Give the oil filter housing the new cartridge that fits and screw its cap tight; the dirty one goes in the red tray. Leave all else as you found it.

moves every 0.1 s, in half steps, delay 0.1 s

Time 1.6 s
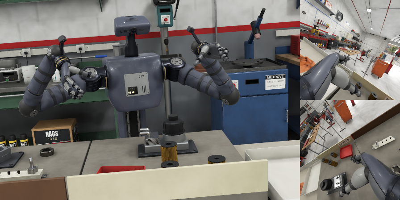C514 R432569612588546486467538414096t515488623i521606624m504606625r487607622l472604602e353600663 L554553619465537414418533547096t515512623i521394624m504394625r487393622l472396602e590611695

hold
R500496500 L500496500
R500486500e500486500 L500486500e500486500
R500474500e500472502 L500474500e500472502
R500462502e500462502 L500462502e500462502
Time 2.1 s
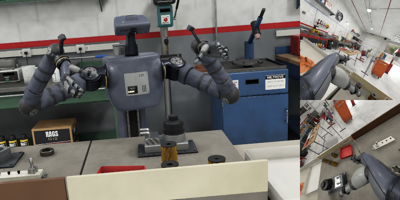C514 R432565612588546486467538414096t515488623i521606624m504606625r487607622l472604602e353597663 L554550619465537414418533547096t515512623i521394624m504394625r487393622l472396602e590608695

R500452502e502454498 L500452502e500454498
R500442500e501446494 L500442500e499446492
R500450500e501450496 L500450500e499452496
R500458500e500458500 L500460500e500460500
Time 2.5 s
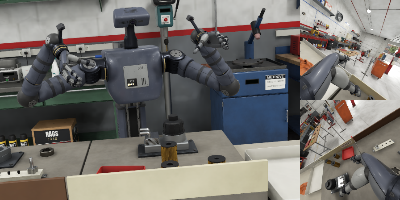C514 R432554612587547487467538414096t515488623i521606624m504606625r487607622l472604602e353586662 L554538619465537414418533547096t515512623i521394624m504394625r487393622l472396602e589597694

R500460500e500460500 L500460502e500460502
R500456500e500458500 L500456502e500458500
R500458500e500458500 L500458500e500458500
R500462500e500460502 L500460500e500460500
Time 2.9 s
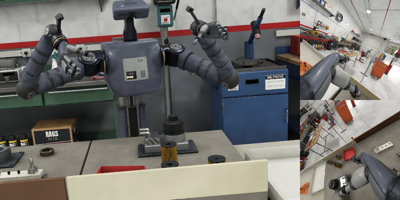C514 R432545612588546486467538414096t515488623i521606624m504606625r487607622l472604602e353577662 L554529619465537414418533547096t515512623i521394624m504394625r487393622l472396602e589588694

R500462500e500460502 L500460500e500460502
R500456500e500456500 L500456500e500456500
R500456502e500458500 L500458500e500458500
R500462502e498462502 L500464500e500462502
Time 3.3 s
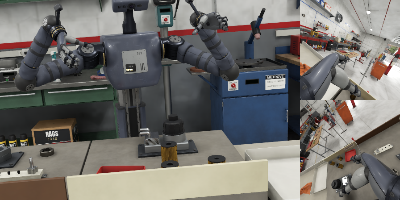C514 R432536612588546486467538414096t515488623i521606624m504606625r487607622l472604602e353568662 L554520619465537414418533547096t515512623i521394624m504394625r487393622l472396602e590579694

R500472500e499468506 L500472500e501470508
R500484500e499482506 L500484500e501482506
hold
hold
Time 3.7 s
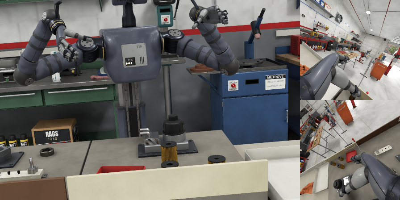C514 R432532613588546487467538414096t515488623i521606624m504606625r487607622l472604602e353563663 L554516619465537414418533547096t515512623i521394624m504394625r487393622l472396602e590574695

hold
hold
hold
L500498502 B504500500
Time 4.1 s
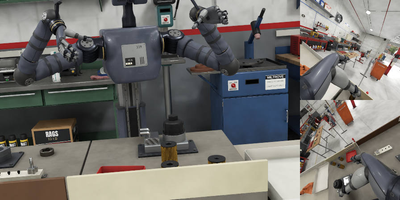C514 R432532613588546486467538414096t515488623i521606624m504606625r487607622l472604602e353563663 L554516619465537414418533547096t515512623i521394624m504394625r487393622l472396602e590574695

B517500500
B532500500
B544500501
B547500501
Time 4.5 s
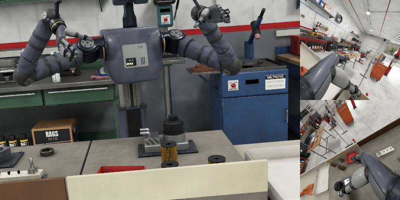C514 R435531602588546486467537413096t515488623i521606624m504606625r487607622l472604602e356563651 L557516609465536413418533547096t515512623i521394624m504394625r487393622l472396602e593574683

B542500501
B529500500
B512500500
hold
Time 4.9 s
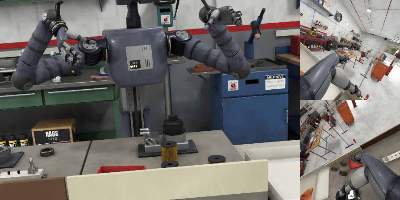C514 R440533586587547487467538414096t515488623i521606624m504606625r487607622l472604602e360563638 L562517592465537414418532547096t515512623i521394624m504394625r487393622l472396602e596574671

hold
hold
hold
hold
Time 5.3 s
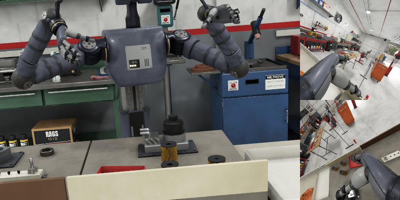C514 R439532589588546486467538414096t515488623i521606624m504606625r487607622l472604602e360563639 L561516596466536414418533547096t515512623i521394624m504394625r487393622l472396602e596574671

hold
hold
hold
hold
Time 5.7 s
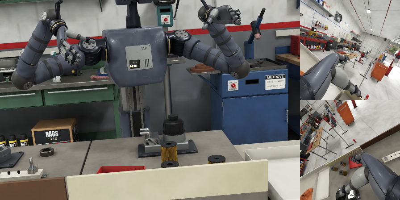C514 R439532589588546487467538413096t515488623i521606624m504606625r487607622l472604602e360563639 L561516596465536414418533547096t515512623i521394624m504394625r487393622l472396602e596574671

L495516497512518498500
L487530496524540496500
L480538501531556491500
L476542504534564486500
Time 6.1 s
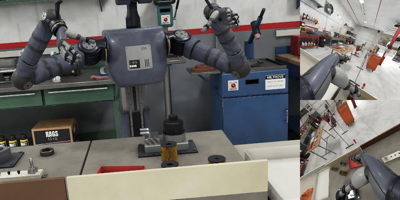C514 R439532588588546487467538414096t515488623i521606624m504606625r487607622l472604602e360563639 L558522596447550432434526570096t515512623i521394624m504394625r487393622l472396602e599574675

L474544502533570480500
L471548499531572477500
L467548495528572471500
L465546498523574468500
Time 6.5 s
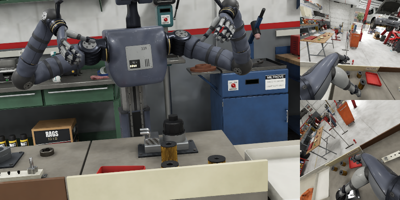C514 R439532588588546487467538414096t515488623i521606624m504606625r487607622l472604602e360563639 L551533597434572480484513598096t515512623i521394624m504394625r487393622l472396602e599569672

L465544500515576467500
L464544502509576468500
L464544502503576471500
L466544502499578472500e478462465
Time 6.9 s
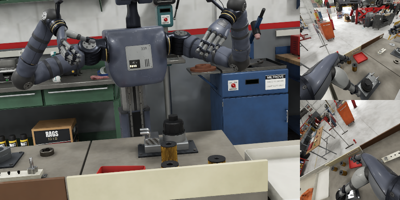C514 R439532588588546487467538414096t515488623i521606624m504606625r487607622l472604602e360563639 L544544599453586521542501591096t515512623i521394624m504394625r487393622l472396602e592563661

L466542503496578474500e485448470
L468540505492578477500e486448476
L466540505489580482500e484444476
L469540507490580485500e480448477
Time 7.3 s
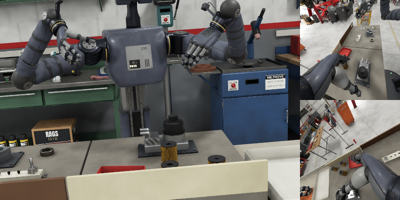C514 R439532588588546487467538414096t515488623i521606624m504606625r487607622l472604602e359563639 L538553600487593535586493550096t515512623i521394624m504394625r487393622l472396602e589551655

L469540507488580488500e473454474
Re500498500 L469540509486580490500e470458475
L471538511487582494500e470458479
L473538510487582496500e471456482
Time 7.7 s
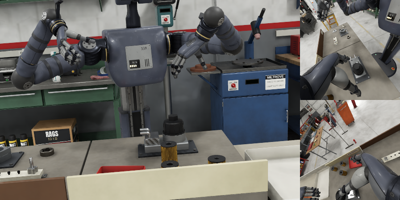C514 R439532588588546487467538414096t515488623i521606624m504606625r487607622l472604602e359563639 L532562602514596526599488492096t515512623i521394624m504394625r487393622l472396602e582542649

L475538510488582498500e469454483
L475538510488582500500e469460485
L475540510488580502500e471470486
L476542512488580504500e474476488
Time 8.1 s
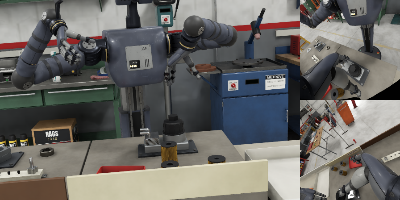C514 R439532588588546487467538414096t515488623i521606624m504606625r487607622l472604602e359563639 L527571603525597504576483437096t515512623i521394624m504394625r487393622l472396602e576533645

L478544512489582506500e476478490
L478544512489582506500e478480491
L479548509491582508500e483492493
L479548509493582509500e487502494
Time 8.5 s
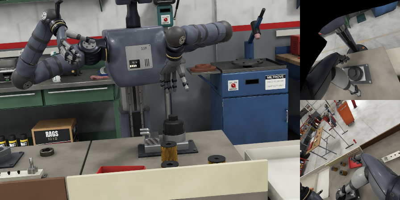C514 R439532588588546487467538414096t515488623i521606624m504606625r487607622l472604602e359563639 L522581605516597483526479406096t515512623i521394624m504394625r487393622l472396602e571529643

L481550509494580511500e489496496
L483550507496576511500e491502495
L485546507498568511500e493516493
L485540505499556508500e495518495
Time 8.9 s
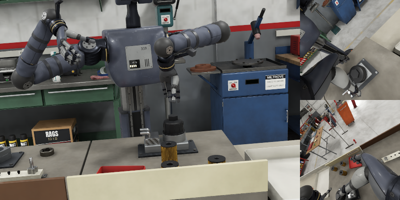C514 R439532588588546487467538414096t515488623i521606624m504606625r487607622l472604602e359563639 L517592606496597476473476407096t515512623i521394624m504394625r487393622l472396602e569531642

L490530502499542506500
L494522503499530504500
L496510503500516502500
L498502500
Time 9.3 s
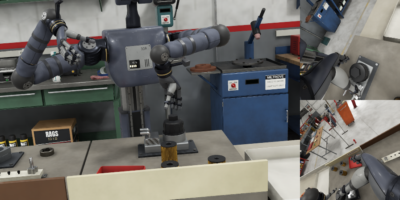C514 R439532588588546487467538414096t515488623i521606624m504606625r487607622l472604602e359563639 L515597607487597478452474416096t515512623i521394624m504394625r487393622l472396602e569533642

hold
hold
hold
L500516500t500497501i500502501m500501500r500504500l500503502
L500536498t500483504i500508503m500505501
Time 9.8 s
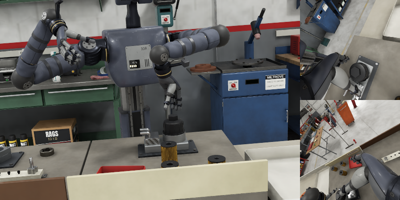C514 R439532588588546487467538414096t515488623i521606624m504606625r487607622l472604602e359563639 L515597606487597478452474416096t515512623i521394624m504394625r487393622l472396602e568534641

L499550494t500496501i500502501m500501500
L501554494t500481503i500510502m500507500e493522495
L502552498t500507498i500497499m500501499
L500542500
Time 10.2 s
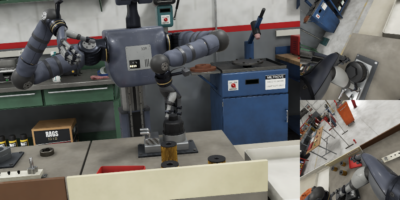C514 R439532588588546487467538414096t515488623i521606624m504606625r487607622l472604602e359563639 L515608605488597478452475416082t515498626i521404627m504399625r488397622l472399604e567540640

L498528500t500511498i500493498m500498500
L500518500
hold
Li500498499
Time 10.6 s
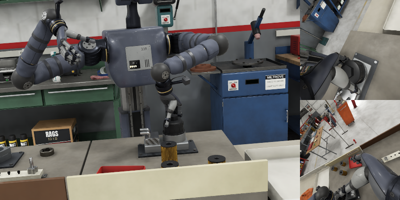C514 R439532588588546487467538414096t515488623i521606624m504606625r487607622l472604602e359563639 L515614606488597478452475416095t515509624i521399626m504398625r488397622l472399604e567542640

hold
L500500500
Lt500496500i500496499m500504500r500504500l500503502
Lt500488500m500512500r500512500l501509504
Lt500488500m500512500r500512500l501509504
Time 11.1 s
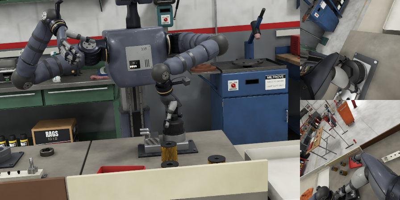C514 R439532588588546487467538414096t515488623i521606624m504606625r487607622l472604602e359563639 L515614605487597478452474416088t515503625i521398626m504402625r488402622l472402606e567542640

Lt500489500i500498499m500512500r500512500l500508503
Lt500499500i500501500m500501500r500499500l500499500
Lt500484501i500509503m500505500
Lt501467498i500516503m500509500
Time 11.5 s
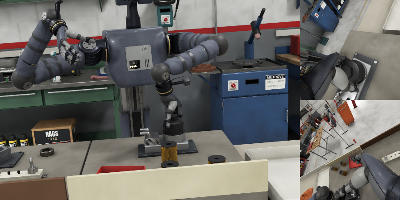C514 R439532588588546487467538414096t515488623i521606624m504606625r487607622l472604602e359563639 L515614606488597478452475416080t515498624i521401626m504405625r488409622l472407608e567542640

Lt502458494i500518502m500513499
L500500502500498500500t502461494i499517502m500514499
L500500502500486500500t502461493i499519502m501517499r500502500l500501501
L501500504498470500500i499520502
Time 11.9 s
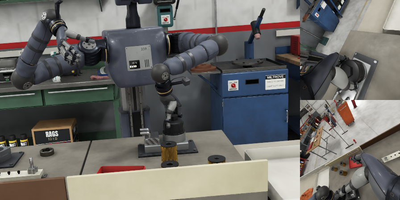C514 R439532588588546487467538414096t515488623i521606624m504606625r487607622l472604602e359563639 L515614605489597478456475414074t514493625i522403627m504404625r488407622l472405607e566543640

L499500504498446502500
L497500505498424502500t507462493e517506507
L494500503498402502500
L494500501498388500500e535504517
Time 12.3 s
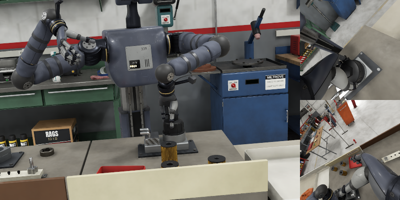C514 R439532588588546487467538414096t515488623i521606624m504606625r487607622l472604602e359563639 L515614605502597475505475403074t516493625i522403627m505404625r488408622l473408608e569544641

L496500501498382500500
L496500499498382500500e547498525
L495500497498382500500
L497500496496384501500e545486529
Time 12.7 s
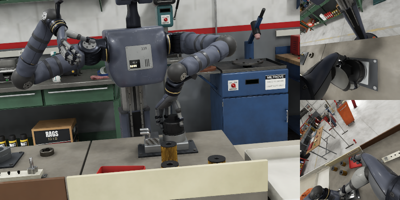C514 R439532588588546487467538414096t515488623i521606624m504606625r487607622l472604602e359563639 L515614605521597486578475443074t518493625i522403627m504404625r488408622l473408608e578544646

L497500494496386501500
L497500494498388498500t499462493e532468525
L497500494500396498500e517448517
L499500492500404498500
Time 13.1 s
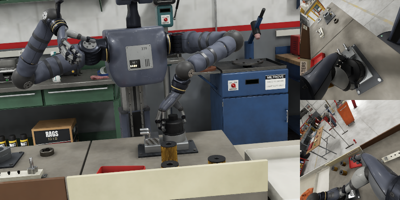C514 R439532589587547487467538413096t515488623i521606624m504606625r487607622l472604602e359563639 L516614605525597506595475519074t519493625i522403627m504405625r488408622l473408608e585537652

L499500492500406498500
L501500492500408498500
L501500492500410498500t497461493i498519502e494476499
L501500492501408496500e504524497
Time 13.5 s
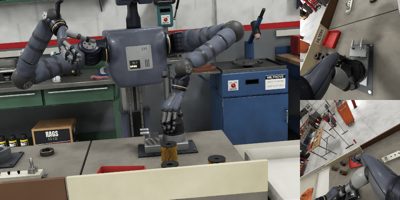C514 R439532589588546487467538414096t515488623i521606624m504606625r487607622l472604602e359563639 L516614606516597519567475570074t518493625i522403627m504405625r488408622l473408608e586531654

L503500491501402496500e505560495
L507500491502394498500e494544489
L507500491502388498500e472516476
L507500493501384496500e463506470
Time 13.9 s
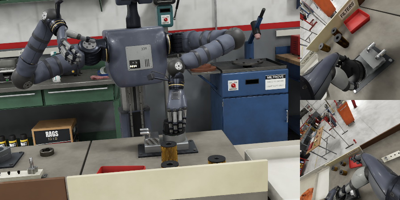C514 R439532589588546486467538413096t515488623i521606624m504606625r487607622l472604602e359563639 L515614606496597525491475596074t515494625i521404627m504405625r488408622l473408608e585539652

Re504504497 L509500494503382495500e456506469
L509500494504382497500e456510469
L510500496504382499500e455504471
L510500498504396499500e460500476
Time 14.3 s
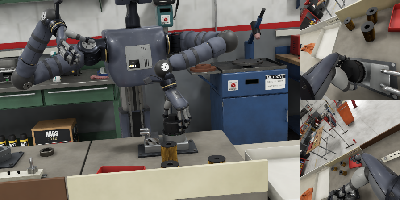C514 R438532589588546487467538414096t515488623i521606624m504606625r487607622l472604602e360563639 L514614606480597515426475563074t514494625i521404627m504405625r488408622l473408608e579540647

L508500499504418499500e473508484
L508500499502446500500t503461493i499518502e487510492
L508500499502476502500e493504497
hold
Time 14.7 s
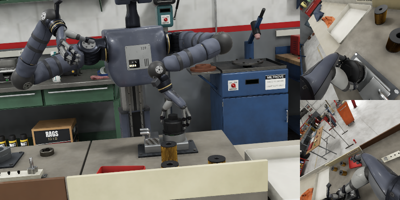C514 R438532588588546487467538414096t515488623i521606624m504606625r487607622l472604602e360563639 L514613606475597503405475516074t514494625i521404627m504405625r488408622l473408608e571541642

hold
L510500498
L502500500500500500500
hold
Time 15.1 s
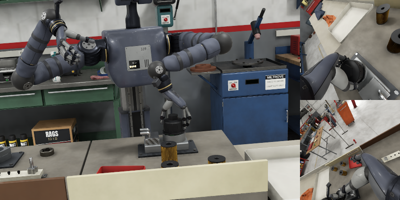C514 R438532588588546487467538414096t515488623i521606624m504606625r487607622l472604602e360563639 L514613606475597504405475516074t515494625i521404627m504405625r488408622l473408608e571541642

hold
hold
L500500500500500500500
hold
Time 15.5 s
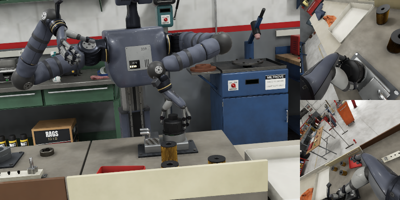C514 R439532588588546487467538414096t515488623i521606624m504606625r487607622l472604602e360563639 L514613606476597503404476516074t515493625i521403627m504404625r488408622l473408608e571541642

hold
hold
L506500499502504502500t502473497i499513502m501513500l500499500
L510500498503508504500t501492500i500504501m500504500
L510500498503510504500t499501500i500499500m500499500r500499500
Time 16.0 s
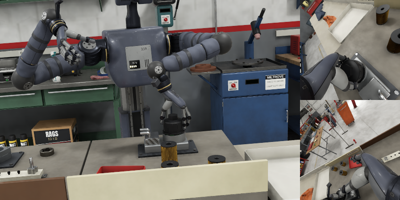C514 R438532588588546487467538414096t515488623i521606624m504606625r487607622l472604602e360563639 L514613606476597504405475518075t515494625i521403627m504405626r488408622l473407608e571541642

L510500498500510502500t499501500i500498499m500497500r500497500l500498499
L508500497500516500500t499501500i500497499m500496500r500496500l500497499
L504498497500528500500t499502500i500497499m500495500r500494500l500495498
L502498498500552502500t499514498i500492498m500492500r500487500l499489495
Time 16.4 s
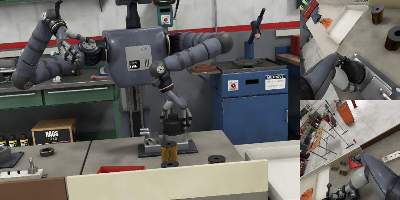C514 R439532588588546487467538414096t515488623i521606624m504606625r487607622l472604602e360563639 L515614605476597508407475528083t516500624i521403627m504402626r487405622l473405607e573541643

L502498498500574502500t499516497m500493500r500489500e529486518
L502500498500594500500t500513497i500493498
L500500498500608500500t500503500e539486526
L498500498500614500500
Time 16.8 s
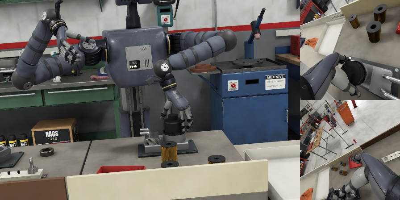C514 R439532588588546487467538414096t515488623i521606624m504606625r487607622l472604602e360564639 L515613605482597519432474569096t515514622i521397625m504394626r487394622l472397603e578539646

L497498496500614500500t500497501e537492528
L498500498500612500500i500499500l500499499
L496500499500610502500e521492519
L496500499500604502500
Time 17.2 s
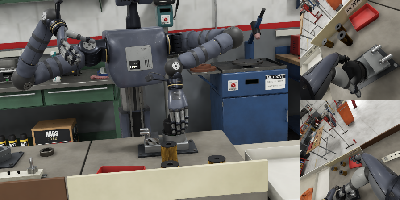C514 R439532588588546487467538414096t515488623i521606624m504606625r487607622l472604602e360564638 L516614605505596526518473595096t515512623i521395624m504394626r487393622l472397603e587536653

L498498500498598500500e509502507
L496500501498596500500
L496500503500596500500
L496500503500596500500
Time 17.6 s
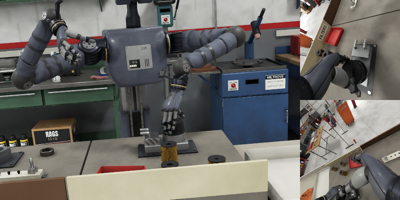C514 R439532588588546487467538414096t515488623i521606624m504606625r487607622l472604602e359563639 L515613605520597517572474564096t515512623i521396625m504394626r487393622l473399604e588537654

L498500502500602500500e488558488
L498502502500608500500
L501502504500612500500
L501498504500614500500
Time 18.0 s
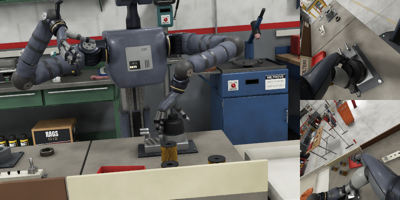C514 R439532588588546487467538414096t515488623i521606624m504606625r487607622l472604602e360564638 L515614605526597499596474496096t515512623i521396625m504394626r487393622l473399604e585548651

L499500506500614500500e454508469
L501500504500614500500
L503500504500616500500e455496473
L503500504500616500500e460482478
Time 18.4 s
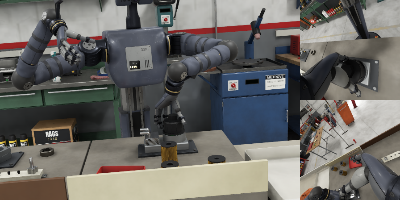C514 R439532588588546487467538414096t515488623i521606624m504606625r487607622l472604602e360564638 L515613605513597478551474418096t515512623i521396625m504394626r487393622l473399604e574550644

L504500501498614500500
L504500501500610500500e471482484
L504502501500590498500
L504498497500566498500
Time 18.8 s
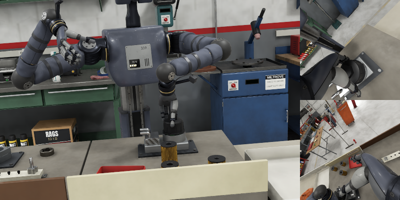C514 R439532589588546487467538414096t515488623i521606624m504606625r487607622l472604602e359563639 L515614606494597475481474405096t515512623i521396625m504394626r487393622l473399604e569547641

L502500500500536500500
hold
hold
L498500500500500500500
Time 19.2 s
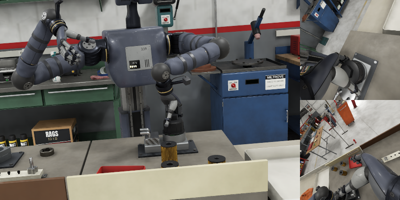C514 R439532588588546487467538414096t515488623i521606624m504606625r487607622l472604602e360563639 L515613605487597478452474416096t515512623i521396625m504394626r487393622l473399604e568546640

hold
Lt500493502i500504501m500504500r500504500l500505502
L500498500500498500500t500485502i500512501m500512500r500512500l500511505
L500498500500494500500l500511505
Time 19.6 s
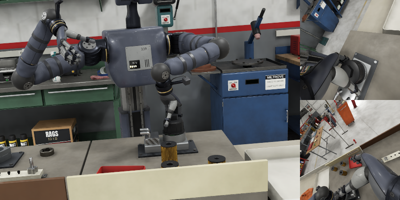C514 R439532588588546487467538414096t515488623i521606624m504606625r487607622l472604602e360563639 L515614605487597478452474416096t515509624i521399626m504396626r488396622l473402606e568546640

L500500500500488500500t500490500i500507499m500511500r500511500
L500500500500480500500t501504501i500497500m500499500r500503500l499496499
L500500500500460500500t501490502i499505502m500502500e507500503
L498498498500436500500t501473501i499514502m500507500
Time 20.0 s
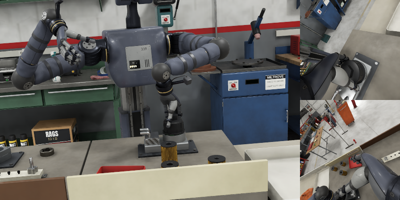C514 R439532588588546487467538414096t515488623i521606624m504606625r487607622l472604602e360563639 L515613605490597476464474410083t515502626i521403626m504404626r488407622l472409609e568546641

L496500499500414500500t502459499i499522501m500512499
L496500499498400500500i499521501l500498499e529508516
L496500499498394500500t501465497i499524501m500514499r500501500l500499500
L496502499500394502500t500466497e535502519
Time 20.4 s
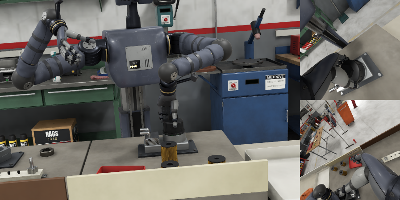C514 R439532588588546487467538414096t515488623i521606624m504606625r487607622l472604602e360563639 L515613605505597475518474405076t516494627i521403626m504404625r488407622l472407608e571548642

L495500497498394502500
L495500495498392500500r500501500
L497500494498392500500e538488524
L497500492498394498500
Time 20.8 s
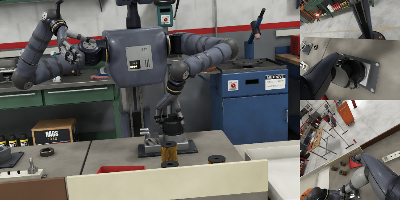C514 R439532589588546487467538414096t515488623i521606624m504606625r487607622l472604602e360564639 L515613605523597489586475456075t517494627i522403626m504404625r488408622l472407608e582547649

L499500492498394498500
L499500492498394500500t497466497m501513500
L500500490498396500500e519466517
L500500490500400498500
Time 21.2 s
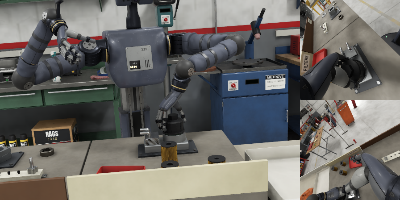C514 R439532589588546487467538413096t515488623i521606624m504606625r487607622l472604602e360564638 L516613606524597509592475531075t517495627i522404626m505405625r488408622l472406608e588542654

L503500491499402496500
L503500491499402496500e500488500
L505500491500400498500
L507500491500396498500
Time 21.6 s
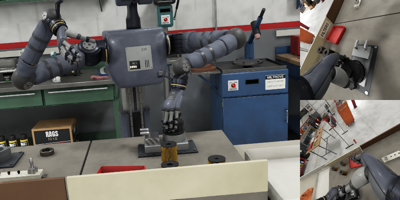C514 R439532589588546487467538414096t515488623i521606624m504606625r487607622l472604602e360563639 L515613606511597523546474585076t515496627i522405626m505405626r488408622l472406608e589539654

L507500493501394496500
L507500493501392496500e467500473
L509500494501392496500e461500470
L510500496502392498500t502464497i498521500e459504470
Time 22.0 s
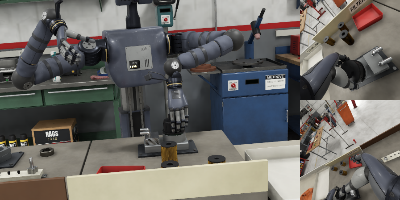C514 R439532589588546487467538414096t515488623i521606624m504606625r487607622l472604602e359563639 L515613606493597525481474595076t514496626i522405627m505406626r488408622l472406608e585540651

L510500496502392498500e457510471
L508500499504392497500e457510473
L508500501504404499500e466512479
L506500501502424500500
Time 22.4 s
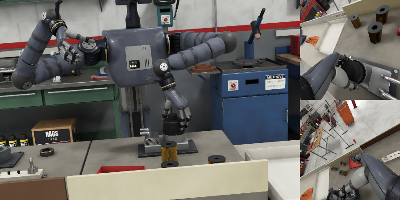C514 R438532589588546487467538414096t515488623i521606624m504606625r487607622l472604602e360563639 L515613606477597513418474551076t514496626i522406626m504406626r488408622l472406608e576541645

L506500501502452500500
L506500499502480500500t504464497
L506500499
hold
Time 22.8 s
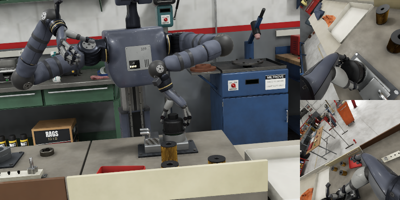C514 R438532588588546487467538414096t515488623i521606624m504606625r487607622l472604602e360563639 L514613606475597504405474516075t514496626i522405626m504406626r488408622l472406608e572543643

L502500500500500500500
hold
hold
hold
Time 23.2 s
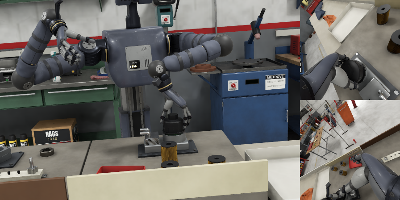C514 R439532588588546487467538414096t515488623i521606624m504606625r487607622l472604602e360563639 L514613606475597504405475516075t515495626i522405626m504405626r488408622l472406608e572544643

hold
L500500500500500500500
Lt504465497i498523501m500512499
L502500500
hold
Lt502478500i499515501m500508500
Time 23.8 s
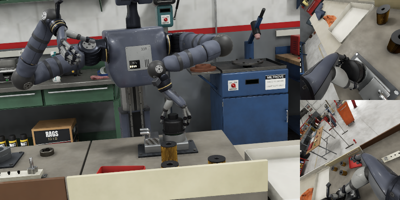C514 R439532588588546487467538414096t515488623i521606624m504606625r487607622l472604602e360563639 L514613606475597504404475516075t516495626i521404626m504405625r488408622l472406608e572544642

L506500499500504502500t500495500i500504500m500502500
L508500499502508502500t499501500i500499500m501499500r500499500l500499500
L508500499502510502500t499501500i501497500m501497500r500497500l500498499
L506500499500512500500t499501500i500499501m501495500r500496500l500496498
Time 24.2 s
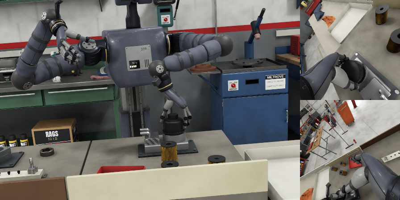C514 R439532588588546487467538414096t515488623i521606624m504606625r487607622l472604602e360563639 L515613606475597505405475518078t516498626i521404626m503405626r488408622l472406608e572544643

L504500499500520500500t499503500i500495499m500492500r500492500l500494497
L502500500500532500500t498507499i500494499m500491500r500491500l499488494
L502500498500556500500t498510497i500493498r500492500
L500500498500578502500t499511497r500494500l499493496e529486518
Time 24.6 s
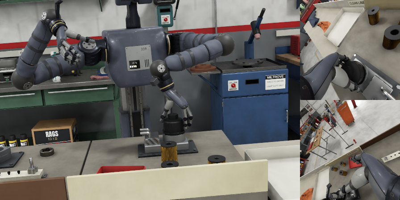C514 R439532588588546487467538414096t515488623i521606624m504606625r487607622l472604602e360563639 L515613605476597509409475533091t516504625i521399625m504397626r487400622l473402606e574543644

L500500498500598502500t500506498
L499498496500610500500r500498500e541486528
L497498496500614500500
L496500499500614500500l500501501e537490528
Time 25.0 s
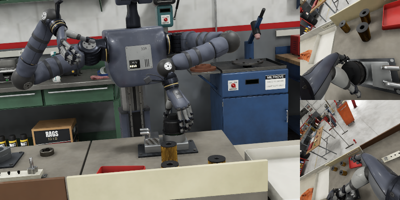C514 R439532588588546487467538414096t515488623i521606624m504606625r487607622l472604602e359563639 L516613605490596524462474589096t515513622i521395624m504394626r487393622l472395602e583540650

L496500499500610500500
L498500498500608500500l501500500e519494517
L498500500500602502500e512490512
L496500501500598502500l500499500
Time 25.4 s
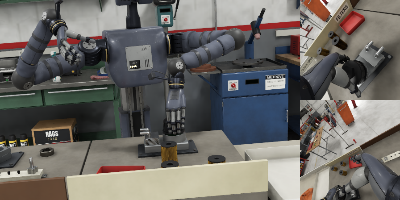C514 R439532588588546487467538414096t515488623i521606624m504606625r487607622l472604602e360564639 L516613605512596524540473588096t515513623i521395624m504394626r487393622l472396603e588538654

L496498501498596500500
L498500502498596500500
L498500502500596500500
L498500502500600500500e481524483
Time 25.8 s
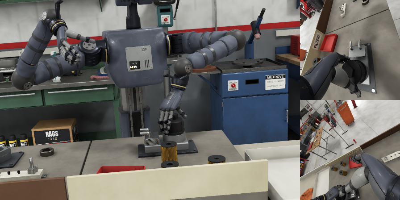C514 R439532588588546487467538414096t515488623i521606624m504606625r487607622l472604602e360564638 L515613605523597512584474547096t515513623i521395624m504394626r487393622l472396602e588541654

L498500502500606500500
L499500504500610500500
L499502506500612500500e461514472
L501500504500614500500
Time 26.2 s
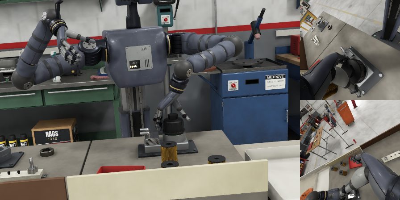C514 R439532588588546487467538414096t515488623i521606624m504606625r487607622l472604602e360563639 L515613605524597490589474464096t515513623i521395624m504394626r487393622l472395602e581547648

L501500504500616500500
L503500504500616500500e455498473
L504500501500614500500e460482478
L504500501500614500500e465476481
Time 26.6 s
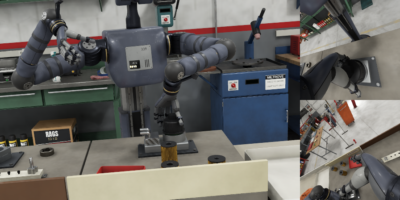C514 R439532588588546487467538414096t515488623i521606624m504606625r487607622l472604602e360563639 L515613605507597476530474408096t515513623i521395624m504394626r487393622l472395602e572547642

L502500502500610500500
L502500502500590498500
L504500499500562500500e489486496
L502500500500532500500
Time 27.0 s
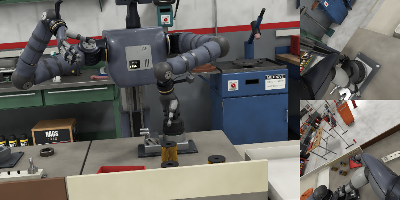C514 R439532588588546487467538414096t515488623i521606624m504606625r487607622l472604602e360563639 L515613605489597477460475412096t515513623i521395624m504394626r487393622l472395602e567543640

hold
hold
Lt500495502i500501501m500501500r500501500
Lt500487502i500513501m500509500r500509500l500507504
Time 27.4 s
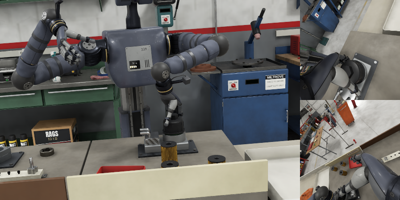C514 R439532588588546487467538414096t515488623i521606624m504606625r487607622l472604602e360563639 L515613605487597478452475416096t515512623i521395624m504394626r487393622l472395602e567543640

L500500500500496500500t500485502i500515501m500512500r500512500l501509505
L500500500500488500500i500512500m500511500r500511500
L498500500500480500500t500499501i500496500m500511500r500511500l501509504
L498500500500458500500t501497503i499505501m500500499r500504500l500504502
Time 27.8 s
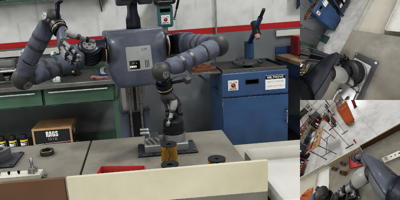C514 R439532588588546487467538414096t515488623i521606624m504606625r487607622l472604602e360563639 L515613605489597477458474413084t514503624i522404625m504404626r487406622l473404607e567543640

L498500500500434500500t501481503i499515501m500504500
L496498499498414500500t501464500i499523500m500509500
L495498497498400500500t502461499i499524500m500511500e526504512
L495500497500394502500t501463498i499525500m500512500r500501500
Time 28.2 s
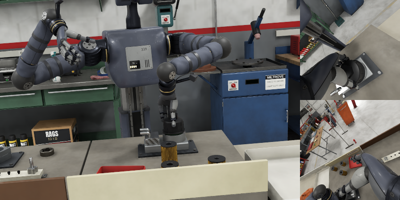C514 R439532588588546487467538414096t515488623i521606624m504606625r487607622l472604602e360563639 L515613605503597474508474404077t515497627i522405625m504404625r487409622l473408608e570546641

L495500497500394500500t501466498i499527500m500513500e538502522
L495500497498394500500
L497500494498394500500m500513499e543492525
L497500494498394498500
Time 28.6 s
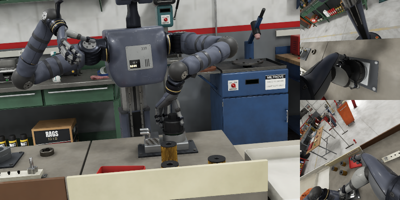C514 R439532589588546487467538413096t515488623i521606624m504606625r487607622l472604602e359563639 L515613605521597487581475447076t517495627i522404625m505405625r487410622l473408608e579546647

L499500492498394498500e537478526
L499500492498392498500t498466498e532470525
L501498492498394498500e524464520
L503500491498398498500e515460516
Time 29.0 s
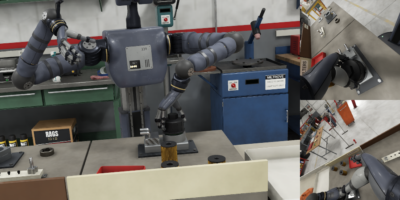C514 R439532589588546487467538414096t515488623i521606624m504606625r487607622l472604602e360563639 L515613605524597507594475522076t518496627i523405626m505406625r487410622l473408608e587540653

L503500491500404498500
L503498491499406496500t496465498m500511500
L503500491499406496500e496478499
L505500491499406496500e491490493
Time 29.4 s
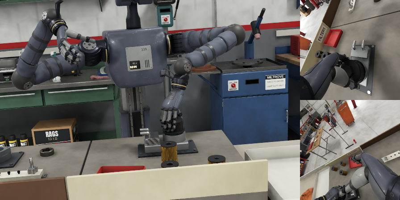C514 R439532589588546487467538414096t515488623i521606624m504606625r487607622l472604602e360564639 L515613606516597520563475574076t516497627i523406626m505406625r487410622l473408608e588535654

L507498493499402496500
L507498493501398496500
L509500492502394498500e470494477
L509500494502392498500t501464498i498524500e461492472
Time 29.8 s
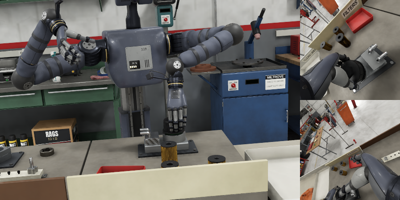C514 R439532589588546487467538414096t515488623i521606624m504606625r487607622l472604602e360563639 L515612606495597525487474596076t513497626i523406626m505406625r487410622l473408608e584534651

L510498496503392495500
L510498498504392497500
L508500499504392497500e461512474
L508498501504400497500t503464498e464508477
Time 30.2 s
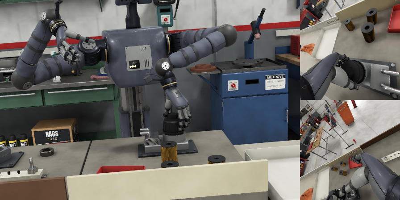C514 R438532588588546487467538414096t515488623i521606624m504606625r487607622l472604602e359563639 L515612606478597514421474556076t513497626i522406626m505406625r487410622l473408608e575535645

L506498501504418499500e473506484
L506500501502442500500
L506500499502472500500
hold
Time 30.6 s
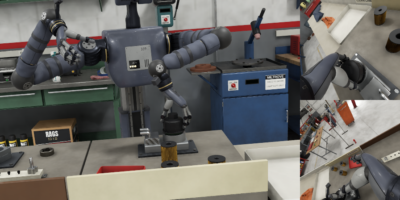C514 R438532588588546487467538414096t515488623i521606624m504606625r487607622l472604602e359563639 L515612606475597504405475516076t514497627i522406626m504406625r487410622l473408608e570536642

hold
Lt504464498i498525499
L502500500500500500500
hold
hold
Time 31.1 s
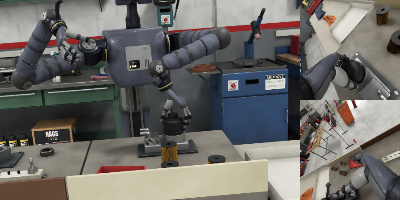C514 R439532588588546487467538414096t515488623i521606624m504606625r487607622l472604602e359563639 L514612606476597503404475516076t514496627i521406626m504406625r487410622l473408608e570536642

hold
L500500500500500500500
hold
hold
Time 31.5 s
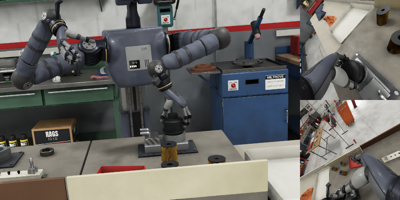C514 R439532588588546487467538414096t515488623i521606624m504606625r487607622l472604602e359563639 L514612606476597503404476516075t515496627i521406626m504406626r487410622l473408608e570536642

hold
L504500499502504502500t503472499i498521500m501509499
L508500499503508504500t501490501i499508501m500504500
L508500499501510504500t499500500i500499500m500499500r500499500
L506498499500510502500t498501500i501497500m500497500r500498500l500498499
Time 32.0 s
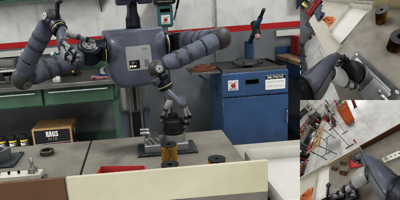C514 R438532588588546487467538414096t515488623i521606624m504606625r487607622l472604602e359563639 L515612606475597505405475520077t516498626i521406626m504406625r487410622l473408608e571536643

L506498497500516500500t499501500i501496500m500496500r500496500l500497499
L504500497500528500500t499501500i500496500m500495500r500495500l500495498
L502500500500550500500t499505499i500492499m500490500r500486500l499488494
L502500500500574500500t498508498e529488518
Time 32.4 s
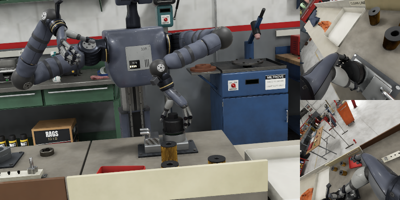C514 R439532588588546487467538414096t515488623i521606624m504606625r487607622l472604602e359563639 L515612605476597508409475531086t516503626i522401626m504402625r487406622l473406608e572536643

L502500498500596500500t498510497i500495499
L499500496500608502500t500506498r500497499l499495497e541488528
L499500496500614500500
L498498498500614500500
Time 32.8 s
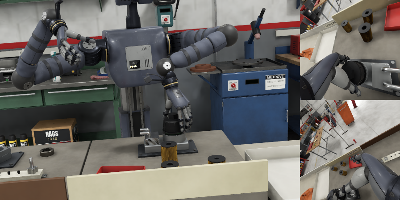C514 R439532588588546487467538414096t515488623i521606624m504606625r487607622l472604602e359563639 L516612605486597522448474582096t515512623i521394624m504394625r487394622l473400604e579533648

L496500499500612500500e530500523
L496500501500610500500e521490519
L498498500500602500500
L496498499500594500500e509504507
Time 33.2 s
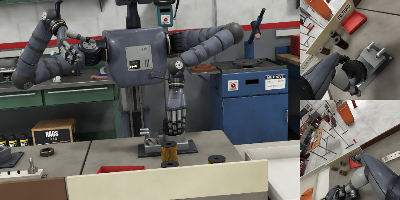C514 R439532588588546487467538414096t515488623i521606624m504606625r487607622l472604602e360563639 L516612605510596524536474589096t515512623i521394624m504394625r487393621l472399604e587533653

L496500501500592500500
L498500500500592500500
L498500502500594502500
L499500504500600500500e494566489
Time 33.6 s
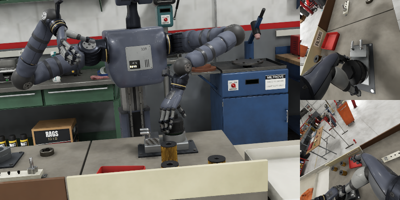C514 R439532588588546487467538414096t515488623i521606624m504606625r487607622l472604602e359563639 L515612605523596512585474545096t515512623i521394624m504394625r487393621l472399604e587538653

L499502504500606500500
L499502504500610500500
L498500502498614500500e463516474
L499500504500614500500
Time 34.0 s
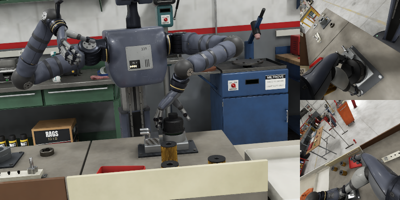C514 R439532588588546487467538414096t515488623i521606624m504606625r487607622l472604602e359563639 L515612605525597492592474470096t515512623i521394624m504394625r487393621l472399604e581548648

L501500504500614500500e457502473
L503500504500616500500
L505498503500616500500e460484476
L504500501500614500500
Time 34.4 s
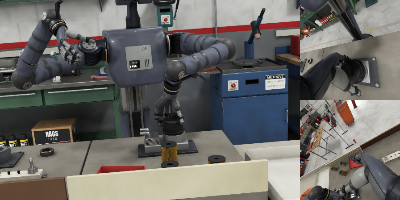C514 R439532588588546487467538414096t515488623i521606624m504606625r487607622l472604602e359563639 L515612605509597476535474410096t515512623i521394624m504394625r487393621l472399604e572547643

L504500501500612500500e469480483
L502500502500596500500
L502500500500572500500
L502500502500542498500
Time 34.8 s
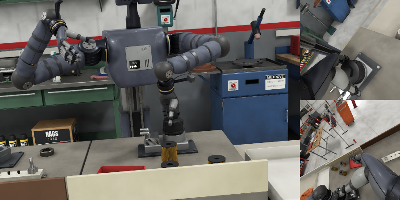C514 R439532588588546487467538414096t515488623i521606624m504606625r487607622l472604602e359563639 L515612605490597476463474411096t515512623i521394624m504394625r487393621l472398604e568544640

L502500500
hold
hold
Lt500494502i500502501m500502500r500503500l500503502
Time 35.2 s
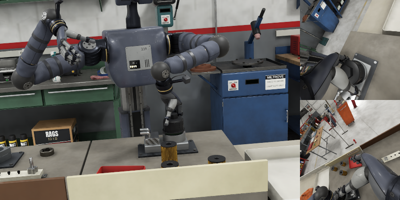C514 R439532588588546487467538414096t515488623i521606624m504606625r487607622l472604602e359563639 L515612605488597478452475416096t515512623i521394624m504394625r487393621l472398604e567544640

L500500500500496502500t500484501i500511501m500511500r500512500l500510505
L500500500500488502500t500484501i500511501m500512500r500513500l500510505
L500500500500480500500i500512500m500512500r500512500l500509504
L498500500500458500500t500492500i500498500m500512500r500512500
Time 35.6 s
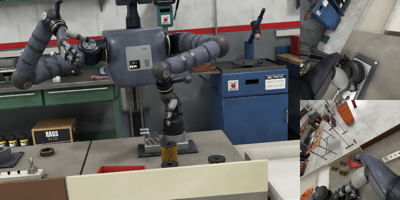C514 R439532588588546487467538414096t515488623i521606624m504606625r487607622l472604602e359563639 L515612605488597477458474413079t515497625i522404625m504404625r487405621l472408608e568544640

L496498501500434500500i499504501m500502500r500503500l500499499e511500504
L496498499498410500500t501476499i499513501m500505500l500497499
L495498497498392500500t502461495i499522501m500510500
L495498497500386500500t502459492i499524500m500514499e533506517
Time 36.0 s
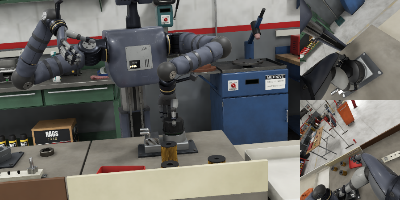C514 R439532588588546487467538414096t515488623i521606624m504606625r487607622l472604602e359563639 L515612605506597475521474406075t516493625i522404625m504404625r487410621l472407608e572546642

L495500497500384500500t501459492i499527500m500516499r500501500l500502501
L495500497498384500500e547496529
L495500497498384500500t500461492m500517499
L497500494498384498500e543484529
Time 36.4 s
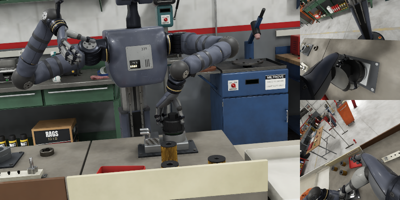C514 R439532589588546487467538414096t515488623i521606624m504606625r487607622l472604602e359563639 L516612605523597489586475456074t517492625i522403625m504404625r487411621l472409609e581546648

L497500492498384498500
L498500490498390498500e528470522
L498500490498396498500e519462517
L500500490498400498500e510460513
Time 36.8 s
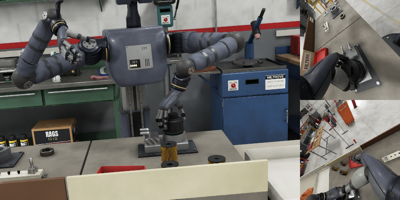C514 R439532589588546487467537413096t515488623i521606624m504606625r487607622l472604602e359563639 L516612606523597510591475534074t518493625i522404625m504405625r487411621l472409609e588540653

L500498490499404496500
L502498489499406496500t498459492m500514499
L505500491499406496500e493490495
L505498491499404496500e486496488
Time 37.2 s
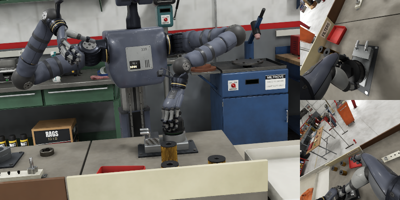C514 R439532589588546487467538414096t515488623i521606624m504606625r487607622l472604602e360563639 L515612606513597522553475581074t517494625i522405626m504405625r487411621l472409609e588535654

L507498491501398496500e477492481
L509498490502392498500e470494477
L509498492502386498500e463500472
L509498494501384496500e454500467
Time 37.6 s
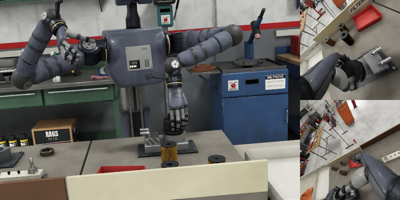C514 R438532589588546487467538414096t515488623i521606624m504606625r487607622l472604602e359563639 L515612606493597525481474595074t515494625i522405626m504405625r487411621l472409609e585535652

L509496494503382495500e452502467
L510492496504382497500e455504471
L508494501502400498500t504459492i499525500m500515499
L507494503502424498500
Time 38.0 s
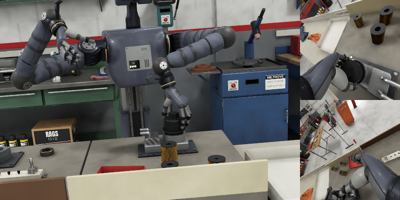C514 R439532588588546487467538414096t515488623i521606624m504606625r487607622l472604602e359563639 L515611605476596510412474540074t513493624i522405625m504405625r487411621l472409609e574536644

L505498503502456498500
L502498502502484498500
hold
L502500500500500500500
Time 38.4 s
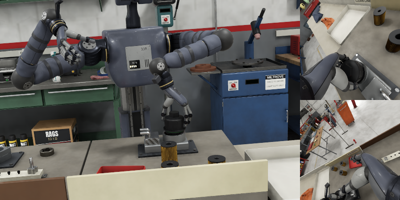C514 R439532588588546487467538414096t515488623i521606624m504606625r487607622l472604602e359563639 L515611606475597506406474521074t514493624i522405625m504404625r487411621l472409609e572538643

hold
Rt500501501i500499501m500498500r500498500l500499501 L502498500
R517512503499496504500t500505501i500495501m500495500r500495500l500497502 L502484500t505460492i498526500
R535528506496492511500t500504501i500494501 L502464500
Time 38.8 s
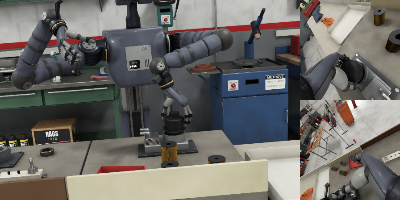C514 R440533589587547488467537413096t515490623i521603625m504604625r488604622l472603603e360563639 L515609606475597506406474521074t514493625i522404625m504404625r487411621l472409609e572537643

R557542511493488517500t500505501i500495501m500495500r500495500 L502442502500498500500
R569552513492484524500t500507501m500499500l500497502 L502424502e504454510
R576558516492482526500t500502500m500499500r500499500l500499500 L525420502498496500500
R580560515490482524500t500505501i500497500m500498500r500499500l500498501 L553426504494494501500
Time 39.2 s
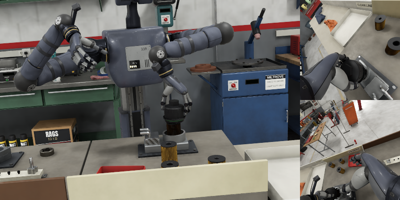C514 R453545592579560494472527408088t515497625i521599626m504601625r488600622l472599605e366565632 L517595606475597504405474519073t516493625i521404625m504404625r487411621l472409609e575529646

R581562515490484524500t500498500i500500499 L580448507490492500500
R582560517489484522500i500501500 L599474508488492500500
R580560517491484520500i500502500 L605490509484490501500e578498568
R578562518491484518500 L605494511480488499500e575502575
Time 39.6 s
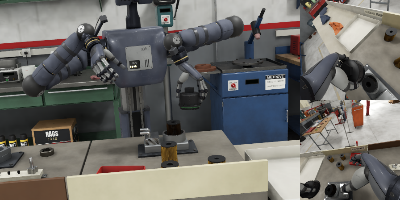C514 R471559595569573498481516403089t515495625i521599626m504599625r488599622l472599605e379570622 L537587607474596493404476515073t516493625i521404625m504404625r487411621l472409609e591526659

R576564516492484513500 L603494512475488498500e572504583
R576564516494484511500 L601496512471490497500
R578562516494484511500 L591496512471490497500
R578564516493484509500 L581496509473490498500
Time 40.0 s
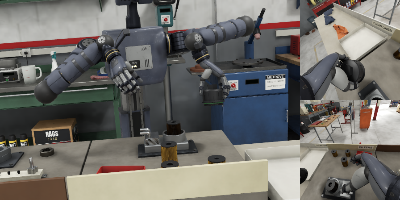C514 R488573599561579502492509401089t515495625i521599626m504599625r488599622l472599605e392577617 L559586609477593472403480512073t516493625i521404625m504404625r487411621l472409609e605528678

R576566516493484509500 L566498507477492498500
R571568515493486507500 L550498506481494497500t501460492
R565570514493486507500 L527498504489496498500
R559572513495488507500 L508500501
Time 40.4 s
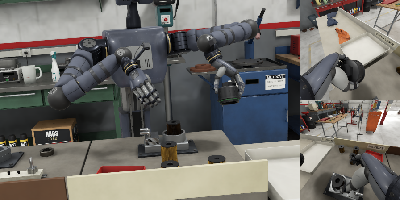C514 R502586602556582504502504400089t515495625i521599626m504599625r488599622l472599605e401583616 L571586609480589459402483510073t516492625i521404625m504404625r487411621l472409609e610532688

R550566510495490505500
R542558509496492503500e524520508
R532546507496494503500
R521532505
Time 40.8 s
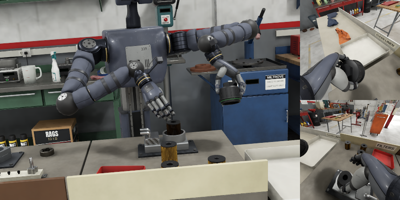C514 R513601605553585506510500401089t515495625i521599626m504599625r488599622l472599605e410590618 L571586609480589458402483510073t515492624i521404625m504404625r487411621l472409609e611532689

R511518502498498500500
R504506501
R500500500500500500500
hold
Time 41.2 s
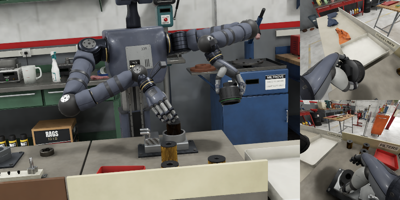C514 R515604605552585506511500401089t515495625i521599626m504599625r488599622l472599605e411591619 L571586609480589458402483510073t515492624i521404625m504404625r487411621l472409609e611532689

hold
R500514502t500501500i500499500m500498500r500498500l500501500
R498532502t500504500i500496500m500495500r500495500l501494503
R498544502i500496500m500495500l501497501
R498544502t500504500i500496500m500495500r500495500l500495502
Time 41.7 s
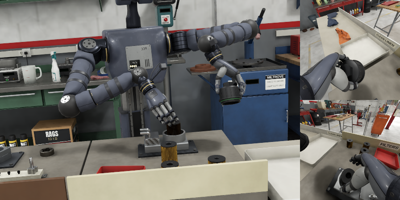C514 R515608605552585506511500401083t515497625i521596626m504595625r488596622l472596607e410593621 L571586609480589458402483510073t515492624i521404625m504404625r487411621l472409609e611532689

R498536502t500503500i500496500m500496500r500496500
R500522500t500503500
R500510500t500503500i500499500m500499500
Rt500515501i500493501m500496500
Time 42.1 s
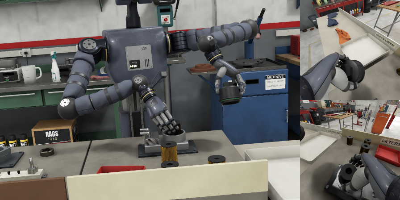C514 R515615605552585506511500401075t515501625i521592626m504591625r488592622l473590609e408596623 L571586609480589458402483510073t515492624i521404625m504404625r487411621l472409609e611532689

Rt500502500i500499500m500499500
Rt500512500i500493500m500496500
Rt500497499i500501499m500496500r500496500l500496500
Rt500506499i500492499m500488500r500488500l500489500
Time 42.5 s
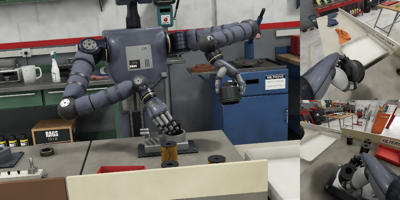C514 R515615605552585506511500401062t515510625i521587626m504588625r488591622l473590609e408596623 L571586609480589458402483510073t515492624i521404625m504404625r487411621l472409609e611532689

Rt500494499i500489500m500488500r500488500
Ri500488500m500489500r500488500l499494499
Rt500495500i500495500m499500500r500495500
Rt500510500m500499499r500495500l500497500
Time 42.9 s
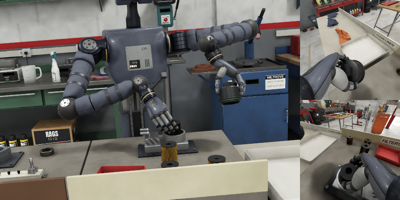C514 R515615605552585505511500401056t515506624i521577626m504577626r488577622l472579609e408596623 L571586609480589458402483510073t515492624i521404625m504404625r487411621l472409609e611532689

Rt501527497i500490498m500495498
Rt503541491i499482496m501490497
R500496502t503541489i499479495m500488497e501494494
R500478500500502500500t503541488i499475494m500484496r500498500l500498500e506488487
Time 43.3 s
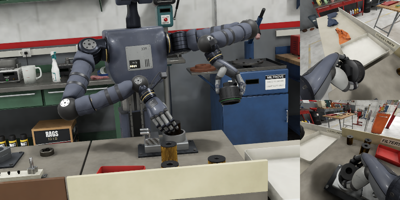C514 R515615606552585506511500401050t515513624i521578625m504578625r488574622l473576609e408595623 L571586609480589458402483510073t515492624i521404625m504404625r487411621l472409609e611532689

R500456498500504500500r500496500l500496500e512484484 L500498500
R500426500500506498500m501483496e520476476
R496408499500508500500t505541488r500494499
R483404481500510500500t505540489i500476494
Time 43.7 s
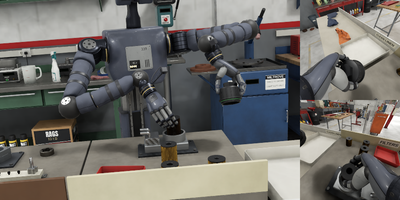C514 R515605605552585504507500400049t514513624i521577625m503578626r488572622l473573609e413591618 L571586609480589458402483510073t515492624i521404625m504404625r487411621l472409609e611532689

R467418459498514500500t505537490i500478495m501485496
R450458439500516500500t503535491i499479495m501486496
R441490422500518500500t502533492i499480496m501487497r500498500e449480500
R438504417500518500500t501532493r500499500
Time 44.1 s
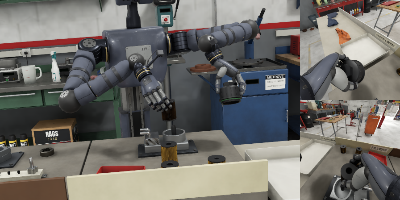C514 R507591595552585498496500400049t517513625i521577625m503577625r487570621l473572609e407585616 L571586609480589458402483510073t515492624i521404625m504404625r487411621l472409609e611532689

R438506415500516500500i500481496
R438510419500516500500t500531493
R438508419500518500500r500499500
R438506417500518500500t500530493e465488508
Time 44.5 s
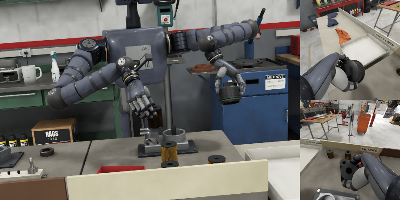C514 R493593576552585492484500401050t516513625i522577625m504578626r487570622l473572609e397583618 L571586609480589458402483510073t515492624i521404625m504404625r487411621l472409609e611532689

R438506417500518500500t500532493e470486505
R438506417498518500500t501533492i499480495e476488504
R440508419498516500500t501535491i499479495m501486496e482490503
R440508419500516500500e488490502
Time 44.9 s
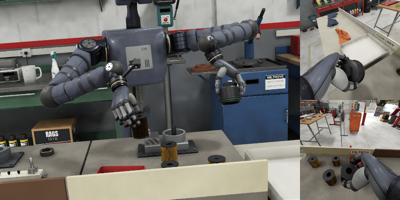C514 R482594559550585486472500404050t515513624i522577625m504578626r487570622l473572609e393581619 L571586609480589458402483510073t515492624i521404625m504404625r487411621l472409609e611532689

R440510419500518500500t502536491e494492499
R443524424498518500500m500486496e498498500
R451540433498516500500e500506502
R466554455500512500500e505514505
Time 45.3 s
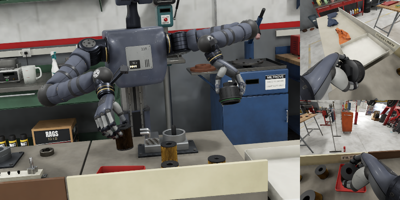C514 R469598541548585479460500408050t515513624i522577625m504578626r487570622l473572609e391579619 L571586609480589458402483510073t515492624i521404625m504404625r487411621l472409609e611532689

R482560477500508500500e505520507
R492550491498506500500e505518507
R498536500e505514505 Lt504460492
R500518502e503508504
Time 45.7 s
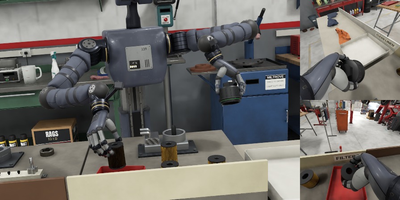C514 R464610534547585476454500411049t515513624i522577625m504578626r487570622l473572609e392583621 L571586609480589458402483510073t515492624i521404625m504404625r487411621l472409609e611532689

Re502504502
hold
hold
R500512500
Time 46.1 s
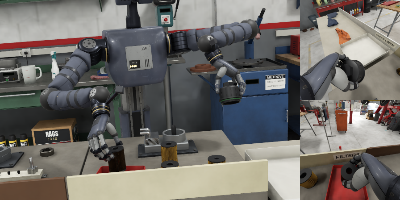C514 R464612534546585476454500411049t515513624i522577625m504578626r487570622l473572609e392584621 L571586609480589458402483510073t516492625i521404625m504404625r487411621l472409609e611532689

R500524500
R500534502
R500538502
R498534500
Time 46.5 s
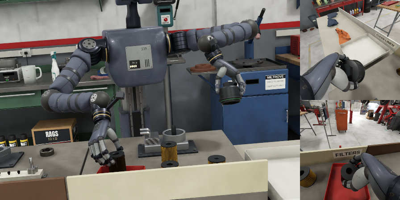C514 R464619534546585476454500411049t515513624i522577625m504578626r487570622l473572609e393586622 L571586609480589458402483510073t516492625i521404625m504404625r487411621l472409609e611532689

R500526500 Lt502460492
R500518502e502502500
R500512502
R498506500
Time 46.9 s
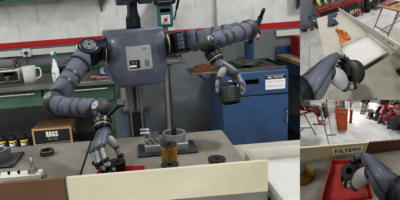C514 R464624534546585475454500411049t515513624i522577625m504578626r487570622l473572609e393587623 L571586609480589458402483510073t516492625i521404625m504404625r487411621l472409609e611532689

R500504500
hold
R500502500
hold
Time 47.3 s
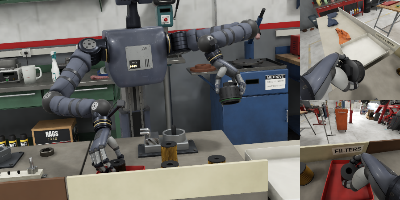C514 R464624534546585475454500411049t515513624i522577625m504577625r487570622l473572609e393588623 L571586609480589458402483510073t516492625i521404625m504404625r487411621l472409609e611532689

hold
R500506500t501528494i499484497m501489497r501499499
Rt500510499i499495499m500496499r500499500
R500502502t500499500i500501500m500501500r500501500l500501500
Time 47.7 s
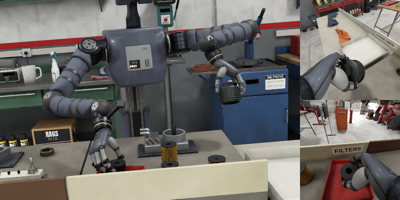C514 R464624534546585475454500411050t516512624i522577625m504577625r488570621l473572609e393588623 L571586609480589458402483510073t516492625i521404625m504404625r487411621l472409609e611532689

Rt500498500i500502500m500502500r500503500l500503500
R500500500t500497500i500503500m500503500r500504500l500504500
R500494500t499497500i500504500m500504500r500505500l500505500
R500476500t499490499i500511500m500511500r500515501l500517499 Lt501460492m501516499
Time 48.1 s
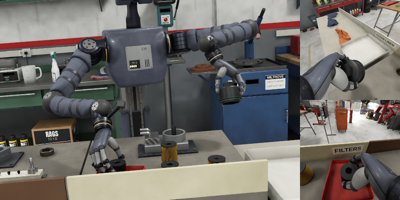C514 R464624534546585476454500411057t516508624i521581625m504581625r487574622l472576609e393588623 L571586609480589458402483510073t516492625i521404625m504404625r487411621l472409609e611532689

R502458500t499485499i500518500m500518500r500518501l500522496
R512440498t500488500r500518500l500518496
R528432496r500514499
R559446488500498498500e542480469
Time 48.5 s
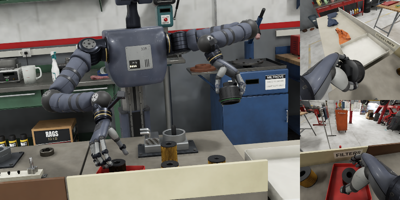C514 R466614533547585475454500411088t515495624i522598625m504598626r487593622l472598606e394585621 L571586609481589458402483510073t514492624i521404625m504404625r487411621l472409609e611532689

R585472484500496498500t500501500e566488467
R598490482500496498500e582494470
R600498482e587494476
R598502482498498498500
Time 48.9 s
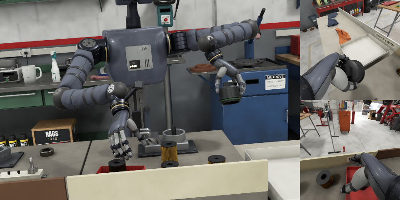C514 R487609530548584477456500410088t515495624i522599625m504599625r487599622l472599605e412582613 L571586609481589458402483510073t514492624i521404625m504404625r487411621l472409609e611532689

R593504485498496498500
R579510487
R563516488498498498500
R539522492
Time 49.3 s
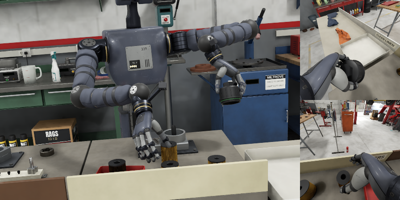C514 R505611527550584477458500409088t515495624i522599625m504599625r487599622l472599605e429581612 L571586609481589458402483510073t514492624i521404625m504404625r487411621l472409609e611532689

R518524497 Lt504460492
R504516501
hold
R498500500
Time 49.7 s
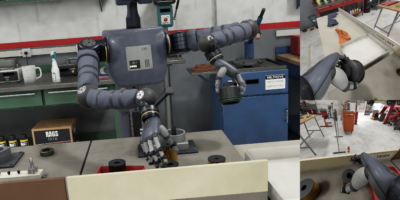C514 R508614526550583477458500409088t515495624i522599625m504599625r487599622l472599605e432582612 L571586609480589458402483510073t515492625i521404625m504404625r487411621l472409609e611532689

hold
hold
R498514500t500506500i499495500m500495500r500495500l500497501
R498530500
R498540500t500506500i500495500m500495500r500495500l500497501
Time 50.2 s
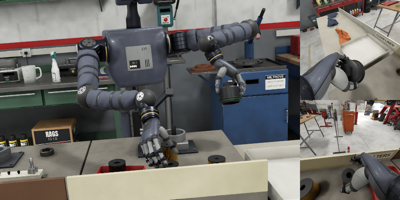C514 R507618526550583477458500409080t515500624i521594625m504595625r487595622l472596606e432583613 L571586609480589458402483510073t515492625i521404625m504404625r487411621l472409609e611532689

R500542500t500504500i500495500m500495500r500495500l500496502e503508504
R500536502t500505500i500498500m500499500
R498520500t500516500i500492501m500496500
Rt500504500i500498500m500499500
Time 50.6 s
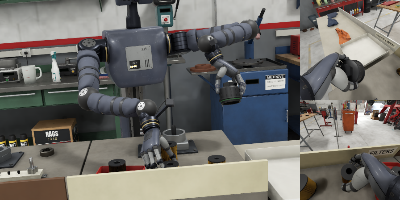C514 R507625526550583477458500409072t515505624i521591625m504592625r487591622l472593608e432584614 L571586609480589458402483510073t515492625i521404625m504404625r487411621l472409609e611532689

R500500500t500497500i500500499m500498500
Ri500503499
hold
R500500500
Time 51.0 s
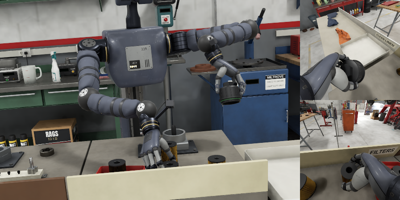C514 R507625526550583477458500409070t515505624i521590625m504590625r487591622l472592608e433585614 L571586609480589458402483510073t515492625i521404625m504404625r487411621l472409609e611532689

hold
Rt500505500i500494500m500496500r500496500l500496501
Rt500512500i500486500m500488500r500488500l500488501
Rt500512500m500488500r500488500l500487501
Rt500510500i500495500m500490500r500490500l500494500
Rt500499500m500500499r500494500l500496500
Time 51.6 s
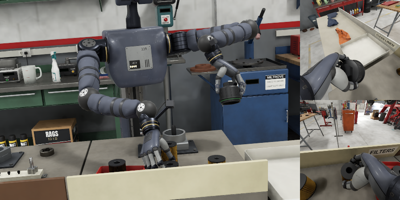C514 R507625526550583477458500409052t515512625i521579625m504580626r487579622l472580610e433585614 L571586609480589458402483510073t515492625i521404625m504404625r487411621l472409609e611532689

Rt500511499i500495500m500498499
Rt501524496i500488499m500495499
Rt502532493i500483498m500491499
R500496500i499483497m500491498
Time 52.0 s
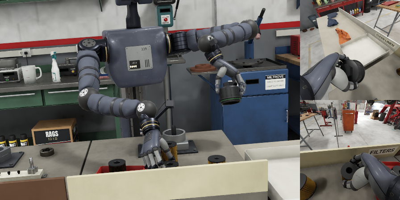C514 R507625526550583477458500409051t515514624i521579625m504581625r487575622l472577610e433585614 L571586609480589458402483510073t515492625i521404625m504404625r487411621l472409609e611532689

R500480500500498500500t502531492i499480496m500487497r500497500l500497500
R500458500500496500500
R499434504500496500500r500495499
R498418511500494500500
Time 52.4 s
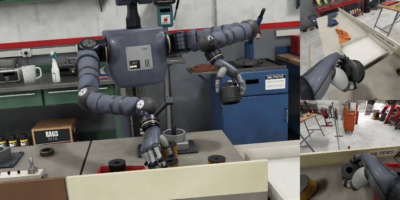C514 R507619526550583478460500408050t515515624i521579625m503580625r487574622l472575610e431582613 L571586609480589458402483510073t515492625i521404625m504404625r487411621l472409609e611532689

R502410522500490500500
R504412538500488500500e468474487
R506430562502486500500t501530493m501489498
R507450582502482500500t501529493i500482497
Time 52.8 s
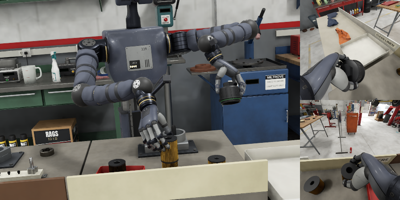C514 R508602531552583480465499406049t516515624i521579625m503580625r487573621l472574610e426579610 L571586609480589458402483510073t515492625i521404625m504404625r487411621l472409609e611532689

R509474594500482500500t501528494
R510490600500482500500t501527494i499483497m501490498
R510496602500482500500t501526494e468518513
R510496600502484500500i499484497r501498500e471514511
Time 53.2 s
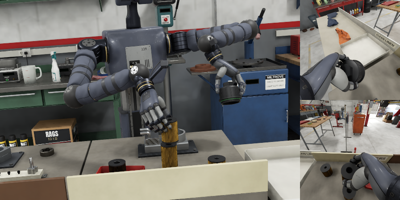C514 R510595551554583487478499403050t516515624i521579625m504580625r487573621l472574610e418581612 L571586609480589458402483510073t515492625i521404625m504404625r487411621l472409609e611532689

R510498602502482500500t501525495e478514512
R510498602502482500500t501527494i500483497e484516511
R510498602502482500500t501528494r500497499e487514510
R512498601500482500500t501529494e493514509
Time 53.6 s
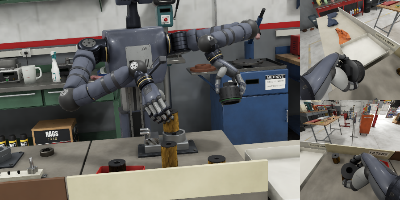C514 R512594576555583495492500400050t515514624i521579625m504580625r488573622l472574610e412585615 L571586609480589458402483510073t515492625i521404625m504404625r487411621l472409609e611532689

R512498599500484500500i499483497e499514508
R511500595502484500500e503514508
R509502582502484500500e503512508
R507510566502486500500e501512508
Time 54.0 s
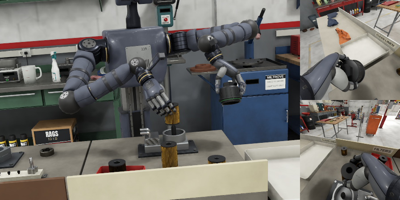C514 R514594597556583502504500400050t515514624i521579625m504580625r487573621l472574610e412588617 L571586609480589458402483510073t515492625i521404625m504404625r487411621l472409609e611532689

R505516542500490500500
R502520522500492500500
R500514510
hold
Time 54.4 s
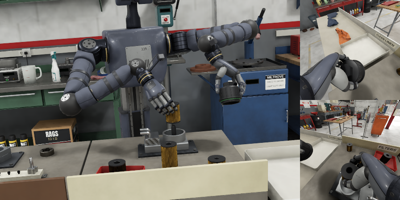C514 R515597606555583506511500401050t515514624i521579625m504580625r487573621l472574610e411590618 L571586609480589458402483510073t515492625i521404625m504404625r487411621l472409609e611532689

hold
R500506502
R501512504
R501516504
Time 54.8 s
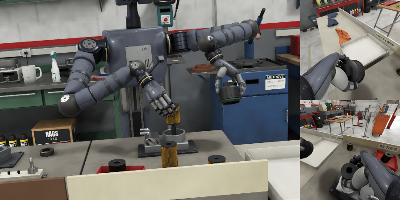C514 R515599606555583506511500401050t515514624i521579625m504580625r487573621l472574610e411591619 L571586609480589458402483510073t515492625i521404625m504404625r487411621l472409609e611532689

R500516502
R498516500
R498516500
R500520500
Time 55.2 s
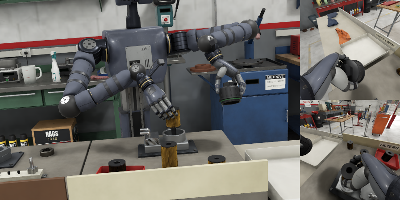C514 R515602606555583506511500401050t515514624i521579625m504580625r487573621l472574610e410593620 L571586609480589458402483510073t515492625i521404625m504404625r487411621l472409609e611532689

R500526500
R498534502
R500540502
R500544502e492510511
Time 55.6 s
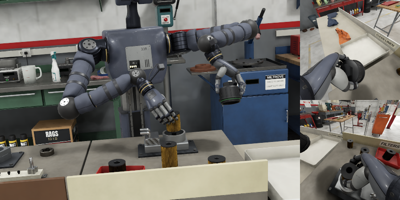C514 R515607606556583506511499401050t515514624i521579625m504580625r487573621l472574610e409595622 L571586609480589458402483510073t515492625i521404625m504404625r487411621l472409609e611532689

R500542502
R498536502
R498532502
R500526502
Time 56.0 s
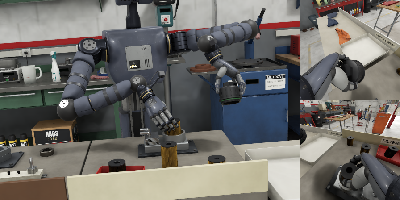C514 R515614606556583506511499401050t516515624i521579625m504580625r487573621l472574610e407597624 L571586609480589458402483510073t515492625i521404625m504404625r487411621l472409609e611532689

R500520502
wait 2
R500514502t500530493i499481497m500489498r501498500
hold
Rt500524496i499486498m500492499
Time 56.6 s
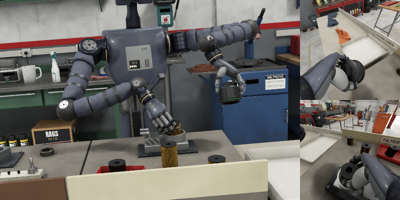C514 R515616606556583505511499401050t517514624i522579625m505580625r488573621l472574610e407598625 L571586610481589458402483510073t515492625i521404625m504404625r487411621l472409609e611532689

R500510502t500508499i499495499m500497499r500499500
R500504502t500499500i500501500m500501500r499501500l500501500
R500502502t500498500i500502500m500502500r499502500l500503500
R500498502t500497500i500503500m500503500r500504500l500504500
R500496502t500496500i500504500m500504500r500504500l500505500
R500490502t499488500i499512500m500512500r500516500l500516498
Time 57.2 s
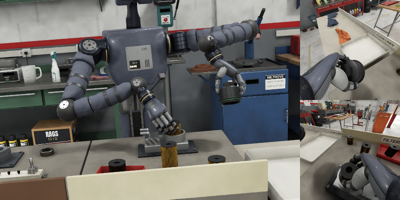C514 R515616606555583506511500401056t517512624i522582625m505583625r487576621l472577610e407598625 L571586609480589458402483510073t515492625i521404625m504404625r487411621l472409609e611532689

R500474502t499483500i499517500m500517500r500518500l500520496
R498454500t499487500i499513500m500512500r500517500l500516496
R493430497500502500500r500511500l500508497e512470474
R481418495500506502500t499499500e509462468 L496500501
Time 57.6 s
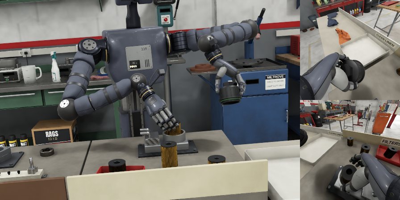C514 R514608606555583506511500401088t516495625i521599625m504599625r487595622l472598606e409594622 L571586609480589458402483510073t515492625i521404625m504404625r487411621l472409609e611532689

R452428492500516502500e491468479 L471500499508502501500e487486472
R424446484500526502500e466476493 L444502495520504501500e472476440
R405466479500530502500e450482504 L419500491528504499500e454474416
R397484474500532502500e439486512 L405502489530506499500e442476404
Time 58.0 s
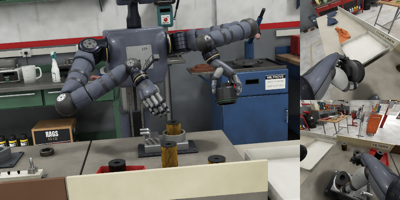C514 R505595604555584500499500400089t515495625i521599625m504599625r487599622l472599605e406589619 L565586609479591465402482510073t515492625i521404625m504404625r487411621l472409609e608530683

R397492474500534502500e436488518 L399504490530506499500e432482406
R399494478501534504500e437486522 L399504492528506499500e427486411
R401494480501534504500e437484524 L400504494524504500500e422492417
R399496478501534504500e435482527 L400506496520504501500e419492428
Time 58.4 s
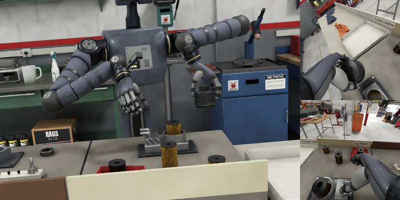C514 R483592598551585486474500403088t515495625i521599625m504599625r487599622l472599605e392586623 L544587608479597487402480510073t515492625i521404625m504404625r487411621l472409609e593525662

R399494476500534502500e436478529 L400508496514504500500e417478440
R401494478502534502500e440476530 L406512493510502500500e419482448
R408494481502532502500e446474531 L424522496506500501500e435502460
R420496481501528504500e452474530 L447532498504502501500e453516471
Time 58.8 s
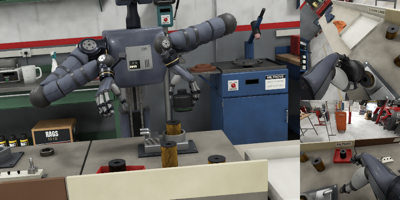C514 R460591592545586474450500413088t515495625i521599625m504599625r487599622l472599605e377582629 L522589607479598500403479509073t515492625i521404625m504404625r487411621l472409609e575522648

R439496484501522504500 L472534501
R454496489500518502500 L492530499
R475498494 L500518500
hold
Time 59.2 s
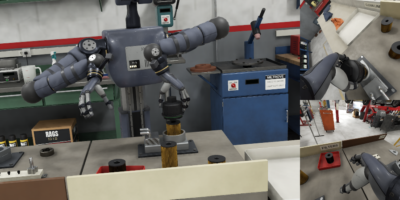C514 R445590588538586467435500424088t515495625i521599625m504599625r487599622l472599605e368577635 L514597606479598502403478509073t515492625i521404625m504404625r487411621l472409609e568526643

hold
hold
hold
L500508500
L500518500
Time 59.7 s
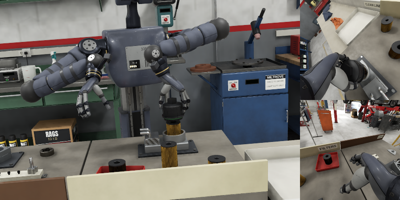C514 R444590588538586467435500424088t515495625i521599625m504599625r487599622l472599605e368577635 L514598606478598502403478509073t515492625i521404625m504404625r487411621l472409609e568527643

L500528500
L500536500
L500540500
L500538500
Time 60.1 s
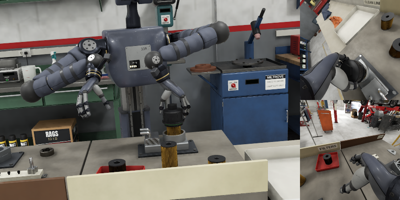C514 R444590588538586467435500424088t515495625i521599625m504599625r487599622l472599605e368577635 L514604606478598502403478509073t515492625i521404625m504404625r487411621l472409609e568530642

L500530500
L500524502
L500520502
L500516500
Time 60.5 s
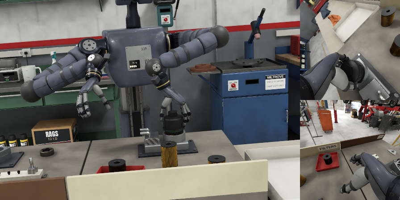C514 R444590588538586467435500424088t515495625i521599625m504599625r487599622l472599605e368577635 L514611606478598502403478510073t516492625i521404625m504404625r487411621l472409609e568535641

L500512500
L500514502
L500514502
L500514502502500500500
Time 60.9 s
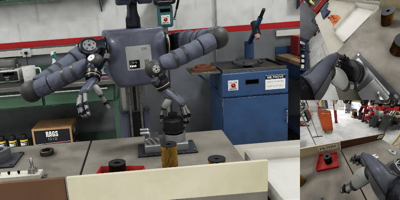C514 R444590588538586467435500424088t515495625i521599625m504599625r487599622l472599605e368577635 L514612606479598501403479510073t516493625i521404625m504404625r487411621l472409609e567535641

L501514504
hold
hold
L501514504502510502500
L501514504502526502500e509496505
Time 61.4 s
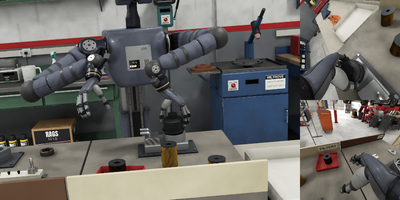C514 R444590588538586467435500424088t515495625i521599625m504599625r487599622l472599605e368577635 L514612606479598502403479510073t517493625i522404625m504404625r487411621l472409609e567535641

L500510502500548502500e518490509
L500510502500568502500e527490514
L500510502503588504500e533490519
L500510502505604503500e547492527
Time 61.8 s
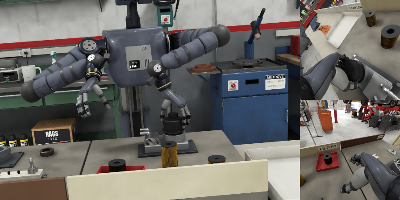C514 R444590588538586467435500424088t515495625i521599625m504599625r487599622l472599605e368577635 L514612606481598510415479548073t517492625i521404625m504405625r487411621l472409609e572532644

L500510502504610501500t500461492e547494529
L501510504504612501500e550498532
L501510504507612503500e548502533
L501508504506610501500e541504530
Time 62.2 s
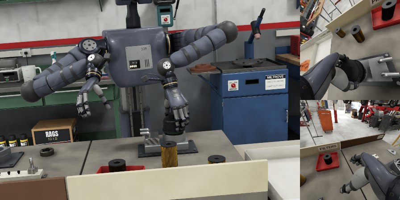C514 R444590588538586467435500424088t515495625i521599625m504599625r487599622l472599605e368577635 L514612607493597521467478592073t516492624i521404625m503404625r487411621l472409609e580531649

L501508504506604501500e528500522
L501508504506598501500e514492514
L503508504506592499500
L503508504506590497500
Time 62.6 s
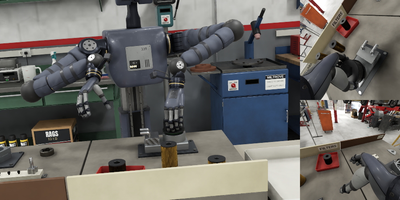C514 R444590588538586467435500424088t515495625i521599625m504599625r487599622l472599605e368577635 L515612607511597521541477588073t516492624i521404625m503404625r487411621l472409609e586529654

L503508504506590497500
L502508502506592497500
L502508502505592495500e498566490
L503508504505598495500t500461492i499527500m502516499
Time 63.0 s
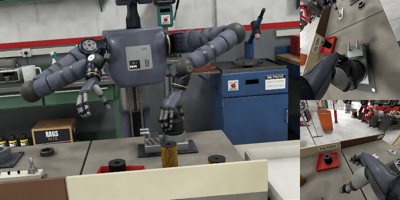C514 R444590588538586467435500424088t515495625i521599625m504599625r487599622l472599605e368577635 L516613606522597507591477535073t516492624i521404625m503404625r487411621l472409609e588539654

L503508504505606493500
L502508502503612493500
L502508502501612494500e451512463
L502508502499612494500e450502466
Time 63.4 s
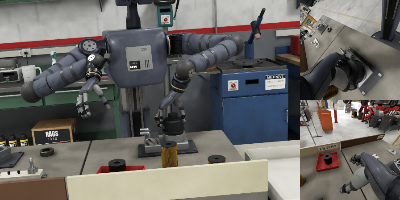C514 R444590588538586467435500424088t515495625i521599625m504599625r487599622l472599605e368577635 L516613606521597489589477460073t515492624i521404625m504404625r487411621l472409609e582546649

L502506502499612492500e446500464
L502506502497612492500
L502506502497612494500e453494473
L502506502495612495500e458480476
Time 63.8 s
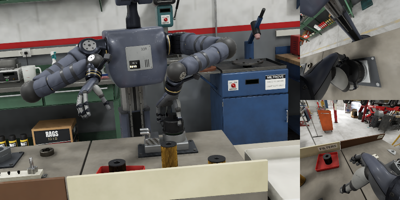C514 R444590588538587467435500424088t515495625i521599625m504599625r487599622l472599605e368577635 L515613605508597477540476411073t514493624i521404625m504404625r487411621l472409609e575547644

L502506502493612495500e467476483
L502506502493598497500
R500500502 L502506502494576499500
L502504502494546501500
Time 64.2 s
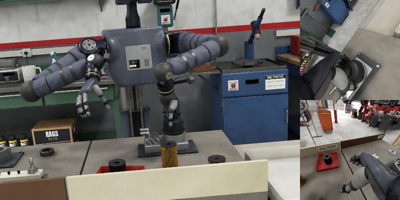C514 R444590588538586467435500424088t515495625i521599625m504599625r487599622l472599605e368576635 L515613605489597479459476412073t515493624i521404625m504405625r487411621l472409609e566543640

L502504502494518501500e500492500
hold
L502504502494502503500
hold
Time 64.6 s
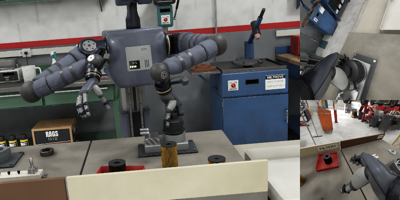C514 R444590588538586467435500424088t515495625i521599625m504599625r487599622l472599605e368577635 L514613605487597480447477419073t515493624i521404625m504405625r487411621l472409609e566542640

L502500502500500500500
hold
L502500502
Lt503460492i499526500
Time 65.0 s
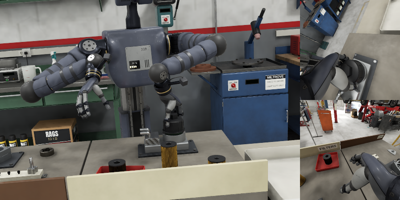C514 R444590588538586467435500424088t515495625i521599625m504599625r487599622l472599605e368577635 L514613605488598482446478418073t514493624i522404625m504405625r487411621l472409609e565542639

hold
L502498502500500500500
hold
hold
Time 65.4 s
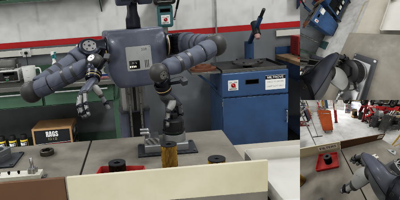C514 R444590588538586467435500424088t515495625i521599625m504599625r487599622l472599605e368577635 L514613605488598482446479418073t515492624i522404625m504404625r487411621l472409609e564542639

hold
L502502502494496503500t502475498i499516501m500509500
L503506504493494505500t500496500i500503500m500502500
L502506502495492505500t500501500i500499500m500499500r500499500l500499500
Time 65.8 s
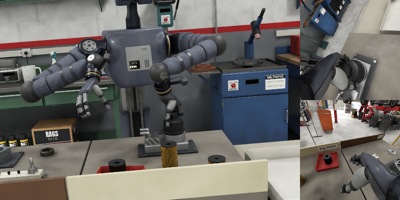C514 R444590588538586467435500424088t515495625i521599625m504599625r487599622l472599605e368577635 L514613605488597481447477418073t514493624i522404625m504404625r487411621l472409609e565542639

L502506502496490503500t500501500i500497500m500497500r500497500l500497499
L502504500496482503500t500501500i500496500m500496500r500495500l500496498
L500504500498472502500t501506500i500494500m500492501r500493500l500494498
L498504500498450502500t502516499i499495500m500487501r500490500l500490495
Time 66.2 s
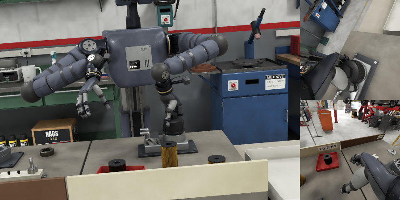C514 R444590588538586467435500424088t515495625i521599625m504599625r487599622l472599605e368577635 L515613605489597477457475413080t514497624i522400625m505403624r487407621l472408608e567543640

L496504503498426500500t501517498i499495499m499486501r500488500l500490495e516506510
L496506503498408500500t501510498m498485500r500490500l499491495
L496506503498396500500t500502499m498484499r500495500e531510513
L498500498498392500500m499499499
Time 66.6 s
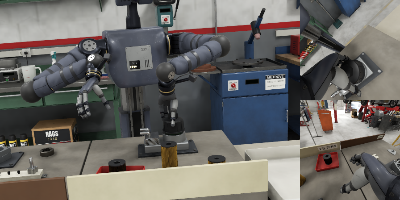C514 R444590588538586467435500424088t515495625i521599625m504599625r487599622l472599605e368577635 L515614605504597475512474404096t515513623i521394624m504390625r487394622l473400605e571545642

L498496500498392500500m500505500e542498522
L498498500500392502500l499496498
L500498498500392502500e541488526
L500500498500394500500
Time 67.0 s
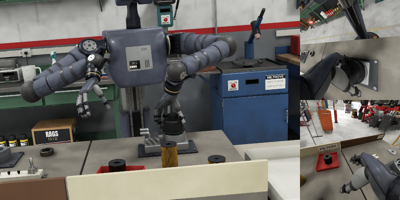C514 R444590588538586467435500424088t515495625i521599625m504599625r487599622l472599605e368577635 L515613605520597483573474436096t515513623i521394624m504392625r487393622l472399604e578545646

L502498498498394500500
L502498500500394500500e530466525
L502498500500396500500
L502498498500402500500
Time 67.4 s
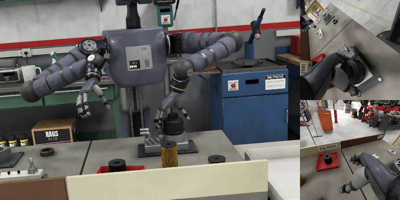C514 R444590588538587467435500424088t515495625i521599625m504599625r487599622l472599605e368577635 L515613606526596505595473518096t515513623i521394624m504393625r487393622l472396602e586538652

L502498498500408502500
L504498499500410502500
L502500500500410500500e502494502
L502500500500408500500e502522498
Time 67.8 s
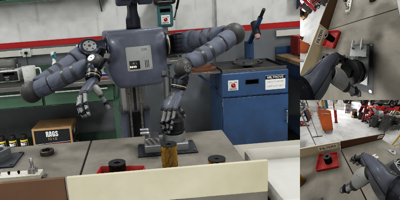C514 R444590588538586467435500424088t515495625i521599625m504599625r487599622l472599605e368577635 L516613606518597519567474569096t515513623i521394624m504393625r487393622l472396602e587533654

L504500501500402500500
L504500501500396500500
L502498500500392500500
L502498502500392500500
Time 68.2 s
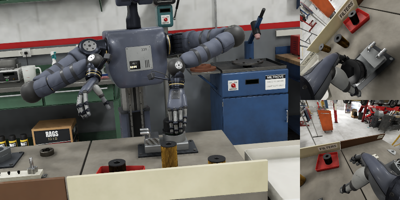C514 R444590588538586467435500424088t515495625i521599625m504599625r487599622l472599605e368577635 L516613606498597526493474596096t515513623i521394624m504393625r487393622l472396602e584536651

L500498502500392500500
L501500504502392500500e454506469
L501500506502392500500
L501498504500396500500e460498476
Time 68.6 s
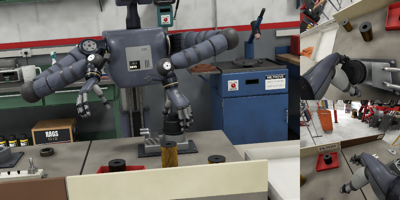C514 R444590588538586467435500424088t515495625i521599625m504599625r487599622l472599605e368577635 L516612606480597516425474561096t515513623i521394624m504393625r487393622l472396602e576538645

L499500504500414500500
L498500502500438500500
L500500502502468500500
L502500500502490500500
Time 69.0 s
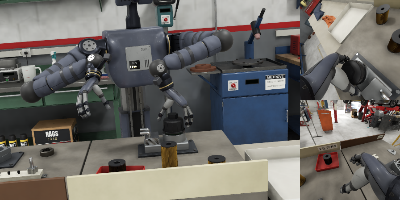C514 R444590588538586467435500424088t515495625i521599625m504599625r487599622l472599605e368577635 L515612607474597503404474510096t515513623i521394624m504393625r487393622l472396602e572539643

L500500500
hold
hold
Lt500498501i500501500m500501500r500501500l500501500
L500500500498502500500t500484502i500509501m500510500r500509500l501507504
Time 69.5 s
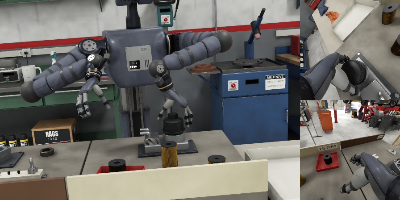C514 R444590588538586467435500424088t515495625i521599625m504599625r487599622l472599605e368577635 L515612607474597503404474509096t515512623i521394624m504393625r487393622l472396603e571539642

L502500500498504500500t500482502i500513501m500512500r500512500l501508504
L502500500500510500500i500514501m500512500r500512500
L500500500500520500500t500498500i500511500m500512500r500512500l500509504
L502498498500542500500t500490501i500504501m500501500r500504500l500503501e509484507
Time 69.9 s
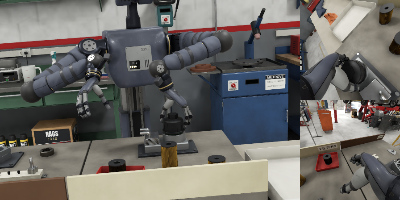C514 R444590588538586467435500424088t515495625i521599625m504599625r487599622l472599605e368577635 L515612606474597504405474515078t516499624i521406625m504406625r487406622l473405607e572539643

L502498498500566500500t500473499i499512501m500502500
L500500498500588500500t502456495i499519501m501505500
L501500496500602500500t502458494i499522500m501508500l499497499e538490524
L501500496500608500500t502458492i500527499m501513499r500503500l499499500
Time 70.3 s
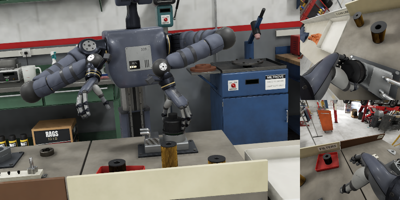C514 R444590588538586467435500424088t515495625i521599625m504599625r487599622l472599605e368577635 L515612607481597517426474562074t516495625i521405625m504406625r487409622l474411609e576536645

L501502494500610502500t502460492e539494528
L501502494500612502500i499529499
L499500496502610502500i499528499
L497500496502606502500e526504520
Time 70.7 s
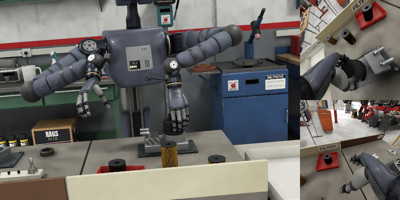C514 R444590588538586467435500424088t515495625i521599625m504599625r487599622l472599605e368577635 L516612606503597525506475597073t516494625i521405625m504406625r487412622l473410609e586535652

L495500497502602502500e512488512
L496500499502598502500t501461493i499527499
L496500499502594500500t501463493
L496500501502594500500
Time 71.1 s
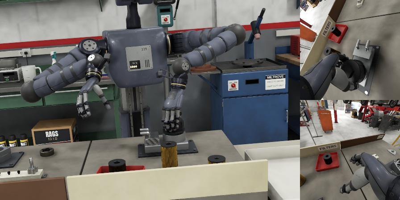C514 R444590588538586467435500424088t515495625i521599625m504599625r487599622l472599605e368577635 L516613606519597517570475567073t515494625i521405625m504406625r487412622l472410609e588536654

L494500503502594500500t502464494m501512499
L496500503502598498500t502465495i500525500
L497500505502604498500t502467496i500523500m500511499
L497500507502610498500t501471497i500520501m500510500
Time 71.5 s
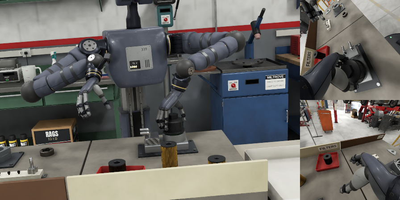C514 R444590588538587467435500424088t515495625i521599625m504599625r487599622l472599605e368577635 L515613605525597500597475502074t515494624i521405625m504406625r487412622l472410609e586543652

L497500507500612498500t502471497i499522500e461518470
L497500509500612498500t503468496i499523500
L499500508499612496500t503465495i499525500m501511499
L501500508499612496500t504461494i500526500m501512499e457498475
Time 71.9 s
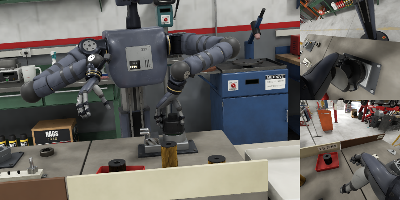C514 R444590588538587467435500424088t515495625i521599625m504599625r487599622l472599605e368577635 L515613605516597481566475429074t514495624i521405625m503407625r487412622l472410609e578548646

L503500508497612496500t504460493e457490475
L503500508497610496500e462492480
L505500507497610496500e469490485
L507500507498606498500e478484489
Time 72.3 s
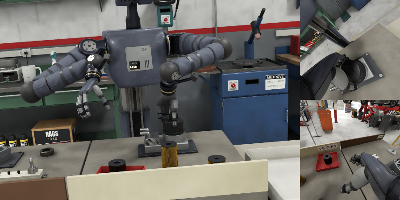C514 R444590588538586467435500424088t515495625i521599625m504599625r487599622l472599605e368577635 L514613605499597475502475403074t515495624i522406625m504407625r487412622l472410609e571547642

L507500505498588498500e485486492
L507500505495564497500t503461494
L507500505495536497500
hold
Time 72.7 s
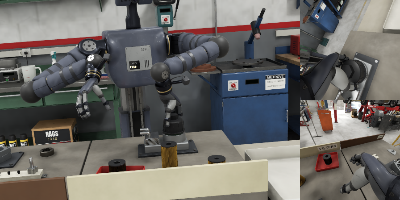C514 R444590588538586467435500424088t515495625i521599625m504599625r487599622l472599605e368577635 L514613606486597480447475419073t516495625i522406625m504408625r487412622l472410609e567544640

hold
L502500502500500500500
hold
hold
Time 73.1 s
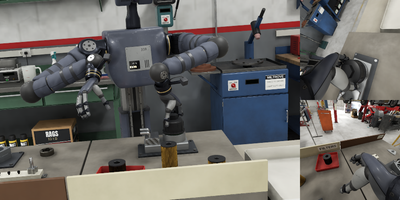C514 R444590588538586467435500424088t515495625i521599625m504599625r487599622l472599605e368577635 L514613606485597481446476419073t516495625i522406625m504408625r487412622l472410609e566544640

hold
hold
L500500502500500500500t501462494m500510499
hold
hold
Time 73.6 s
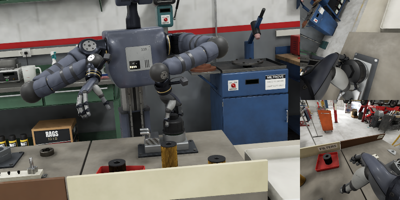C514 R444590588538586467435500424088t515495625i521599625m504599625r487599622l472599605e368577635 L514613606485597482446477419073t517495625i522406625m504408625r487412622l472410609e566545640

hold
L505500503496494499500t500475498i499517501m500507500
L507500503494490499500t500494500i500504500m500502500
L507500503494490499500t500501500i500499500m500499500r500499500l500499500
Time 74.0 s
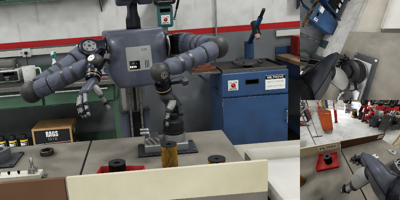C514 R444590588538586467435500424088t515495625i521599625m504599625r487599622l472599605e368577635 L514613606486597480448476418074t516495624i522406625m504407625r487412622l472410609e567545640

L505500503496488499500t501502500i500497500m500498500r500497500l500498499
L504500501498482498500t501502500i500496500m500496500r500496500l500496499
L504498499498472500500t501504500i500495500m500494500r500492500l500493497
L502500500498448500500t501513499i499494500m500488500r500487500l500490496
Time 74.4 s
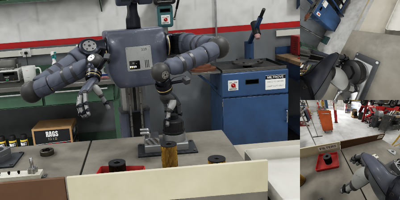C514 R444590588538586467435500424088t515495625i521599625m504599625r487599622l472599605e368577635 L514613606489597477460475412084t515501624i522401625m504403625r487407622l473407608e568545641

L500500500498426498500t501515498i499495500l500490495e513506506
L498500498498408500500t500509498i499496499r500492500l499492496
L497500496498398500500t499502500r500495500e529504514
Re502502500 L498500498500394500500
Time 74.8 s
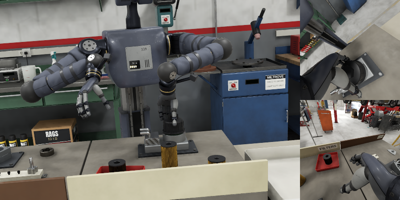C514 R444590588538586467435500424088t515495625i521599625m504599625r487599622l472599605e368578635 L515613606506597474523474406096t516514622i521397625m504394625r487395622l472396602e572547643

L499498496500392500500i500497499
L499500496500392500500
L500502498500394500500
L500498498500394500500e541488528
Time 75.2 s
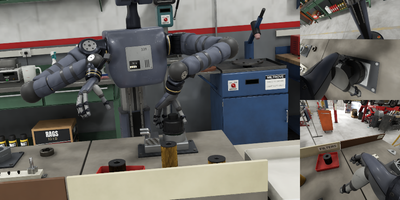C514 R444590588538586467435500424088t515495625i521599625m504599625r487599622l472599605e368577635 L515613605523596487584474452096t515513623i521395624m504394625r487393622l472396602e580547648

L502498498500394500500
L502500498498394500500e530474523
L502500498498396502500
L502498498500402502500
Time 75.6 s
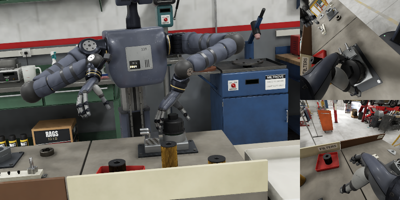C514 R444590588538586467435500424088t515495625i521599625m504599625r487599622l472599605e368577635 L515613605525597507593474527096t515513623i521394624m504394625r487393622l472396602e587542653

L502500498500404500500e508468509
L502500500500406500500
L502500500500406500500
L504500499500404500500
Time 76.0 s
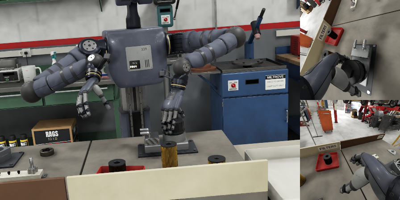C514 R444590588538586467435500424088t515495625i521599625m504599625r487599622l472599605e368577635 L516613606515597522552474581096t515513623i521394624m504394625r487393622l472396602e588536654

L504500501500398500500
L504500501500394500500
L502500502500392500500
L500500502500392500500e465504473
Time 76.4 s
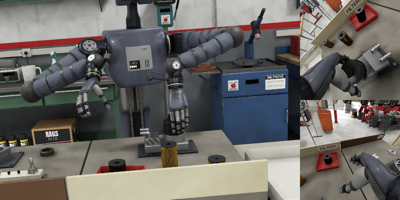C514 R444590588538586467435500424088t515495625i521599625m504599625r487599622l472599605e368577635 L516613606495597525479474594096t515513623i521394624m504394625r487393622l472396602e584537651

L500500502500392500500
L503500504500392500500e459506472
L501500506500392500500
L499500504500400500500
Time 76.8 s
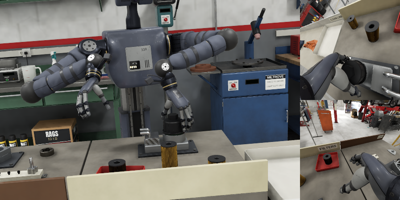C514 R444590588538586467435500424088t515495625i521599625m504599625r487599622l472599605e368577635 L516613606478597513417474550096t515513623i521394624m504394625r487393622l472396602e576539645

L499500504502418500500
L500500502500444500500e480506489
L500500502500472500500
hold
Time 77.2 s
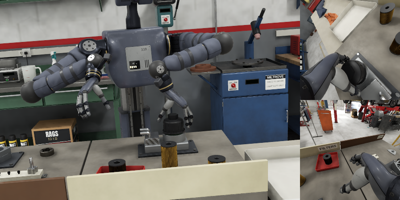C514 R444590588538586467435500424088t515495625i521599625m504599625r487599622l472599605e368577635 L515613606475597502404474509096t515513623i521394624m504394625r487393622l472396602e572541642

hold
hold
L500502500500502500500t500487502i500506501m500507500r500507500l500505503
L500500500500506500500t500482502i500512501m500512500r500512500l501509505
L500500500500512500500t500483501i500512501m500512500r500511500l501509504
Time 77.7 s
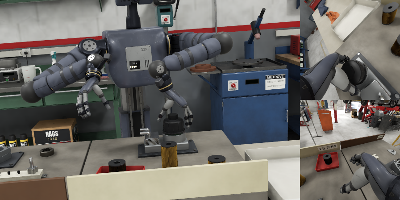C514 R444590588538586467435500424088t515495625i521599625m504599625r487599622l472599605e368577635 L515613607475597503404474510094t515507624i521399626m504397625r487397622l472398604e572541642

L502500500500520500500t500494500i500508499m500512500r500511500l501509504
L502500498500540500500t500494500i500498500m500501500r500503500l500502501
L501500496500564500500t500477500i500507502m500503500
L502500498500588502500t501460496i499516502m500506500e531486519
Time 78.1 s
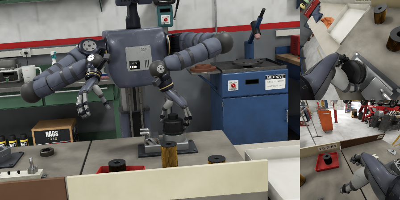C514 R444590588538586467435500424088t515495625i521599625m504599625r487599622l472599605e368577635 L515613606476597509409474532078t516498624i521404626m504407625r487408622l472407608e574540644

L501500496500602502500t501457493i499521501m501510499
L503500493500608500500t501458492i499523501m501514499r500501500l500501500e541486528
L503500493500610500500i500525500m501515499r500503500l500502501
L501500494500612502500e539494530
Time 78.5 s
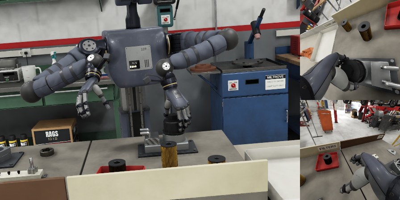C514 R444590588538586467435500424088t515495625i521599625m504599625r487599622l472599605e368577635 L515613607490597523457474587074t515493625i521404626m504406625r487407622l473407608e582537649

L499502494500610502500
L497500494500606502500
L497500496502602502500e514492514
L495500497502600502500t502462493
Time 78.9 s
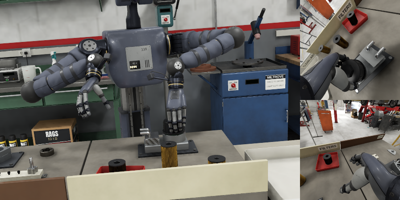C514 R444590588538586467435499424088t515495625i521599625m504599625r487599622l472599605e368578635 L516613606510597524534474591074t515493625i522403626m504405625r487410622l472408608e588536654

L495500497502598502500t501464493i499524500
L494500499502596502500
L494500501502596500500t501465494i499523501m501514499e488516488
L494500503502598500500t501466495i499522501e481512483
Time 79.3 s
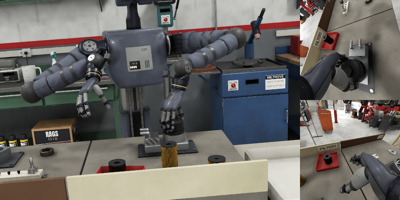C514 R444590588538586467435500424088t515495625i521599625m504599625r487599622l472599605e368578635 L516613606522597513582475552074t515493625i521404625m504406625r487410622l472408608e589539654

L494500503502604500500t502468495i499521501m501513499
L495500505502610498500t501470496i499520501e467526473
L495500507500612498500m501512499
L497500509500612498500t502470496e459512470
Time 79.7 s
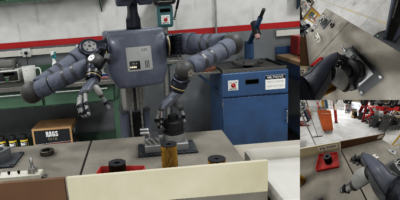C514 R444590588538586467435500424088t515495625i521599625m504599625r487599622l472599605e368577635 L515613605524597491592474470074t515493624i521404625m504405625r487410622l472408608e582545649

L497500509502610498500e455504471
L499500508502610498500e455502473
L501500508500612498500t502468496e457496475
L504500510499612496500
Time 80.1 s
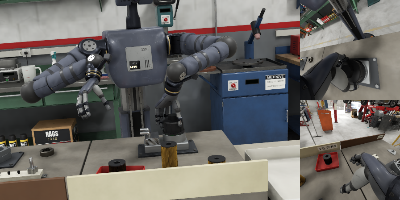C514 R444590588538587467435500424088t515495625i521599625m504599625r487599622l472599605e368577635 L515614605509597476540475412074t515494624i521404626m504406625r487410622l472408608e573546643

L503500508499612496500
L505500507500604498500t503462494i499522501m501513500e478492489
L505500507498586498500t503459492i499524500m501514499e487484494
L505500505498562498500
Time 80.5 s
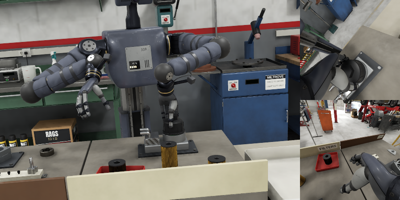C514 R444590588538586467435500424088t515495625i521599625m504599625r487599622l472599605e368577635 L514614606490597477465475410074t515495624i521405626m504407625r487410622l472408608e568544640

L505498505498532498500t502458492
Lt502459492
Li499523500m501513499
Lt502461493i499522500
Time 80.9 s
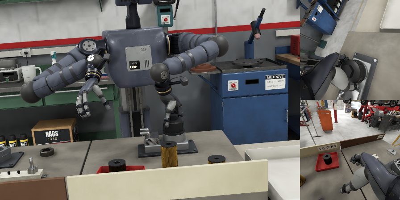C514 R444590588538586467435500424088t515495625i521599625m504599625r487599622l472599605e368577635 L514614606485597479446475420074t516494624i521405626m504407625r487410622l472408608e567543640

L500498502500500500500t501463494i499521501m501512500
hold
L503498504
hold
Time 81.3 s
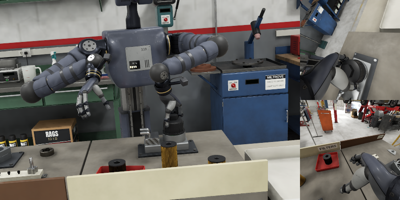C514 R444590588538586467435500424088t515495625i521599625m504599625r487599622l472599605e368577635 L514614606485597480446475419074t516494624i521404626m504406625r487410622l472408608e566543640

Lt501472497i499517501m501510499
L505500505498494500500t500491500i500506501m500503500
L507500505496490501500t500501500i500499500m500499500r500499500l500499500
L507500505496490499500t500502500i500498500m500498500r500497500l500498499
L505500503498488498500t501501500i500496500m500496500r500496500l500497499
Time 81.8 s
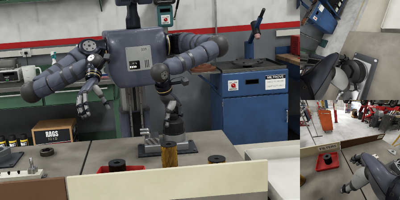C514 R444590588538586467435500424088t515495625i521599625m504599625r487599622l472599605e368577635 L514614606486597479449474418078t515498624i522404626m504406625r487409622l472408608e567544640

L502500502500480500500t501501500i500496500m500495500r500495500l500495498
L502498502500470500500t502512499i500493499m500490500r500489500l499490495
L502498500498448500500t502517498m500491500l500492496
L500500498498426500500t501514497r500492500l500493496e513506504
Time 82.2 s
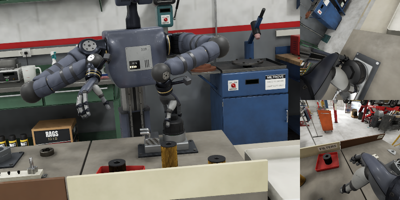C514 R444590588538586467435500424088t515495625i521599625m504599625r487599622l472599605e368577635 L515613606490597476465475410094t516506624i522397625m504397626r487400622l472402606e569545641

L498500498500408500500t499504499r500495500l499494497
L498500498500398500500t499498501e526504512
L498500498500394500500i499499500l499496498
L500500498500394500500t500498501
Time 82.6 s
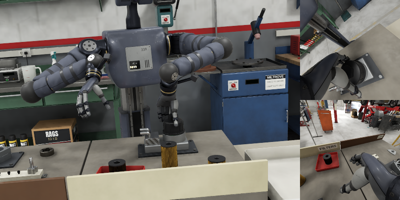C514 R444590588538586467435500424088t515495625i521599625m504599625r487599622l472599605e368578635 L515614606509597476533474409096t515513623i522395624m504394625r487393622l472396603e574546644

L500500498500394500500e540496524
L499498496500392500500
L499498496500392500500e539486526
L500502498500394500500
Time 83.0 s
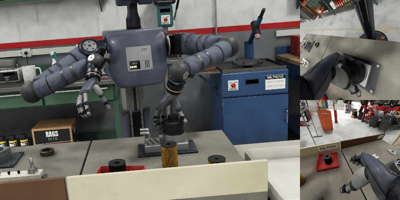C514 R444590588538586467435500424088t515495625i521599625m504599625r487599622l472599605e368577635 L515614605524597490589474462096t515512623i521396625m504394625r487393622l472396602e582545649

L502500498498396500500e530470525
Re502502498 L502498498500396500500
L502498498500400500500
L502498498500404500500
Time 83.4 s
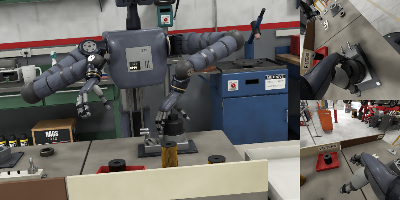C514 R444590588538586467435500424088t515495625i521599625m504599625r487599622l472599605e368577635 L515613605525596510590474536096t515512623i521396625m504394625r487393622l472396602e587537653

L504502499500406502500e505484507
L504500499500406502500
L504500501500404500500
L502498500500402500500
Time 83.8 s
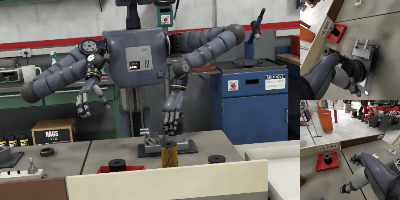C514 R444590588538586467435500424088t515495625i521599625m504599625r487599622l472599605e368578635 L516614606512597523544474586096t515512623i521396625m504394625r487393622l472395602e587534654

L502500500500398500500
L502500502500394500500
L501500504500392500500
L503500504500392500500e459506470
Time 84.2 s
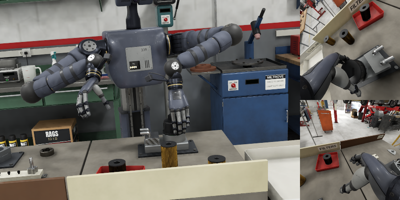C514 R444590588538586467435500424088t515495625i521599625m504599625r487599622l472599605e368578635 L516614606495597525481474595096t515512623i521396625m504394625r487393622l472395602e583534651

L503500504500392500500
L501500504500392500500e457508473
L499502504502398500500
L499500504502416500500
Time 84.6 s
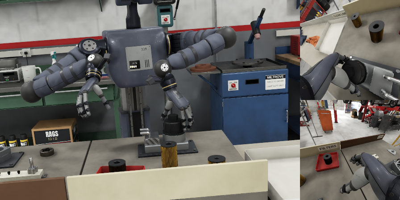C514 R444590588538586467435500424088t515495625i521599625m504599625r487599622l472599605e368577635 L516614606478597513418474551096t515512623i521396625m504394625r487393622l472395602e575536645

L500500502500442500500
L500500500500470500500
hold
L500500502
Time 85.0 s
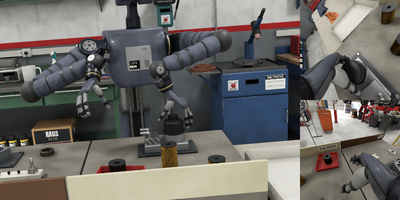C514 R444590588538586467435500424088t515495625i521599625m504599625r487599622l472599605e368577635 L515614606474597502404474509096t515512623i521396625m504394625r487393622l472395602e571539642

hold
Lt500493502i500506501m500506500r500506500l500504502
L500500500500504500500t500487502i500512501m500512500r500512500l501509505
L500500500500506500500t500487501m500512500
L500500500500512500500t500491500m500512500r500510499l500506503
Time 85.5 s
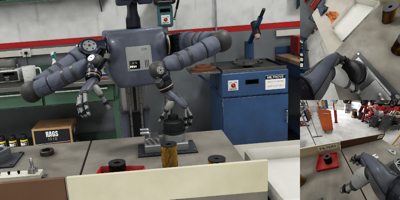C514 R444590588538586467435500424088t515495625i521599625m504599625r487599622l472599605e368577635 L515614606474597503404474509090t515506625i520403627m504399625r487399622l472400604e571539642

L500498500500524500500t500505500i501493499m500512500r500511500l500508503e505490503
L502498498498546500500t499507500m500512500r500511500l500509503
L501498496498568502500t499491501i500506501m500501500r500502500l500504501
L497498496500592502500t501470500i499519501m501504499e527486518
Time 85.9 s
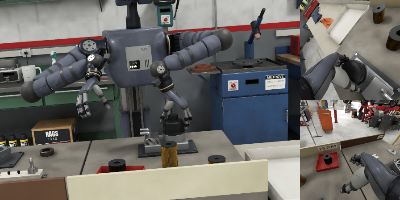C514 R444590588538586467435500424088t515495625i521599625m504599625r487599622l472599605e368577635 L516614606476597509410474535086t515506625i521400626m503411626r487414622l472411609e574537644

L495498497500606500500t502455497i499526500m501508499
L497500494500610500500t502459496i500523499m501513498e541488528
L497500494500610500500t502463496i500525499m501516498
L497500496500610500500r500501500e539496528
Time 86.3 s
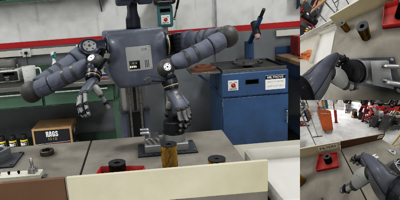C514 R444590588538586467435500424088t515495625i521599625m504599625r487599622l472599605e368577635 L516614606490597524461474588074t514496626i521406626m503408625r487411622l472410609e582535650

L495500497500608502500
L494500499502604502500t503464496e526500520
L494500501502600500500e510490511
L494500501500596500500
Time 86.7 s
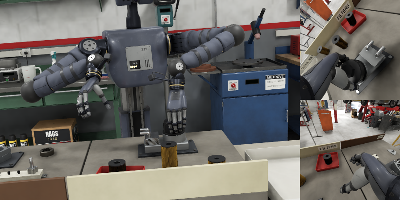C514 R444590588538587467435500424088t515495625i521599625m504599625r487599622l472599605e368577635 L516614606508597525528474592074t514496626i521406625m503409625r487412622l472410609e587534653

L494500503500592500500
L495498505502588500500
L495500505502582500500e495520493
L495498505502560500500
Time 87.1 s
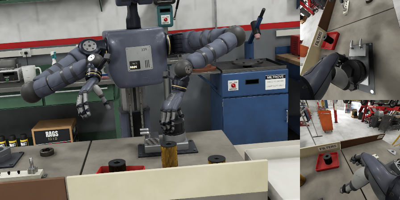C514 R444590588538587467435500424088t515495625i521599625m504599625r487599622l472599605e368577635 L516614605522597512585475547074t515496626i521406625m503409625r487412622l472410609e587538653

L497498505502528498500
hold
hold
L499498506500514500500
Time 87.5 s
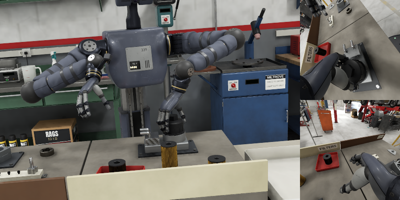C514 R444590588538587467435500424088t515495625i521599625m504599625r487599622l472599605e368578635 L515614605524597508592475530074t514496626i521406625m503409625r487412622l472410609e587539653

L499498506500528498500
L499498506502538498500
L497498507502544498500
L499500506500548498500
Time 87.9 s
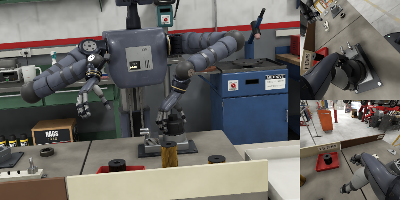C514 R444590588538587467435500424088t515495625i521599625m504599625r487599622l472599605e368578635 L515614605525597502596475509073t514496626i521406625m503409625r487412622l472410609e586542652

L499498508500548498500e484508486
L499498508502548498500e481506485
L499500508502548498500e482506487
L501498508500548498500
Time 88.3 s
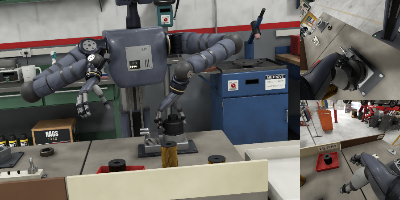C514 R444590588538586467435500424088t515495625i521599625m504599625r487599622l472599605e368577635 L515614605524597494594475479073t514496625i521406625m503409625r487412622l472410609e583544650

L501498508500548498500
L501498508501548496500
L501498508501548496500
L503500508500548498500e482498487
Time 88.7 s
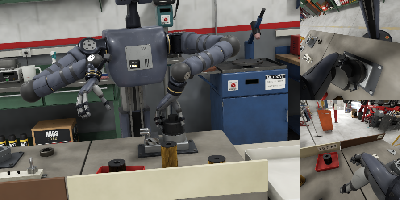C514 R444590588538587467435500424088t515495625i521599625m504599625r487599622l472599605e368577635 L514614605520597486581475447074t514496625i521406625m503409625r487412622l472410609e580546647

L503498508500548498500
L506498509499550496500
L506500509499550496500
L508498509501548496500
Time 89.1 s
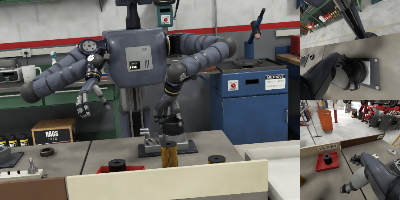C514 R444590588538587467435500424088t515495625i521599625m504599625r487599622l472599605e368577635 L514614605514597479558475422073t518496626i520406625m502410625r487412622l472410609e576546645

L507498507501548496500
L510500509499538496500t493464496i502526500m504513499e487492492
L503498504500494500500t486464496e505500503
Lt482464496e504502501
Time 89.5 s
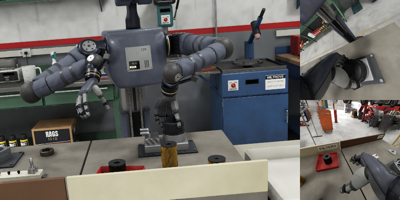C514 R444590588538586467435500424088t515495625i521599625m504599625r487599622l472599605e368577635 L513614605506597475534475409072t527496625i518406625m501412625r487412622l472410609e574547643

hold
L500500502t486464495m503513498
L500500502
Lt491471497i501520500m502511498
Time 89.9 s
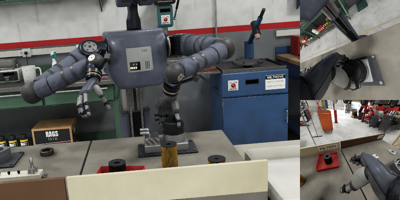C514 R444590588538586467435500424088t515495625i521599625m504599625r487599622l472599605e369578634 L514614605507597477542476412073t522496626i519406625m502410626r487412622l472410609e574547644

L500500502499500496500t495489500i501508501m501504500
L498498502499492496500t500501500i500499500m500499500r500499500l500499500
L500498502499486496500t500502500i500498500m500498500r500498500l500498500
L500496502500484498500t501502501i499497500m500497500r500496500
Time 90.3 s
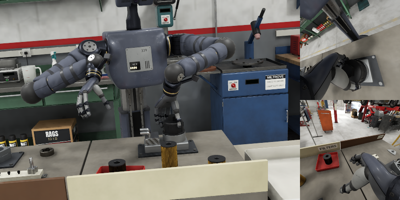C514 R444590588538586467435500424088t515495625i521599625m504599625r487599622l472599605e368578635 L514614605509597477546476415077t521499625i520405625m502409626r487412622l472409608e575547644

L500488500500476498500t501502501i499496500m500496500r500495500l500496499
L498478500498468498500t498510499i500493500m500486500r500486500l501490496
L500466500498454500500t496511497i501493499m501487500e523476515
L500456498500440500500t495509498i502494499r501491500e523468515
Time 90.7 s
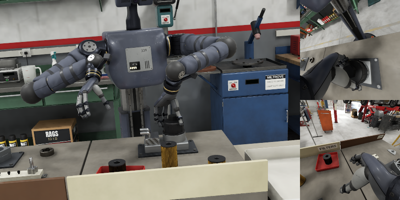C514 R444590588538586467435500424088t515495625i521599625m504599625r487599622l472599605e368578635 L513611605515597479563475427092t520506625i519398625m502399626r487402622l473404606e578544646

L500452498500432500500r501494500l499493496e525468518
L498450498500430502500t498501500m501499500l499495497e528468522
L501452506503428506500t499500500e533472527
L504454512506428511500e540472536
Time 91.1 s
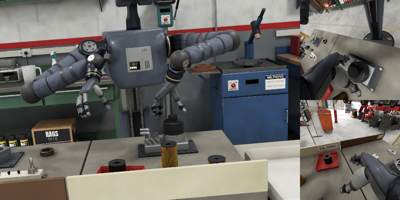C514 R444590588538586467435500424088t515495625i521599625m504599625r487599622l472599605e368578635 L513600605522597489591476467096t516512623i521395624m504394626r488393622l473399604e584537651

L509460521507432521500e552484548
L513464528506434527500e565490564
L516468536503436534500
L517472542500440540500
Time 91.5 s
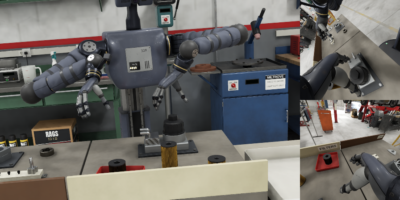C514 R444590588538586467435500424088t515495625i521599625m504599625r487599622l472599605e368578635 L515592611507600502598492517096t515512623i521395624m504394626r488393622l473399604e597535665

L518476548495442543500
L519482554489446544500
L517484554484452541500
L514486548484456537500
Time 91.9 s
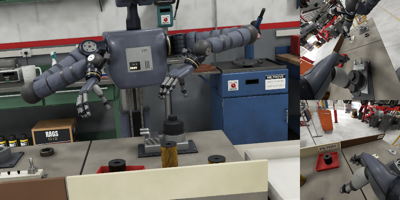C514 R444590588538586467435500424088t515495625i521599625m504599625r487599622l472599605e368578635 L518587621475597492580525555096t515512623i521395624m504394626r488393622l473399604e612540690

L508488539485466531500
L505492532487474522500
L503496518492486511500
L501498504497496505500
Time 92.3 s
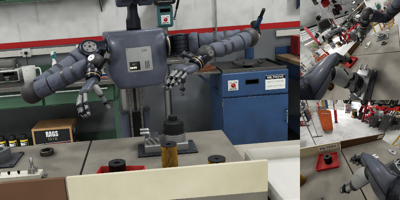C514 R444590588538586467435500424088t515495625i521599625m504599625r487599622l472599605e368578635 L519584628461589475559545567096t515512623i521395624m504394626r488393622l473399604e615544704

hold
hold
hold
hold
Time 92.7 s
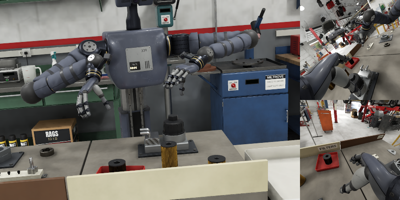C514 R444590588538586467435500424088t515495625i521599625m504599625r487599622l472599605e368578634 L519584629459587473557547568096t515512623i521395624m504394626r488393622l473398604e615545706

hold
hold
hold
hold
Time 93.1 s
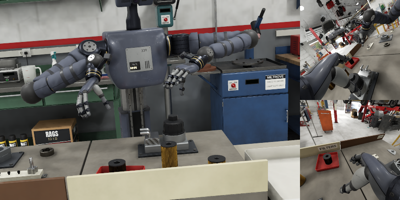C514 R444590588538586467435500424088t515495625i521599625m504599625r487599622l472599605e368578635 L519584629460587473557547568096t515512623i521395624m504394626r488393622l473398604e615545706

hold
hold
hold
hold
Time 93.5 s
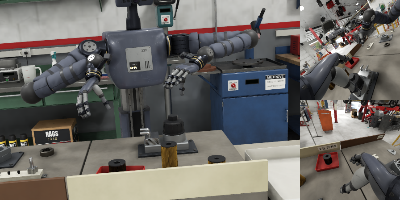C514 R444590588538586467435500424088t515495625i521599625m504599625r487599622l472599605e368578634 L519584629460588473557547568096t515512623i521395624m504394626r488393622l473398604e615545706

hold
hold
hold
hold
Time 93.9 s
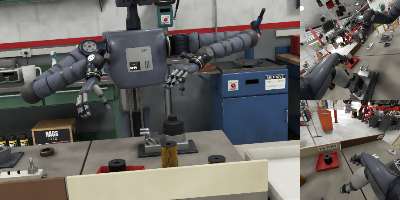C514 R444590588538586467435500424088t515495625i521599625m504599625r487599622l472599605e368578634 L519584629460588473557547568096t515512623i521395624m504394626r488393622l473398604e615545706

done
